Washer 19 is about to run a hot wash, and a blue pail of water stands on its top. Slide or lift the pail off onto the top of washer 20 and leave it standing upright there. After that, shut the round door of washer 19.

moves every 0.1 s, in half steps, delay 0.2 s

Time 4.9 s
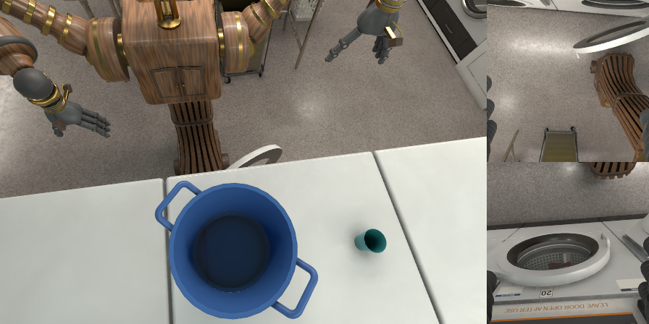C567 R380691355500600500599500517126t500425645i523574647m500574647r477574647e327608418 L589625387500600500401500483126t500576645i523426647m500426647r477426647e564601462

hold
R500494500 L500494500
R500480500e500482500 L500480500e500482500
R500464502e498466500 L500464502e500464502
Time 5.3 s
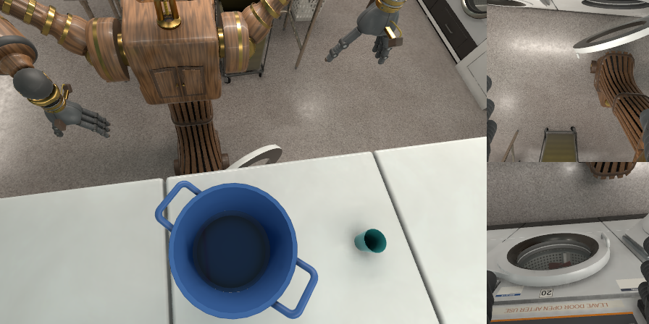C567 R380691355500600500599500517126t500425645i523574647m500574647r477574647e327608418 L589625387500600500401500483126t500576645i523426647m500426647r477426647e564601462

R500454502e502454502 L500454502e498456500
R500450502e506452506 L498450502e496454496
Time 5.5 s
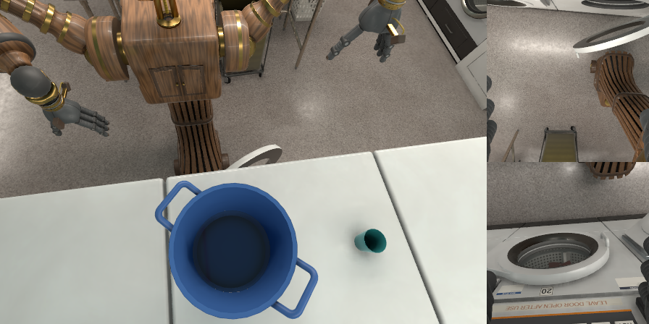C567 R380689355500600500599500517126t500425645i523574647m500574647r477574647e327607419 L589623387500600500401500483126t500576645i523426647m500426647r477426647e563600461

R500452500e504454504 L500452500e496456496
R500460500e500460498 L500460500e500460500
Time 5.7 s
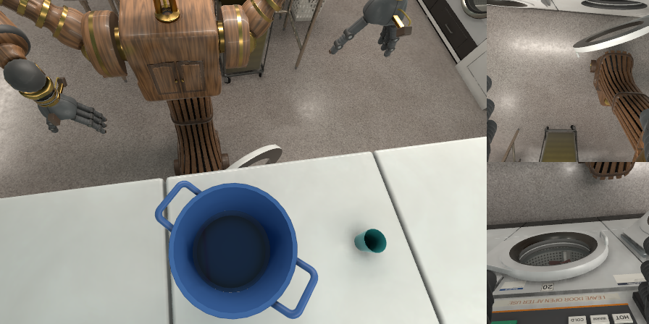C567 R380684355500600500599500517126t500425645i523574647m500574647r477574647e327602419 L589618387500600500401500483126t500576645i523426647m500426647r477426647e563595461

R500474500e489470491 L500474500e508468506
hold
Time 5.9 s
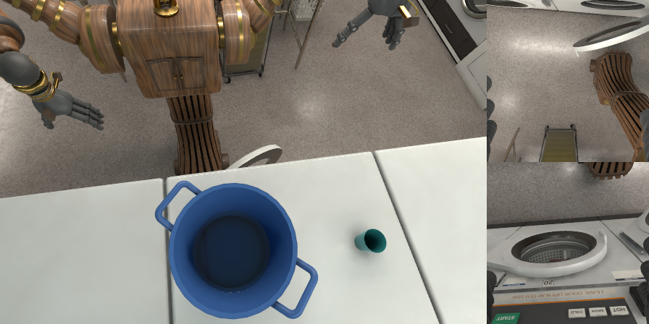C567 R380678355500600500599500517126t500425645i523574647m500574647r477574647e328596419 L589612388500600500401500483126t500576645i523426647m500426647r477426647e563590461

hold
R500500500
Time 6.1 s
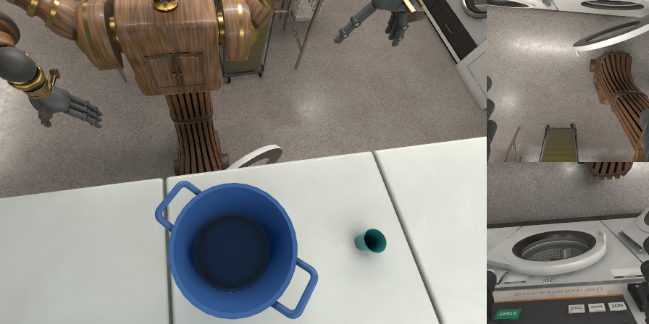C567 R380675355500600500599500517126t500425645i523574647m500574647r477574647e327593419 L589609388500600500401500483126t500576645i523426647m500426647r477426647e564586461

hold
hold
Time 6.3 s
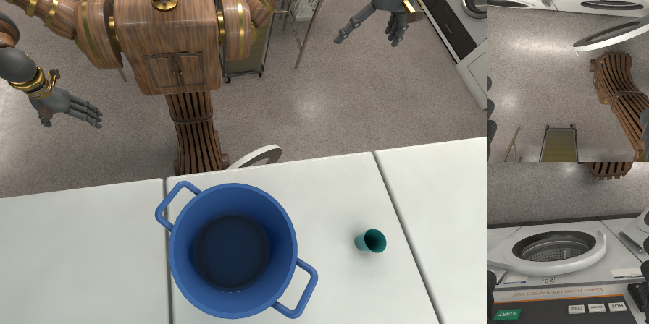C567 R380675355500600500599500517126t500425645i523574647m500574647r477574647e327593418 L589609387500600500401500483126t500576645i523426647m500426647r477426647e564586462

L504500500492492498500
L508500498484484499500
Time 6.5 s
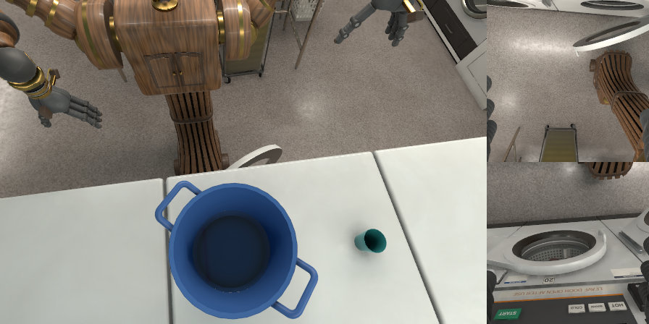C567 R380675355500600500599500517126t500425645i523574647m500574647r477574647e327593418 L589609387500600500401500483126t500576645i523426647m500426647r477426647e564586462

L515502491472472502500
L523502483458462509500
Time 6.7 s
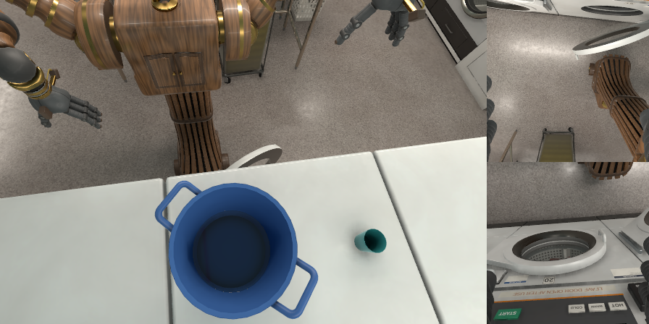C567 R379675355500600500599500517126t500425645i523574647m500574647r477574647e327593418 L589609387501600496402500479126t500576645i523426647m500426647r477426647e564586463

L528496466445454525500
L529494446436454542500
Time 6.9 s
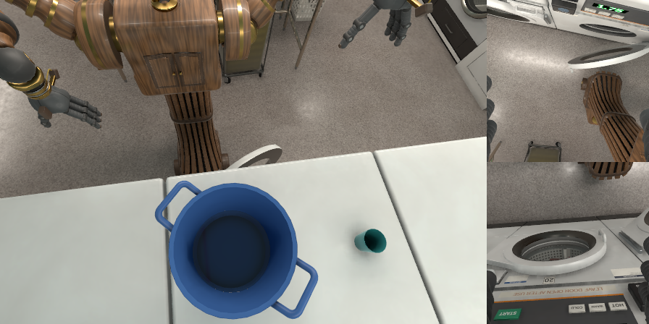C567 R379675355500600500599500517126t500425645i523574647m500574647r477574647e327593418 L591609385501599484405495468126t500576645i523426647m500426647r477426647e567590466

L524494428437466560500
L519496417442480572500
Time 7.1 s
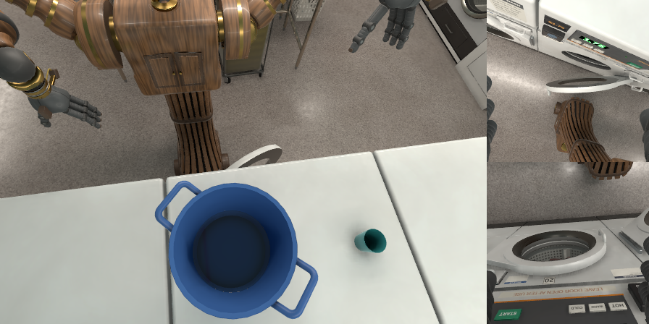C567 R379675355500600500599500517126t500425645i523574647m500574647r477574647e327593418 L593609382496595468411482458126t500576645i523426647m500426647r477426647e573597471

L510500405449496579500
L502508400453510583500
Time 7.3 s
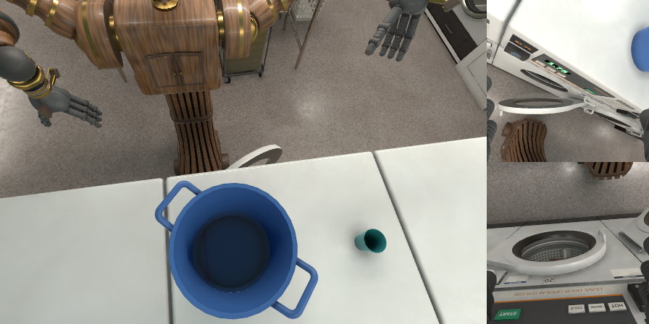C567 R380675355500600500599500517126t500425645i523574647m500574647r477574647e327593418 L596608372478577440429446456126t500576645i523426647m500426647r477426647e581609472

L497512414460516571500
L496514434467518554500
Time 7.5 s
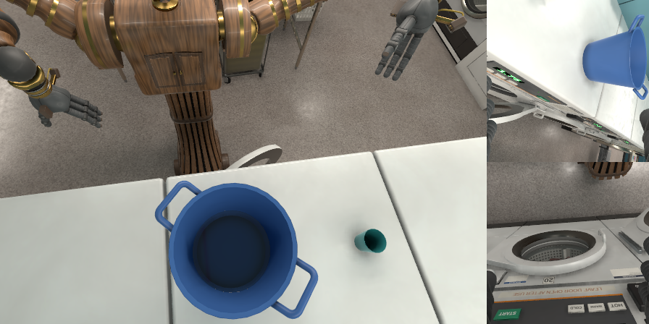C567 R380675355500600500599500517126t500425645i523574647m500574647r477574647e327593418 L596607361457555428450420469126t500576645i523426647m500426647r477426647e589622467

L493514448471518544500
L491518452472516542500e512556463
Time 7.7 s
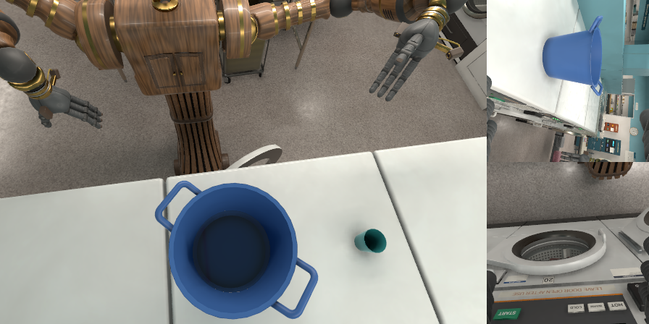C567 R380675354500600500599500517126t500425645i523574647m500574647r477574647e327593418 L596609352441532425470406484126t500576645i523426647m500426647r477426647e595635460

L491522454470516540500e510572461
L493528454470514540500e507604444
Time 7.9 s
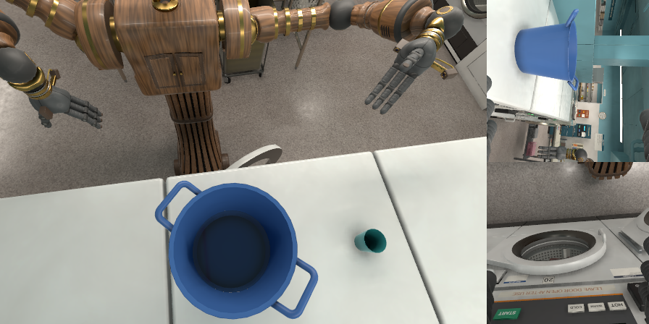C567 R380675355500600500599500517126t500425645i523574647m500574647r477574647e327593418 L595610346432513427485401495126t500576645i523426647m500426647r477426647e597643455

L493530452468514540500
L489536449468516538500
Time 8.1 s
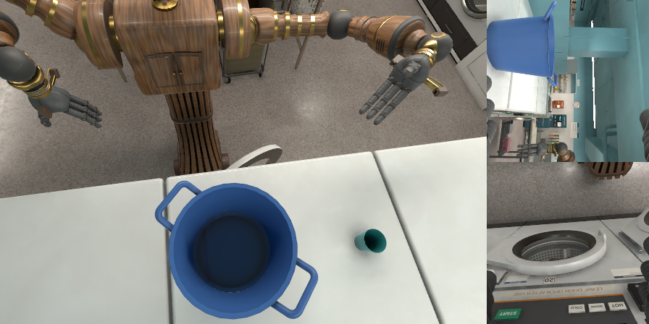C567 R379675355500600500599500517126t500425645i523574647m500574647r477574647e327593418 L593612342428495431501400507126t500576645i523426647m500426647r477426647e598650451

L483540443470516538500
L474540439472518538500
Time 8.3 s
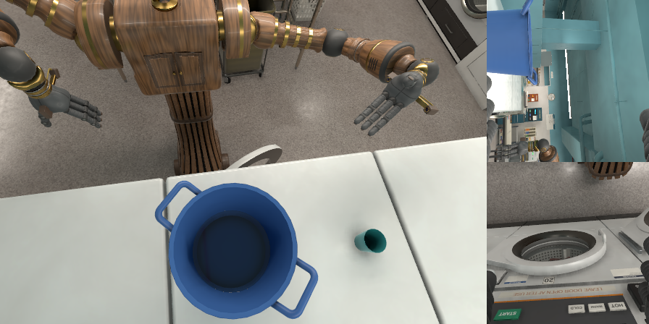C567 R380675355500600500599500517126t500425645i523574647m500574647r477574647e327593418 L593616337426476437516403518126t500576645i523426647m500426647r477426647e598663443

L468536428488520531500
L465530410513524517500
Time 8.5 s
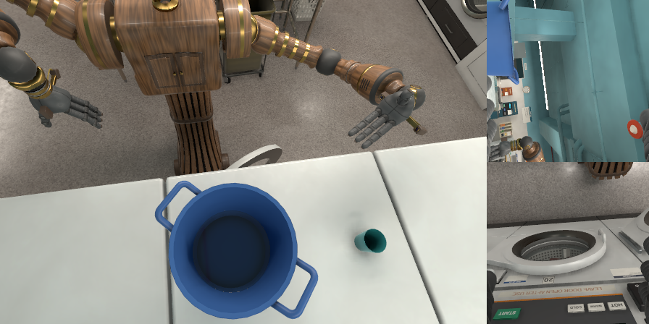C567 R380675355500600500599500517126t500425645i523574647m500574647r477574647e327593418 L591620330427459445531409527126t500576645i523426647m500426647r477426647e595676433

L462526398537528508500
L461526392556530505500
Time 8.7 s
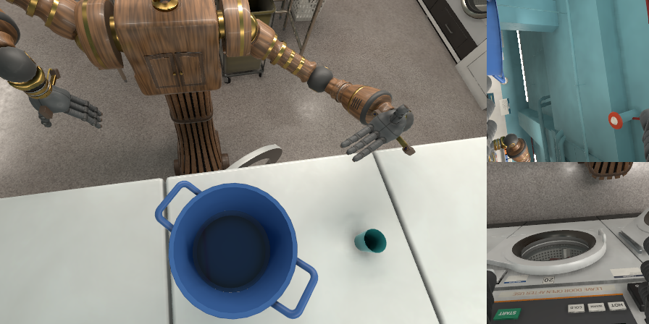C567 R380675355500600500599500517126t500425645i523574647m500574647r477574647e327593418 L588623325428450451541413528126t500576645i523426647m500426647r477426647e590687420

L462528396574528504500
L460532406584526503500
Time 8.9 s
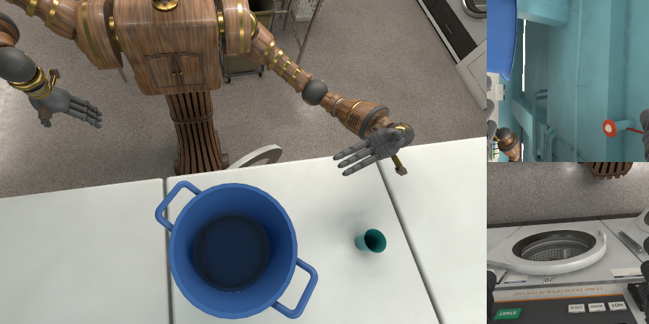C567 R380675355500600500599500517126t500425645i523574647m500574647r477574647e327593418 L583627310423456454547412506126t500576645i523426647m500426647r477426647e583688405

L457534418590522505500
L452536431594520504500
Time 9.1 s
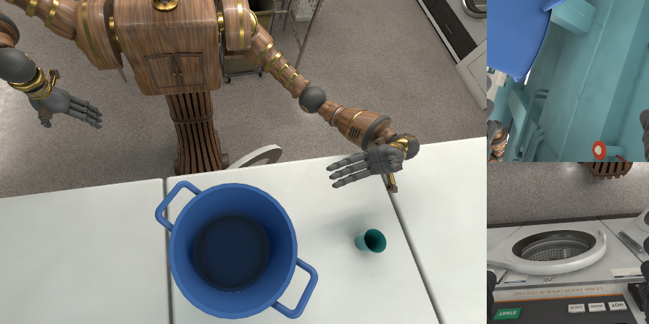C567 R380675354500600500599500517126t500425645i523574647m500574647r477574647e327593418 L578630299418469451547415475126t500576645i523426647m500426647r477426647e578682392

L448538443594516504500
L445538455592512504500
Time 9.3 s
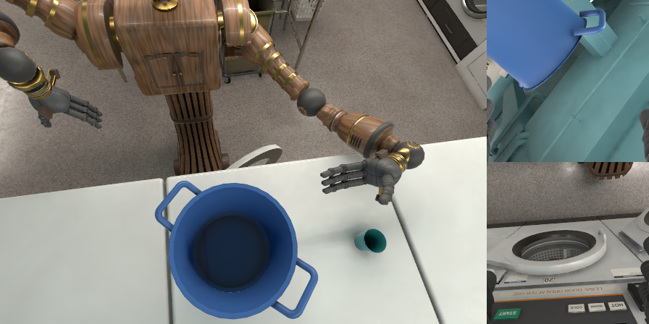C567 R380675355500600500599500517126t500425645i523574647m500574647r477574647e327593418 L573635290414484451545430444126t500576645i523426647m500426647r477426647e573675383

L444538465584508503500
L446534475572504500500
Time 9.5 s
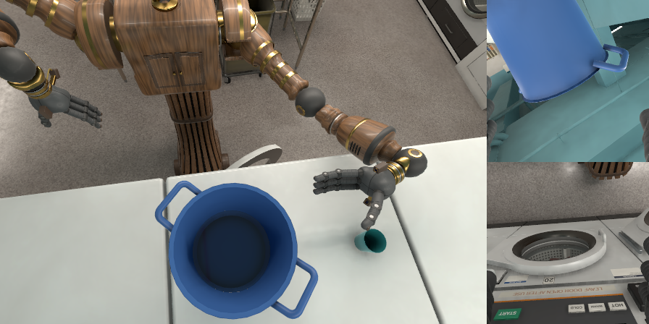C567 R380675355500600500599500517126t500425645i523574647m500574647r477574647e327593418 L567639284411499453542455421126t500576645i523426647m500426647r477426647e569667377

L453528481552502499500
L463520486530500498500
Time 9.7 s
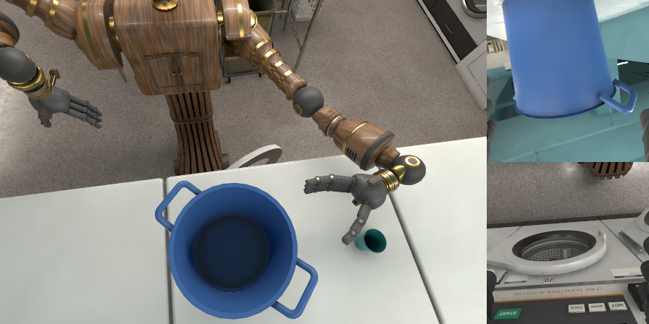C567 R380675355500600500599500517126t500425645i523574647m500574647r477574647e327593418 L561644281410512458540481410126t500576645i523426647m500426647r477426647e565661373

L477512491514500499500
L492506496
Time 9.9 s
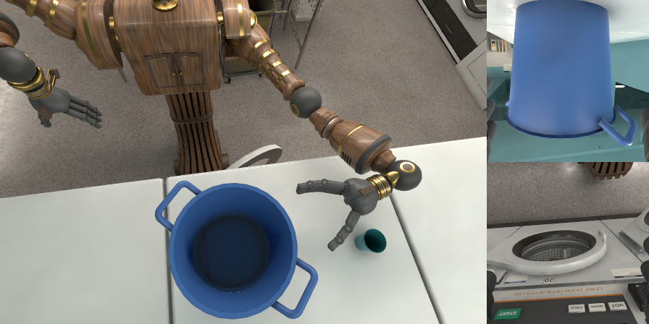C567 R379675355500600500599500517126t500425645i523574647m500574647r477574647e327593418 L557646279410518460539494408126t500576645i523426647m500426647r477426647e562658370

hold
hold
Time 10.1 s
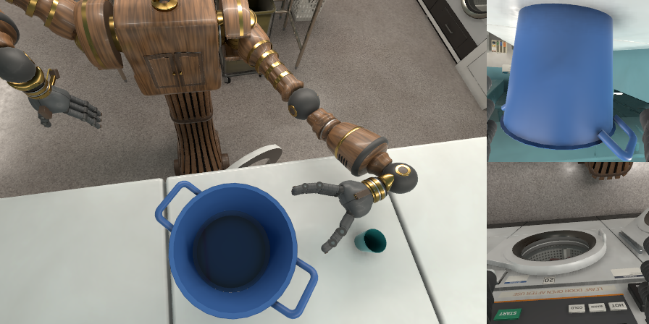C567 R379675355500600500599500517126t500425645i523574647m500574647r477574647e327593418 L554648278410521462539500408126t500576645i523426647m500426647r477426647e561659369

hold
hold
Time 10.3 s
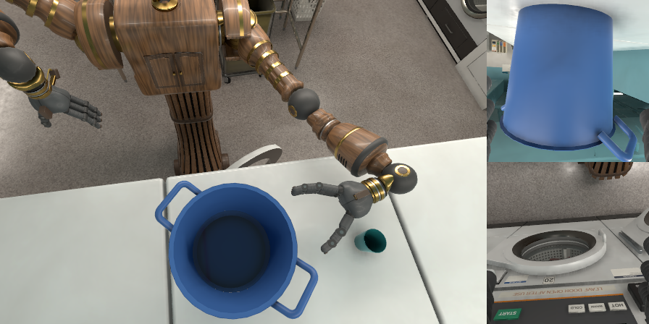C567 R380675355500600500599500517126t500425645i523574647m500574647r477574647e327593418 L554648278410521462539500408126t500576645i523426647m500426647r477426647e560659369

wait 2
L500498502
hold
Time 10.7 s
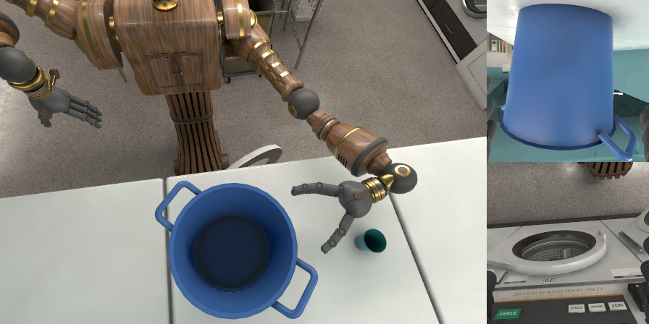C567 R380675355500600500599500517126t500425645i523574647m500574647r477574647e327593418 L554648278410521462539500408126t500576645i523426647m500426647r477426647e560659369

hold
L490500499
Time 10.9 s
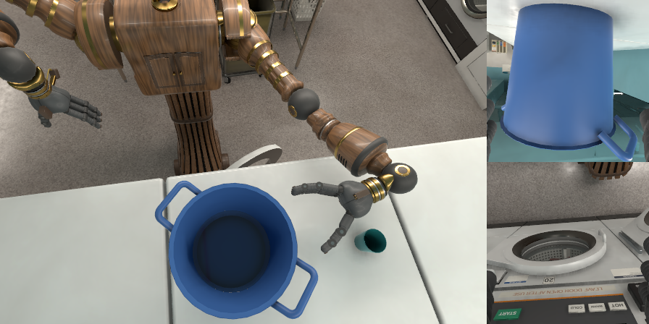C567 R380675355500600500599500517126t500425645i523574647m500574647r477574647e327593418 L554648278410521462539500408126t500576645i523426647m500426647r477426647e560659369

L480504493
L465510490500502500500
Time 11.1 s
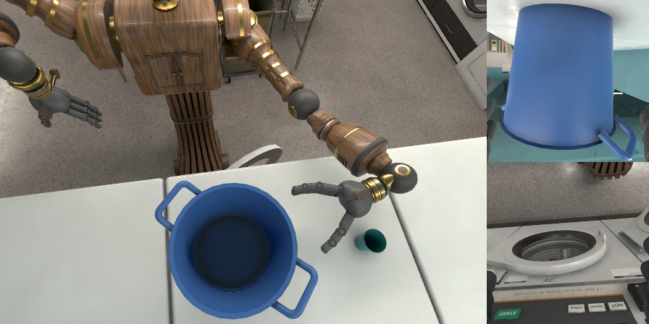C567 R380675355500600500599500517126t500425645i523574647m500574647r477574647e327593418 L554648278410521462539500408126t500576645i523426647m500426647r477426647e560659369

L455514487
L443518481500502500500
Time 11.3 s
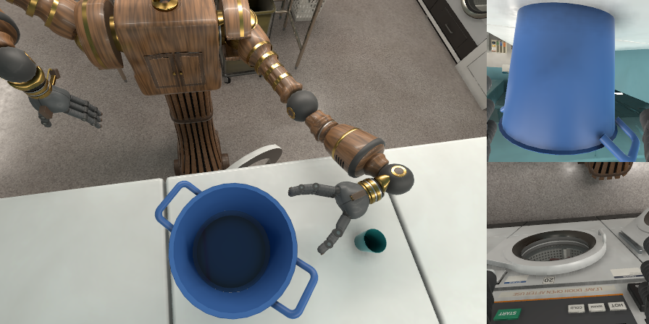C567 R380675355500600500599500517126t500425645i523574647m500574647r477574647e327593418 L551648277410521462539500408126t500576645i523426647m500426647r477426647e560661369

L433518478500502500500
L433514478
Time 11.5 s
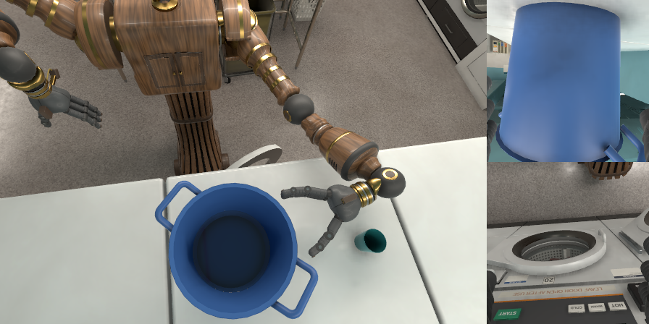C567 R380675355500600500599500517126t500425645i523574647m500574647r477574647e327593418 L547650276410521462538500408126t500576645i523426647m500426647r477426647e558665368

L439508480
L451502485
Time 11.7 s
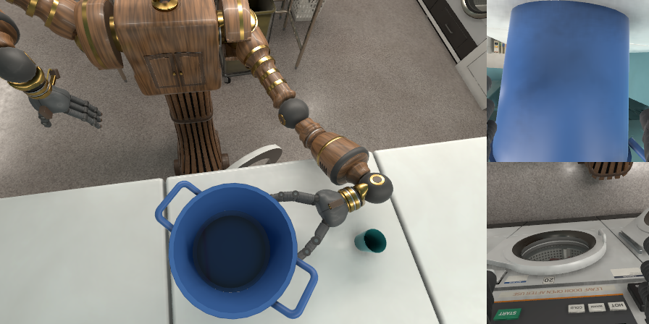C567 R380675355500600500599500517126t500425645i523574647m500574647r477574647e327593418 L540652274409521463538500407126t500576645i523426647m500426647r477426647e554669366

L463498486
L467500488500504500500
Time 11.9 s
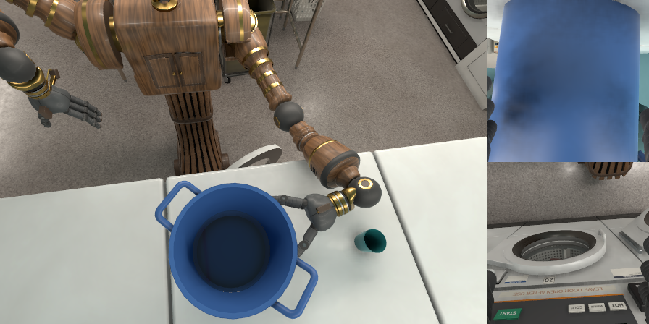C567 R379675355500600500599500517126t500425645i523574647m500574647r477574647e327593418 L531653271409521463538500407126t500576645i523426647m500426647r477426647e551671365

L463500486500506500500
L449498481500508500500
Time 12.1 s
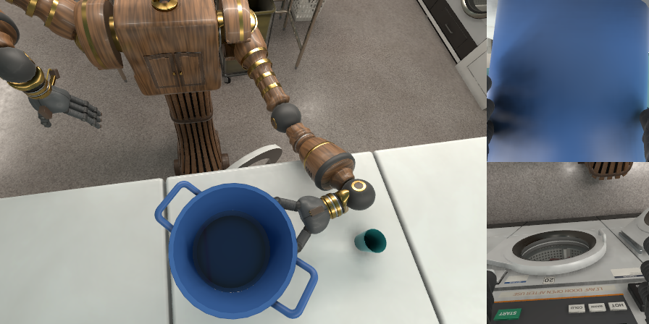C567 R379675355500600500599500517126t500425645i523574647m500574647r477574647e327593418 L528653270409521463537500407126t500576645i523426647m500426647r477424646e549672364

L434498476500510500500r500505502
L418498475500510498500r500506502
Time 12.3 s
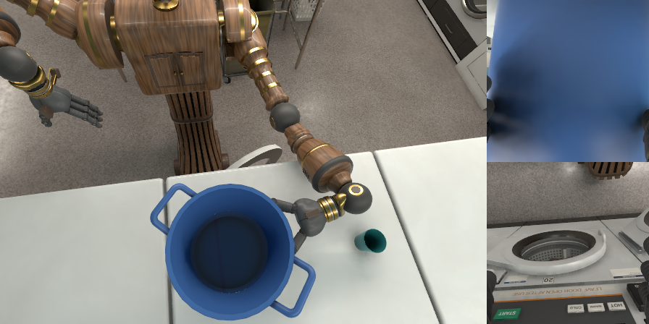C567 R380675355500600500599500517126t500425645i523574647m500574647r477574647e327593418 L525653268408520466534500406126t500577644i523426647m500426647r477422645e547670363

L408498475500510498500t500497502r500506503
L407498480500508498500t500496502r500507503
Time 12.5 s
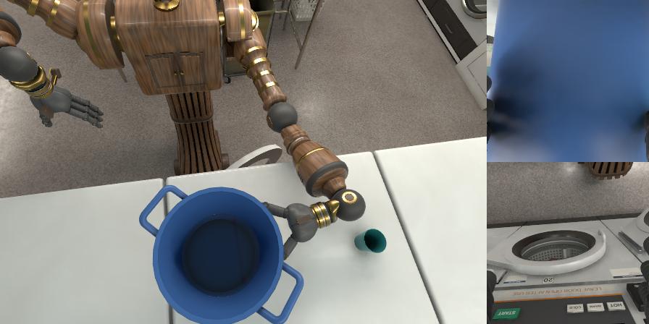C567 R380675355500600500599500517126t500425645i523574647m500574647r477574647e327593418 L520653266407520469532500405126t500578644i523426647m500426647r477422645e543667361

L409498481500506500500t500494503
L409498483t500493503
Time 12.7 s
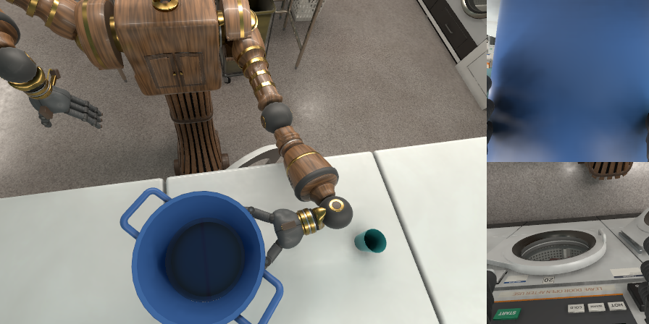C567 R380675355500600500599500517126t500425645i523574647m500574647r477574647e327593418 L509653263406521473528500404126t500580643i523426647m500426647r477424646e539664358

L409498485500502500500t500493503r500506503
L407498486t500492503r500507503
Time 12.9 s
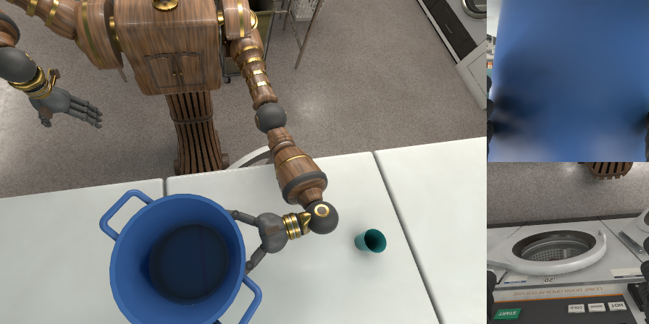C567 R380675355500600500599500517126t500425645i523574647m500574647r477574647e327593418 L500653261405520474526500403126t500579643i523426647m500426647r477424646e534663357

L407498486t500492503
L405498488t500492503r500509503
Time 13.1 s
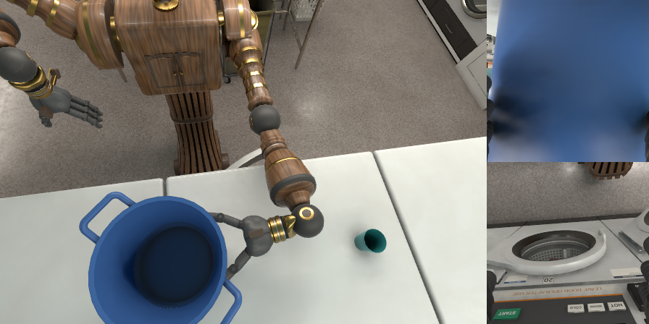C567 R380675355500600500599500517126t500425645i523574647m500574647r477574647e327593418 L491653260405520475526500403126t500579644i523426647m500426647r477424646e529664356

L405498490t500492503
L407498490500498500500t500491503
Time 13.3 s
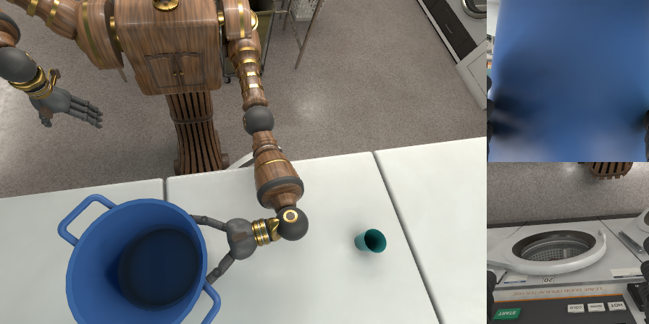C567 R380675355500600500599500517126t500425645i523574647m500574647r477574647e327593418 L484653258405520475526500403126t500578644i523426647m500426647r477423646e524664355

L409498489r500509503
L407498490500498500500t500492503
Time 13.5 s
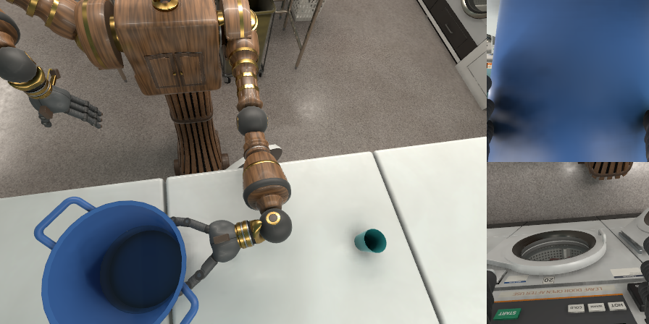C567 R380675355500600500599500517126t500425645i523574647m500574647r477574647e327593418 L472653257405520474526500403126t500577644i523426647m500426647r477425646e519664354

L407498490502496498500r500510503
L409498491502496498500
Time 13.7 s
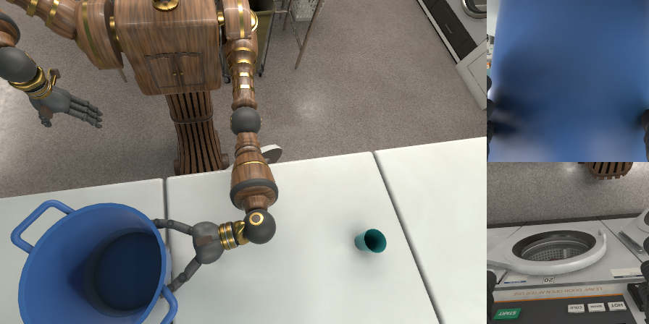C567 R380675355500600500599500517126t500425645i523574647m500574647r477574647e327593418 L465653256406520474527500404126t500576644i523426647m500426647r477424646e514665354

L413498493500496500500
L424498495500496500500t500493503
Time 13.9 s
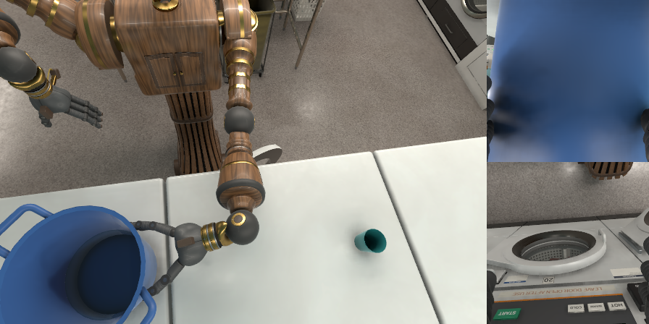C567 R380675355500600500599500517126t500425645i523574647m500574647r477574647e327593418 L454653254406521472529500404126t500575645i523426647m500426647r477426646e509664353

L438498496500496500500
L454498499500496500500
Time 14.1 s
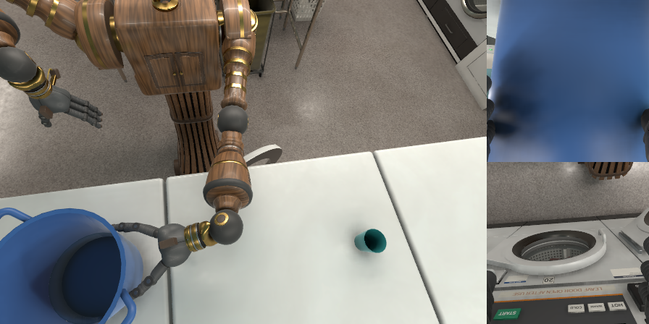C567 R380675355500600500599500517126t500425645i523574647m500574647r477574647e327593418 L447653254407521471530500405126t500575645i523426647m500426647r477426646e504664353

L466498500
L480498499
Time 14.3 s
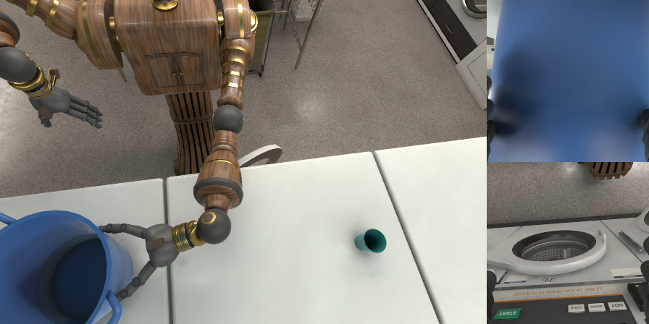C567 R380675355500600500599500517126t500425645i523574647m500574647r477574647e327593418 L440653253407521469532500405126t500575645i523426647m500426647r477426646e501663354

L488498501500500500500
hold
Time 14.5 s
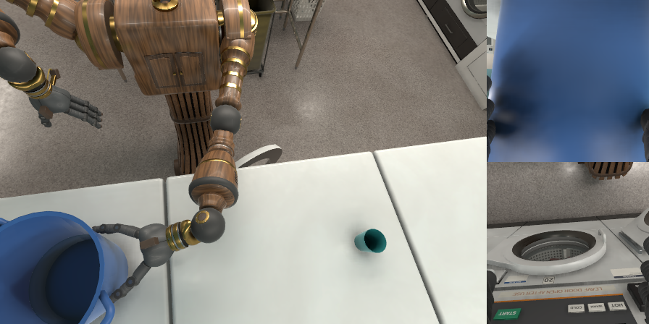C567 R380675355500600500599500517126t500425645i523574647m500574647r477574647e327593418 L438653253408521468533500406126t500575645i523426647m500426647r477426646e499664354

Lt500494503
Lr500507503
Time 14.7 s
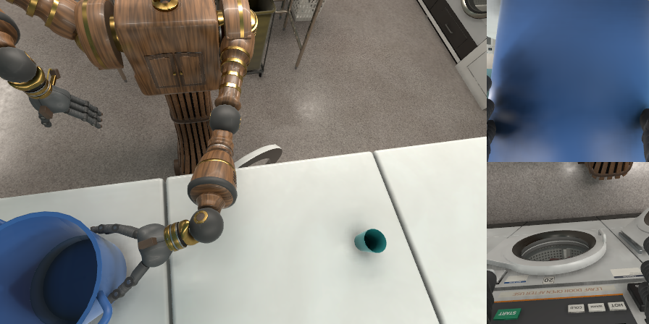C567 R380675355500600500599500517126t500425645i523574647m500574647r477574647e327593418 L437653253408521468533500406126t500575645i523426647m500426647r477427647e498664354

L500498504
L508494506t500495502
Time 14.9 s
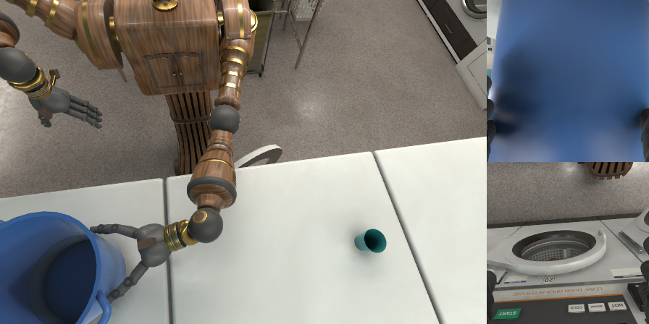C567 R380675355500600500599500517126t500425645i523574647m500574647r477574647e327593418 L437653253408521468533500406126t500575645i523426647m500426647r477427647e498664354

L519488513500502500500
L530482524498504498500t500497501r500504501
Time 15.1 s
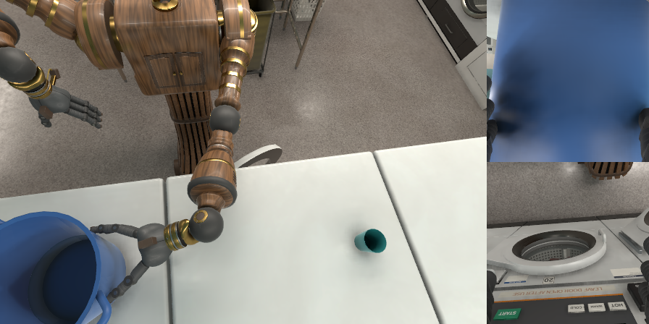C567 R380675355500600500599500517126t500425645i523574647m500574647r477574647e327593418 L437653253408521468533500406126t500574646i523426647m500426647r477428648e498664354

L540476540494506496500t500502499i500506500m500506500r500503499
L550468563488510495500t500504498i500512500m500512500r500506498
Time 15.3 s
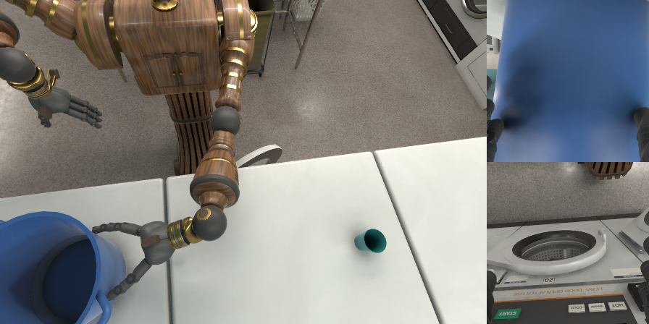C567 R379675355500600500599500517126t500425645i523574647m500574647r477574647e327593418 L440652255407521468532499405126t500571647i523426647m500426647r477432649e499666354

L553464583485512491500t500505498i500512500m500512500r500506498
L552470597483514487500i500511499m500511499r500507498
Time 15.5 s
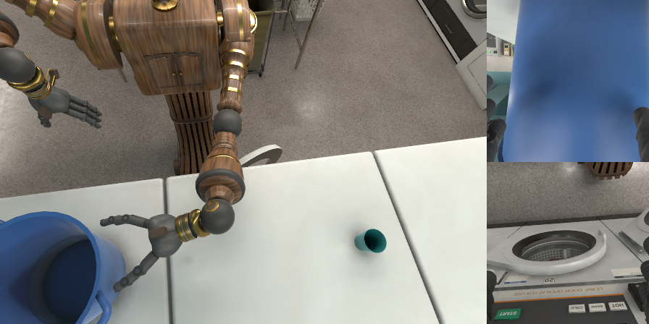C567 R379675355500600500599500517126t500425645i523574647m500574647r477574647e327593418 L444649260407522470530496405124t500571647i523429647m500429647r477435649e501671355

L550476605483514487500t500502499i500511500m500511500r500508499
L549488613483512485500i500511500m500511500r500510499
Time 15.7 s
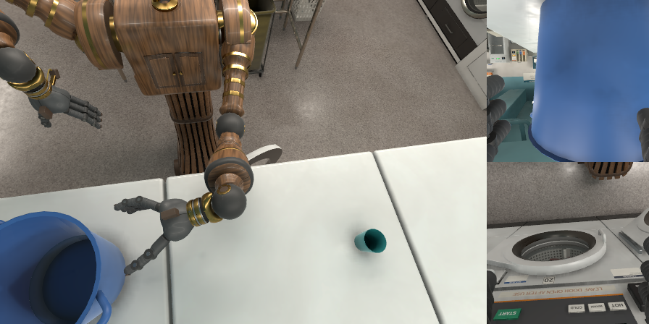C567 R380675355500600500599500517126t500425645i523574647m500574647r477574647e327593418 L450645269407524473526489404119t500574646i523438647m500438647r477439648e503678356

L553500619483510483500i500512500m500512500r500511500
L555516621487508485500i500512500m500512500r500512500
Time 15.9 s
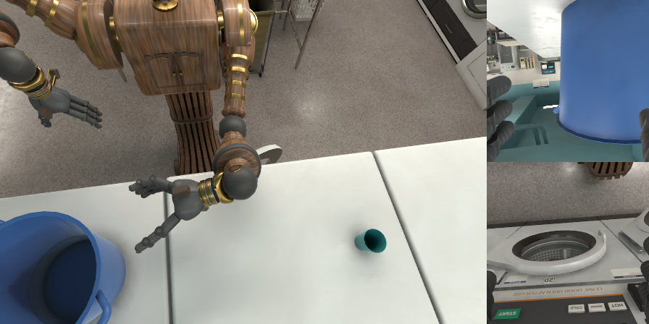C567 R380675355500600500599500517126t500425645i523574647m500574647r477574647e327593418 L456643281407527475521481404113t500575645i523444647m500444647r477444647e505684358

L557530619493506484500i500512500m500512500r500512500
L557544615499502484500i500512500m500512500r500512500
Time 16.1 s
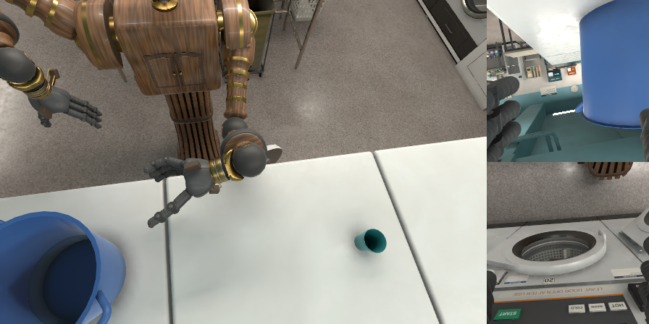C567 R379675355500600500599500517126t500425645i523574647m500574647r477574647e327593418 L462644294408531475517474405107t500575645i523451647m500451647r477451647e507691361

L557554609503498484500i500512500m500512500r500512500
L552566603509496485500i500512500m500512500r500512500
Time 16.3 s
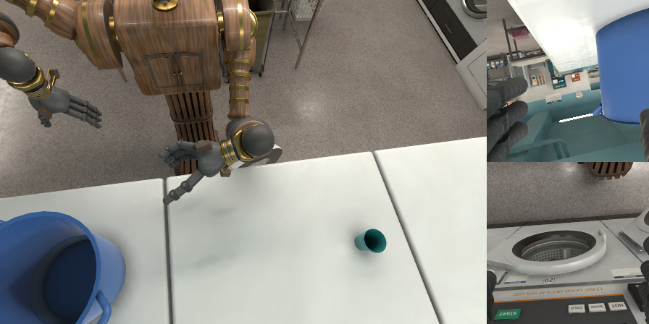C567 R379675355500600500599500517126t500425645i523574647m500574647r477574647e327593418 L466647304409535475515472405102t500575645i523456647m500456647r477456647e511698364

L548576599515492487500i500512500m500512500r500512500
L546582595523488489500i500512500m500512500r500512500
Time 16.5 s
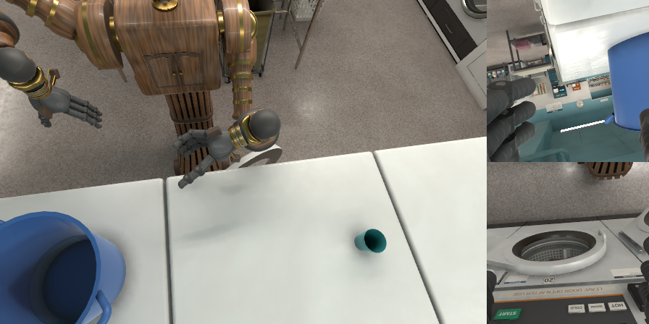C567 R380675355500600500599500517126t500425645i523574647m500574647r477574647e327593418 L474654318413541474515472405093t500576645i523465647m500465647r477465647e516705369

L544588592529484490500t500487504i500504499m500504499r500504499
L541594586536480492500t500496500i500503500m500503500r500503500
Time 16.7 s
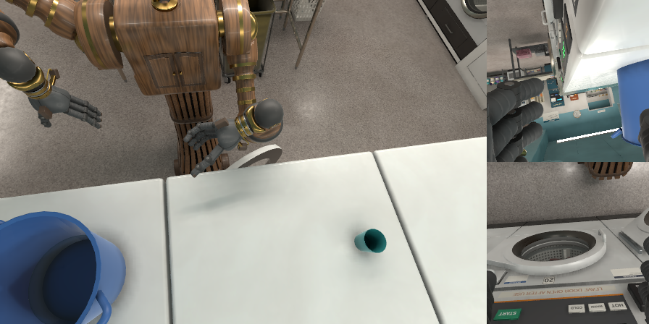C567 R380675355500600500599500517126t500425645i523574647m500574647r477574647e327593418 L478661326415545473517475405088t500576645i523470647m500470647r477470647e523713376

L539596582542478493500t500490500i500503500m500503500r500503500
L537598580546474493500t500491498
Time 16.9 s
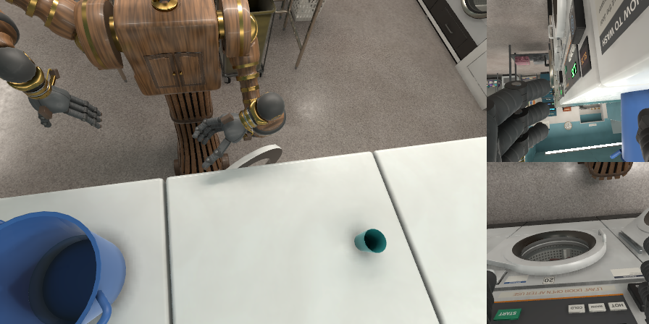C567 R380675355500600500599500517126t500425645i523574647m500574647r477574647e327593418 L484673338420553473525488404078t500572646i523476646m500476646r477475646e530720385

L537602578550470493500t500483499
L536604574554466495500t500480499i500501500m500501500
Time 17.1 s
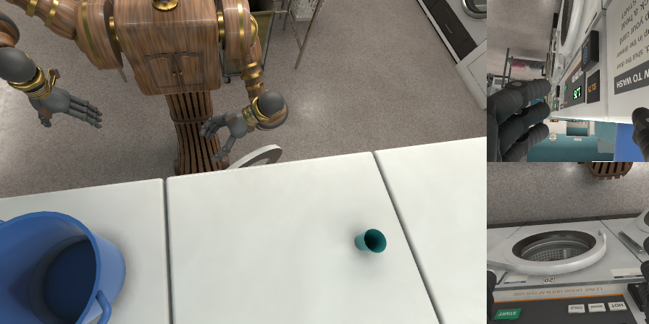C567 R380675355500600500599500517126t500425645i523574647m500574647r477574647e327593418 L488684347423559474534502406073t500568646i523477647m500477647r477477647e539725396

L536604572556462495500t500481499
L540604568556458491500t500484499
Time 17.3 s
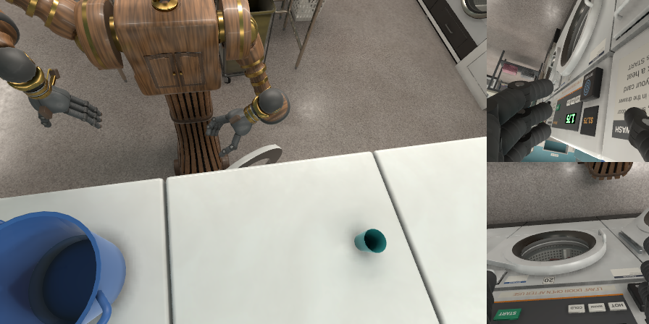C567 R380675355500600500599500517126t500425645i523574647m500574647r477574647e327593418 L492695356428565477545519413063t500559646i523478647m500478647r477478647e548728410

L542604566553458489500t500487500
L546606561549458487500t500488500
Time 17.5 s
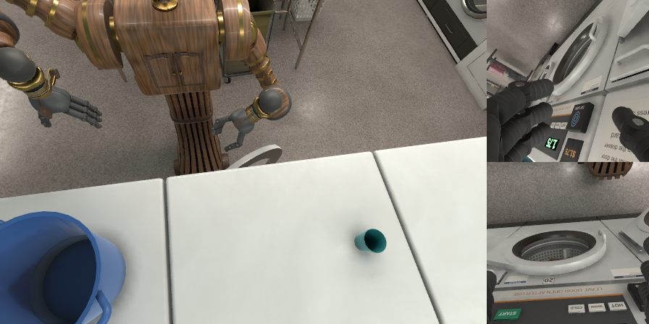C567 R380675355500600500599500517126t500425645i523574647m500574647r477574647e327593418 L495704362431570480555531423054t500550645i523479647m500479647r477478647e557728425

L550606557543458483500t500488500
L553604555539460480500t500488500
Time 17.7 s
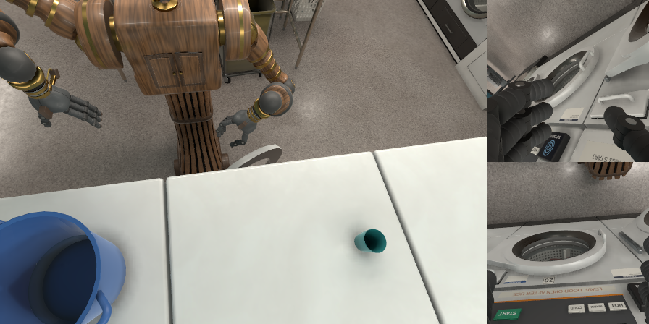C567 R380675355500600500599500517126t500425645i523574647m500574647r477574647e327593418 L501719371439578485571545445045t500541645i523479647m500479647r477478647e564725439

L559602555533462476500t500488500
L563602552527466474500t500491498i500505499m500505499r500505499
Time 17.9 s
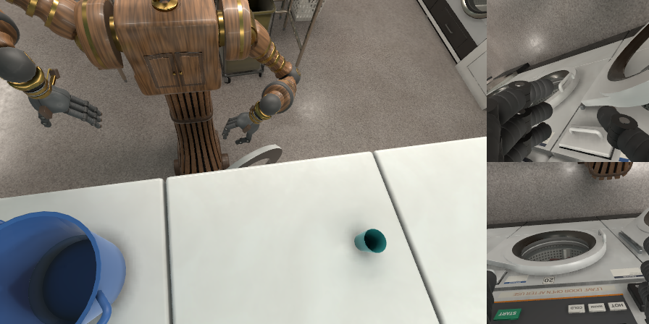C567 R380675355500600500599500517126t500425645i523574647m500574647r477574647e327593418 L507731377447584489581547465038t500534645i523479647m500479647r477478647e570720451

L565600552522470473500t500482494i500510497m500510497r500511497
L569598552518472471500t500498500i500501500m500501500r500501500
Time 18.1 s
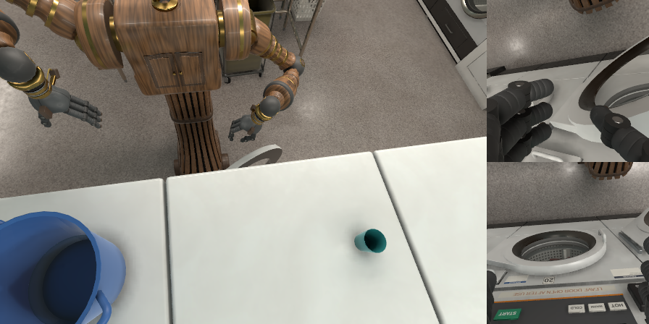C567 R380675355500600500599500517126t500425645i523574647m500574647r477574647e327593418 L514742383456589492589542482032t500528645i523479647m500479647r477478647e574714460

L573596550512472469500t500500501i500496501m500496501r500496501
L575594548506474470500
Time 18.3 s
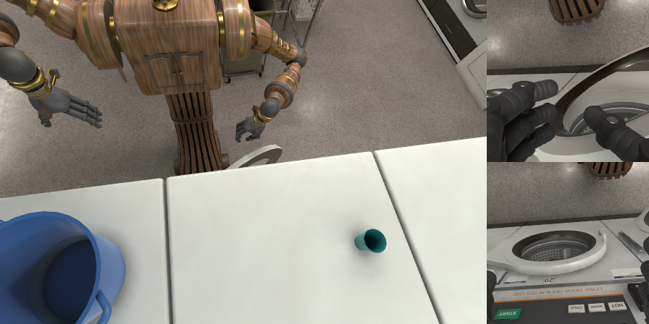C567 R380675355500600500599500517126t500425645i523574647m500574647r477574647e327593418 L521753388466594495594534495019t500520643i523484645m500484645r477484645e576709468

L577592547504476470500
L575590546500476472500
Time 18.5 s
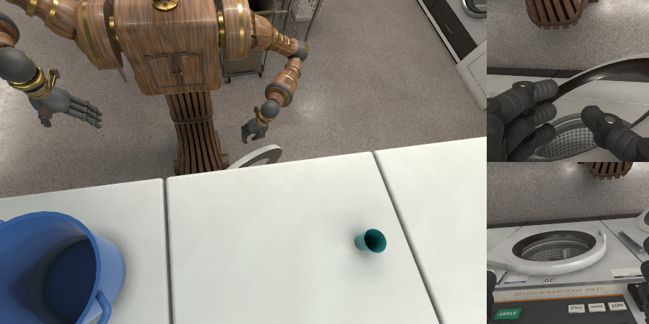C567 R380675355500600500599500517126t500425645i523574647m500574647r477574647e327593418 L530764394477597496597523507024t500522644i523481646m500481646r477481646e577705474

L573586544495476476500
L562574536493478480500
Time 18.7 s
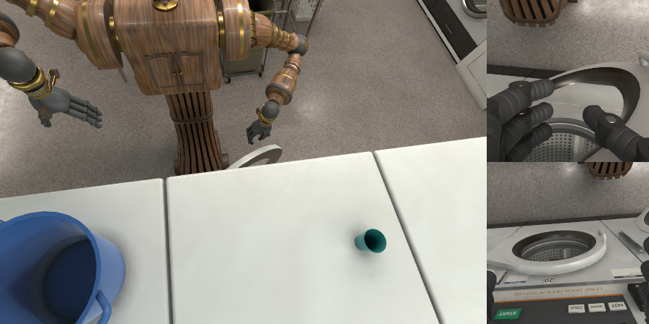C567 R380675355500600500599500517126t500425645i523574647m500574647r477574647e327593418 L538775399488599495598512516026t500523644i523479647m500479647r477479647e576702479

L550560529491480485500
L535544520491486490500
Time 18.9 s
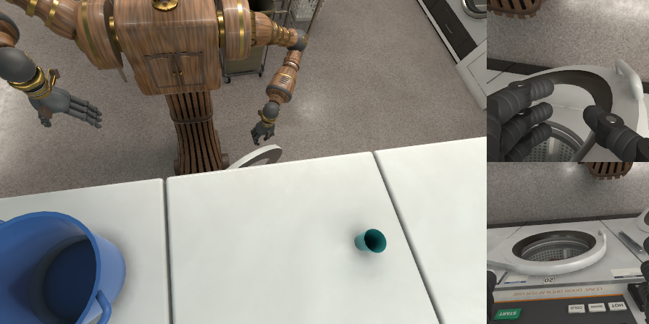C567 R380675355500600500599500517126t500425645i523574647m500574647r477574647e327593418 L547784403497600492597505524027t500523645i523479647m500479647r477479647e575699484

L523530513494490494500
L512514505
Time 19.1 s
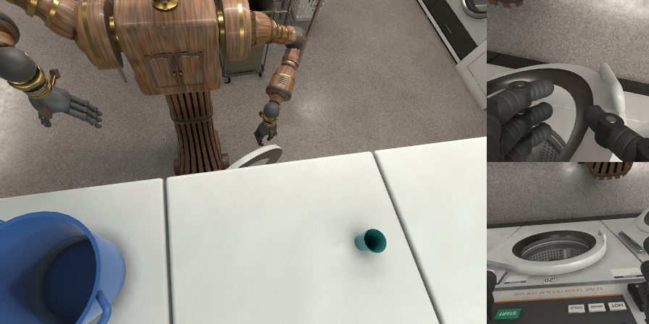C567 R380675355500600500599500517126t500425645i523574647m500574647r477574647e327593418 L551790406502599489595501531027t500523645i523479647m500479647r477479647e573699487

hold
hold
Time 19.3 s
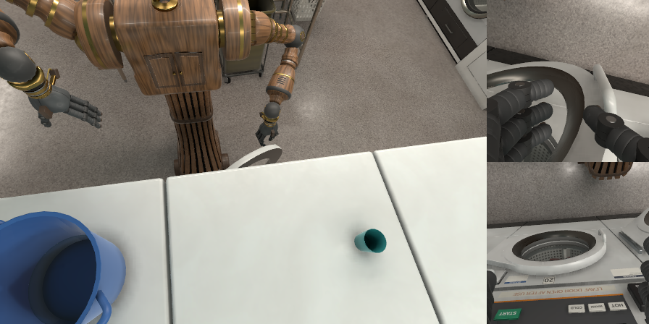C567 R380675355500600500599500517126t500425645i523574647m500574647r477574647e327593418 L553792407504599487594500533027t500523645i523479647m500479647r477479647e572698489

hold
L506500494498500498500t500496500i500505500m500505500r500505500
L513500483
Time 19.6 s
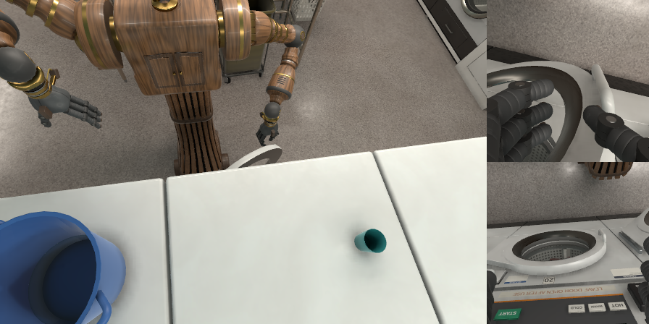C567 R380675355500600500599500517126t500425645i523574647m500574647r477574647e327593418 L554793407504599487594500534027t500523645i523479647m500479647r477479647e572698489

L522498471498502500500t500496500i500505500m500505500r500505500
L532498460498504500500t500496500i500505500m500505500r500505500
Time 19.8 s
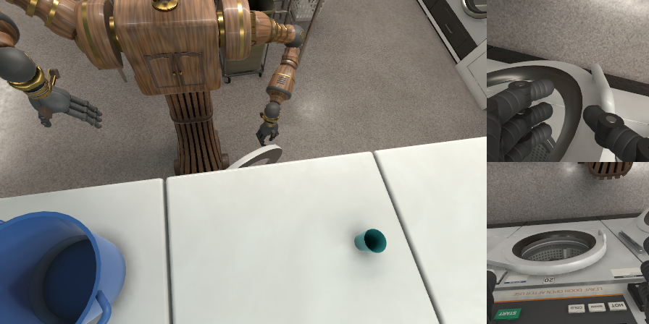C567 R380675355500600500599500517126t500425645i523574647m500574647r477574647e327593418 L554793407505599487594500534027t500523645i523479647m500479647r477479647e572698489

L535500454496504498500t500496500i500505500m500505500r500505500
L537500452496504498500t500496500i500505500m500505500r500505500
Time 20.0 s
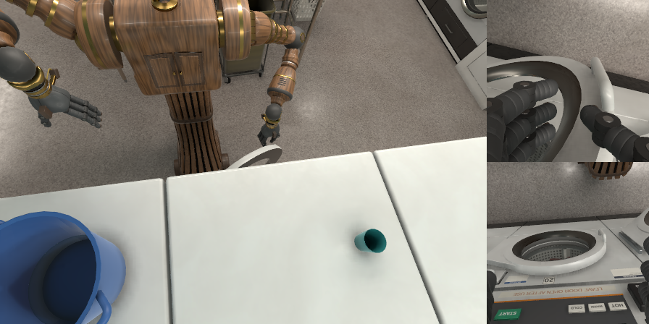C567 R379675355500600500599500517126t500425645i523574647m500574647r477574647e327593418 L556793405505599486594500534021t500520645i523482647m500482647r477482647e573699487

L539500446496504498500t500496501i500505500m500505500r500506500
L540500439496506498500t500496501i500505500m500505500r500505500
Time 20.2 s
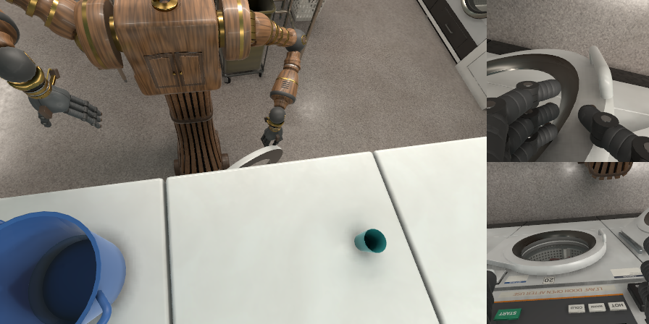C567 R380675355500600500599500517126t500425645i523574647m500574647r477574647e327593418 L560793399505599485595500532015t500518645i523485647m500485647r477485647e574701484

L544500433494506498500t500496501i500505500m500505500r500506500
L544498427492506498500t500494500i500505500m500505500r500506500
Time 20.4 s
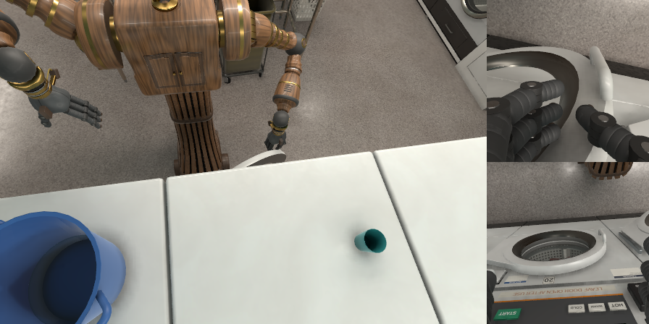C567 R380675355500600500599500517126t500425645i523574647m500574647r477574647e327593418 L564793394505598484595500530011t500516645i523488647m500487647r477487647e574703481

L543498423492508496500t500494500i500505500m500505500r500506500
L541500421492508496500t500494500r500504500
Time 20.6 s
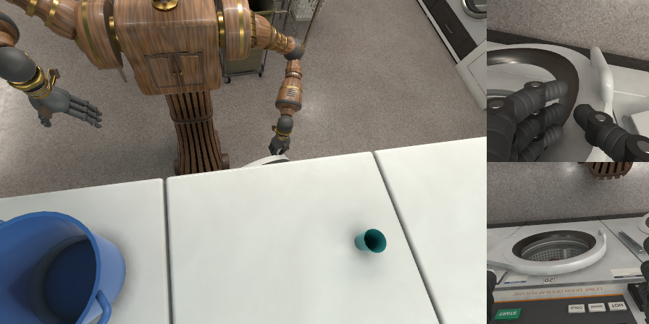C567 R380675355500600500599500517126t500425645i523574647m500574647r477574647e327593418 L568793387505598482596500528007t500514645i523490647m500490647r477490647e573707477

L535500424492508498500t500495498i500503499m500503499r500504498
L530500428492508498500t500487493i500507497m500508496r500508496
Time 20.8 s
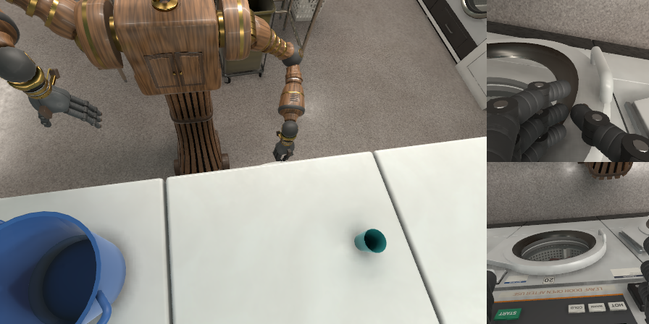C567 R380675355500600500599500517126t500425645i523574647m500574647r477574647e327593418 L574793377506597478597500525000t500511645i523494647m500494647r477493648e572712472

L524498438494506498500t500486493i500507497m500509496
L519498451496504498500t500491496i500504498m500507497r500504498
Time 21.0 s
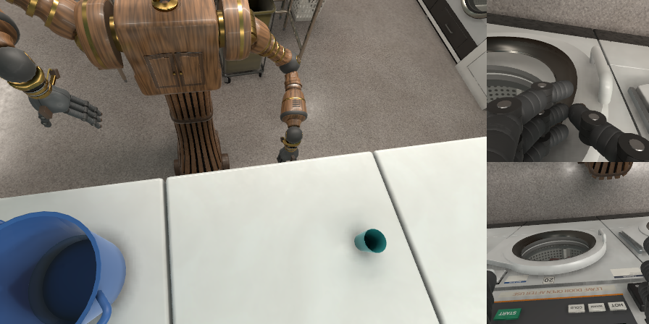C567 R380675355500600500599500517126t500425645i523574647m500574647r477574647e327593418 L578793368505597475598500522000t500509646i523495647m500494647r477495647e569717466

L512500465496502498500t500498500i500498501m500504499r500498501
L508498473496502498500t500500499
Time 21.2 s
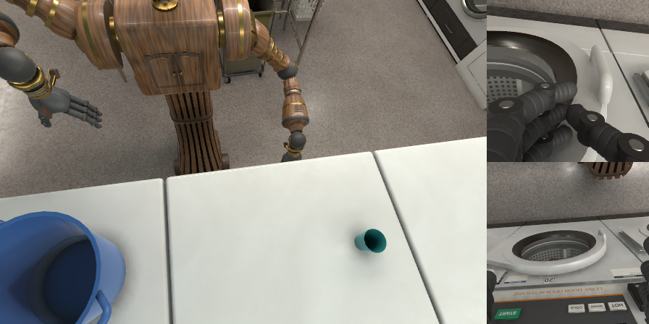C567 R380675355500600500599500517126t500425645i523574647m500574647r477574647e327593418 L581793361505596473598500519000t500506644i523500645m500493647r477500645e568720460

L507498478t500499499m500504499
L508498473496502498500t500499499
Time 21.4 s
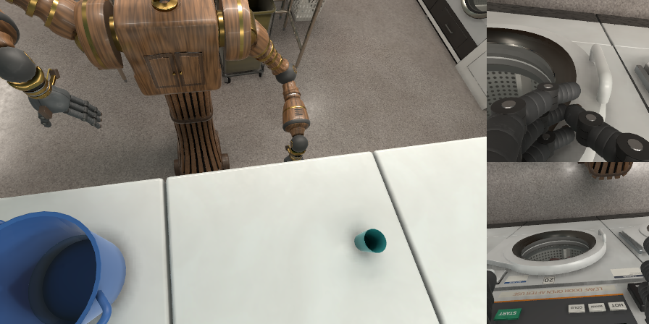C567 R379675355500600500599500517126t500425645i523574647m500574647r477574647e327593418 L582793357505596472598500518000t500506644i523501644m500493647r477501644e566722457

L510498469
L510498465
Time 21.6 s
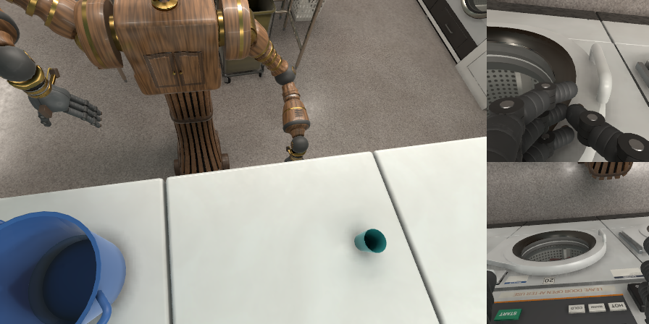C567 R379675356500600500599500517126t500425645i523574647m500574647r477574647e327593418 L583793356505596472598500518000t500507644i523498646m500493648r477500644e566723456

L508498463
L506498466
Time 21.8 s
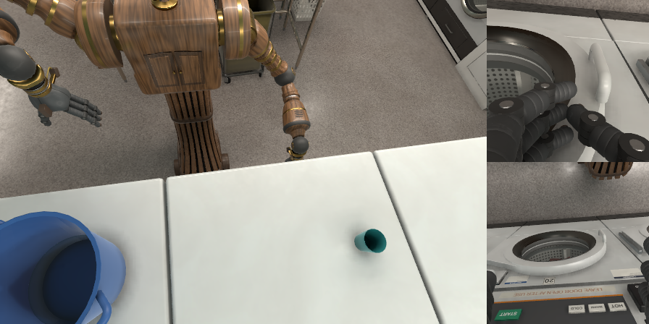C567 R379675356500600500599500517126t500425645i523574647m500574647r477574647e327593418 L583793355505596471599500517000t500508644i523498646m500493648r477499645e565723454

L504498474
hold
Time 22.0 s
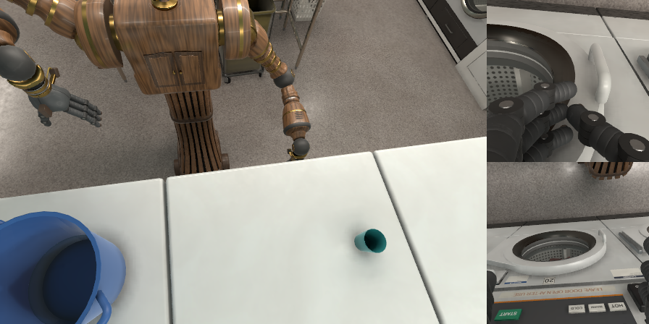C567 R379675356500600500599500517126t500425645i523574647m500574647r477574647e327592418 L584793353505596471599500517000t500508644i523498646m500493648r477499644e564724452

hold
hold
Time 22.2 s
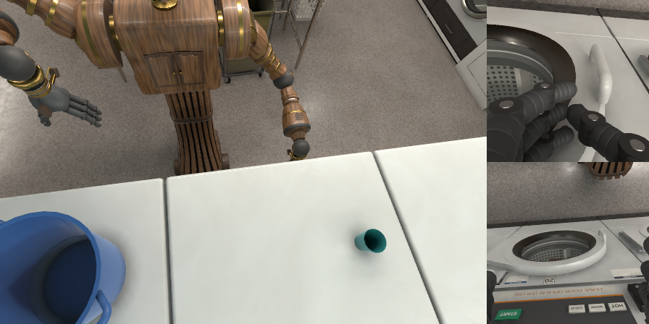C567 R379675356500600500599500517126t500425645i523574647m500574647r477574647e327592418 L584793353505596471599500517000t500508644i523498646m500493648r477500644e564725451

L503498488
L498498502498498500500
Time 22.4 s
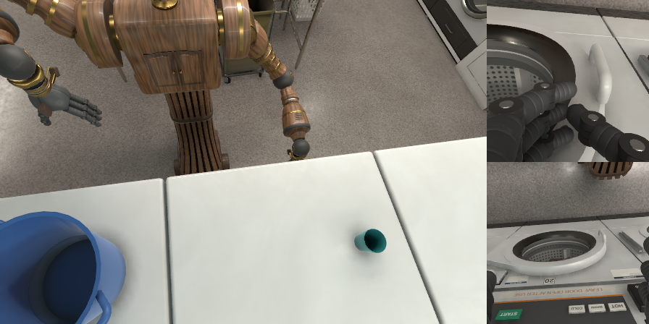C567 R379675356500600500599500517126t500425645i523574647m500574647r477574647e327592418 L584793353505596471599500517000t500508644i523498646m500493648r477500644e564725451

L490498529502496500500
L480498559504494500500i500499501m500503499r500497502
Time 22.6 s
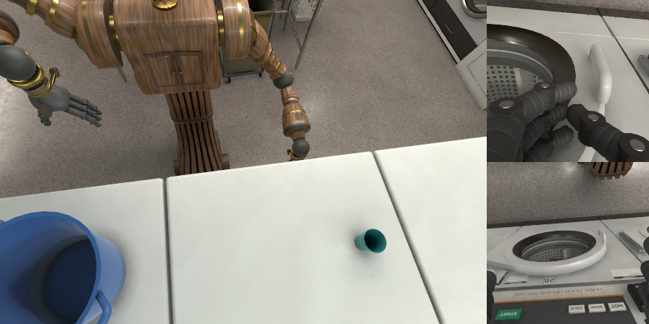C567 R379675356500600500599500517126t500425645i523574647m500574647r477574647e327593418 L584793353505596471599500517000t500508644i523498646m500493648r477500644e564725452

L469498584506492502500t500514505i500483506m500487504r500482506
L464498594508492504500t500546507i500458507m500465506r500451507
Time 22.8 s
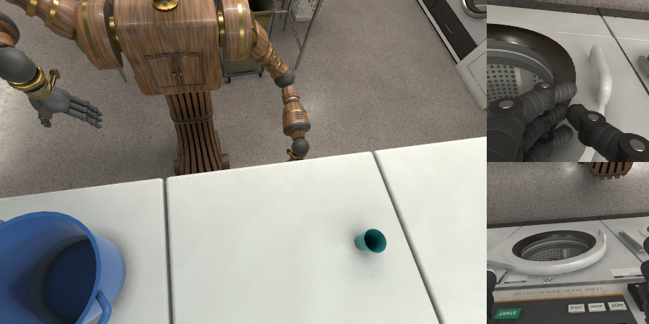C567 R380675355500600500599500517126t500425645i523574647m500574647r477574647e327593418 L583793353505595471598500518000t500508644i523498646m500493648r477499645e565723455

L463498586508494502500t500561502i500437501m500443502r500437502
L468500568506494502500t500555497i500444496m500452499r500445496
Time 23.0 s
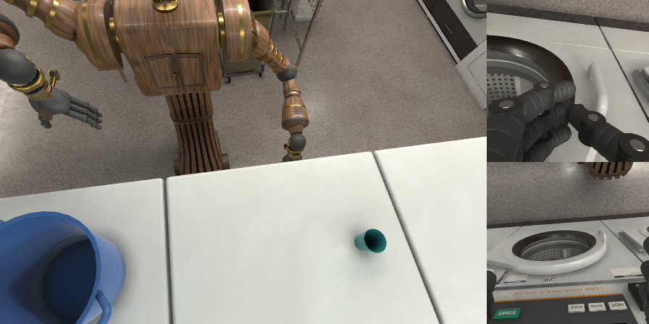C567 R380675354500600500599500517126t500425645i523574647m500574647r477574647e327593418 L581793360506596473598500520000t500508645i523497646m500493648r477497646e568719462

L477500545504494502500t500534493i500463493m500466494
L486500529504496502500t500520494i500483495m500480494r500485495
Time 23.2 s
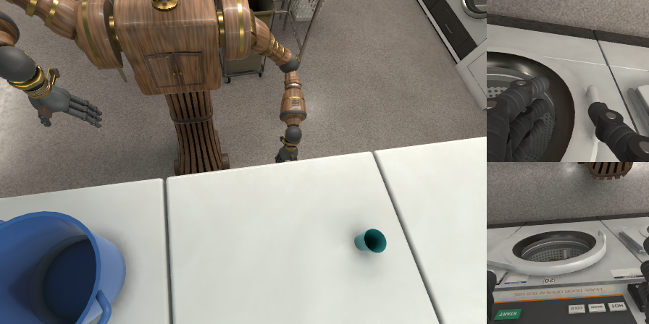C567 R379675356500600500599500517126t500425645i523574647m500574647r477574647e327593418 L576793373506597477597500524057t500539652i523463654m500464654r477460654e570714469

L493500516
hold
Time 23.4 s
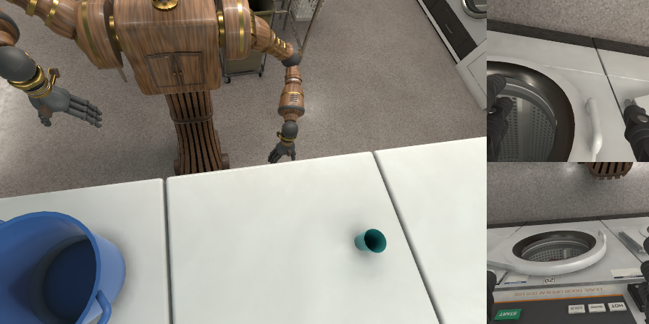C567 R380675355500600500599500517126t500425645i523574647m500574647r477574647e327593418 L573793379506597478597500526111t500566649i523433649m500438651r477432649e572711473

Lt500502499
L500500500
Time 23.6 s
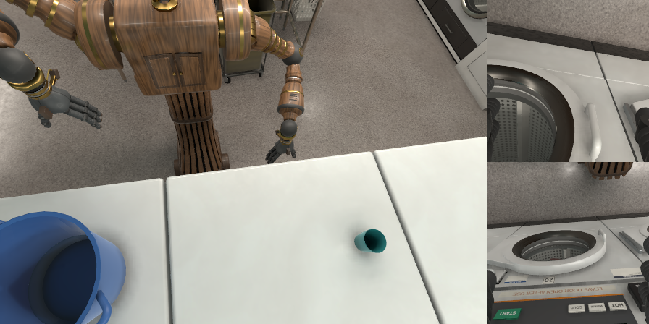C567 R380675354500600500599500517126t500425645i523574647m500574647r477574647e327593418 L572793380506598479596500527126t500574646i523427647m500428648r477427647e572709474

hold
hold
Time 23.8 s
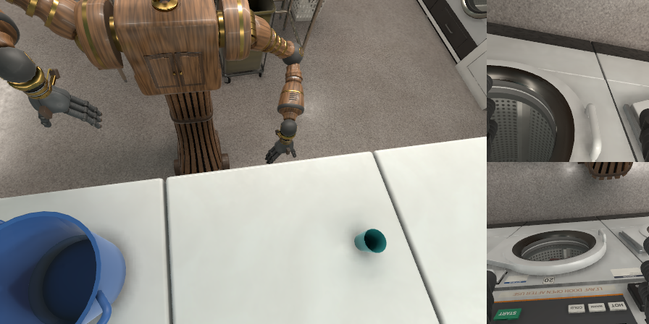C567 R380675355500600500599500517126t500425645i523574647m500574647r477574647e327593418 L572793381506598479596500526126t500576645i523427647m500426647r477427647e572709475

hold
hold
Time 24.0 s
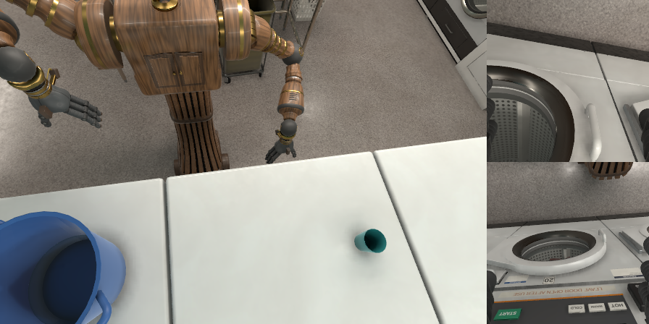C567 R380675355500600500599500517126t500425645i523574647m500574647r477574647e327593418 L572793381506598479596500526126t500575645i523427647m500426647r477426647e572710474

hold
hold
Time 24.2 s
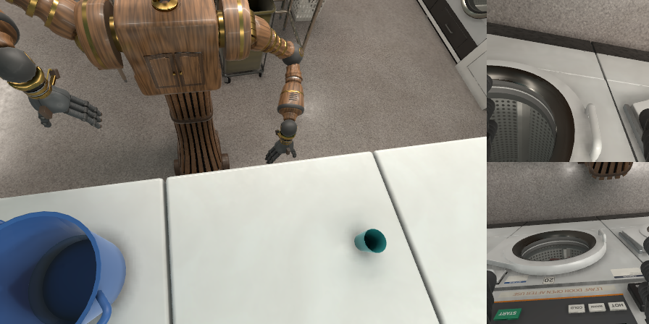C567 R380675355500600500599500517126t500425645i523574647m500574647r477574647e327593418 L572793381506598479596500526126t500575645i523427647m500426647r477426647e572710474

hold
hold
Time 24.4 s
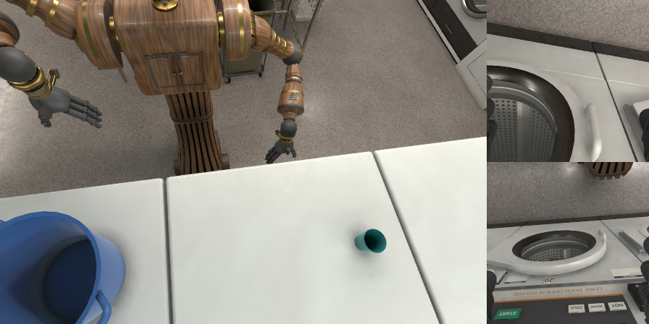C567 R380675355500600500599500517126t500425645i523574647m500574647r477574647e327593418 L572793381506598479596500526126t500575645i523427647m500426647r477426647e572710474

hold
hold
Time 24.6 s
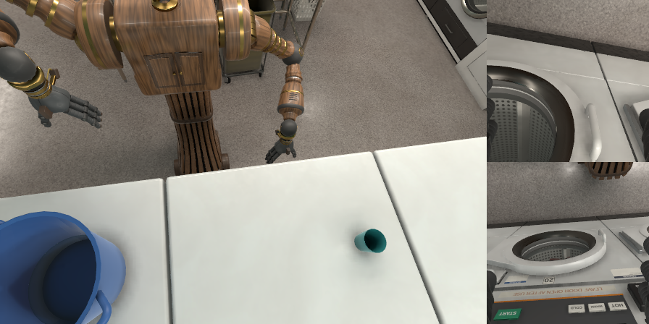C567 R380675355500600500599500517126t500425645i523574647m500574647r477574647e327593418 L572793381506598479596500526126t500575645i523427647m500426647r477426647e572710474

hold
hold
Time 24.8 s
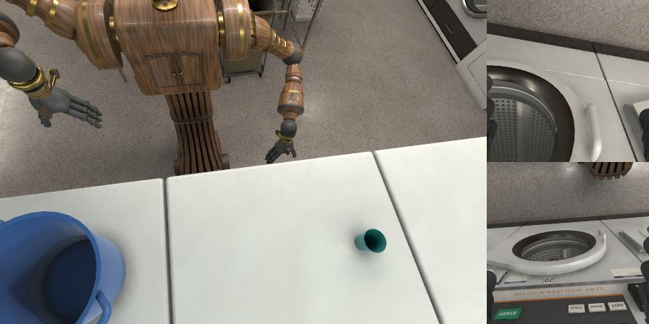C567 R380675355500600500599500517126t500425645i523574647m500574647r477574647e327593418 L572793381506598479596500526126t500575645i523427647m500426647r477426647e572710474

hold
hold
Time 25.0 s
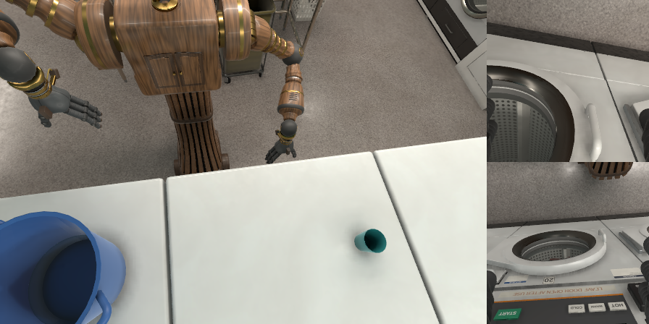C567 R380675355500600500599500517126t500425645i523574647m500574647r477574647e327593418 L572793381506598479596500526126t500575645i523427647m500426647r477426647e572710474

done
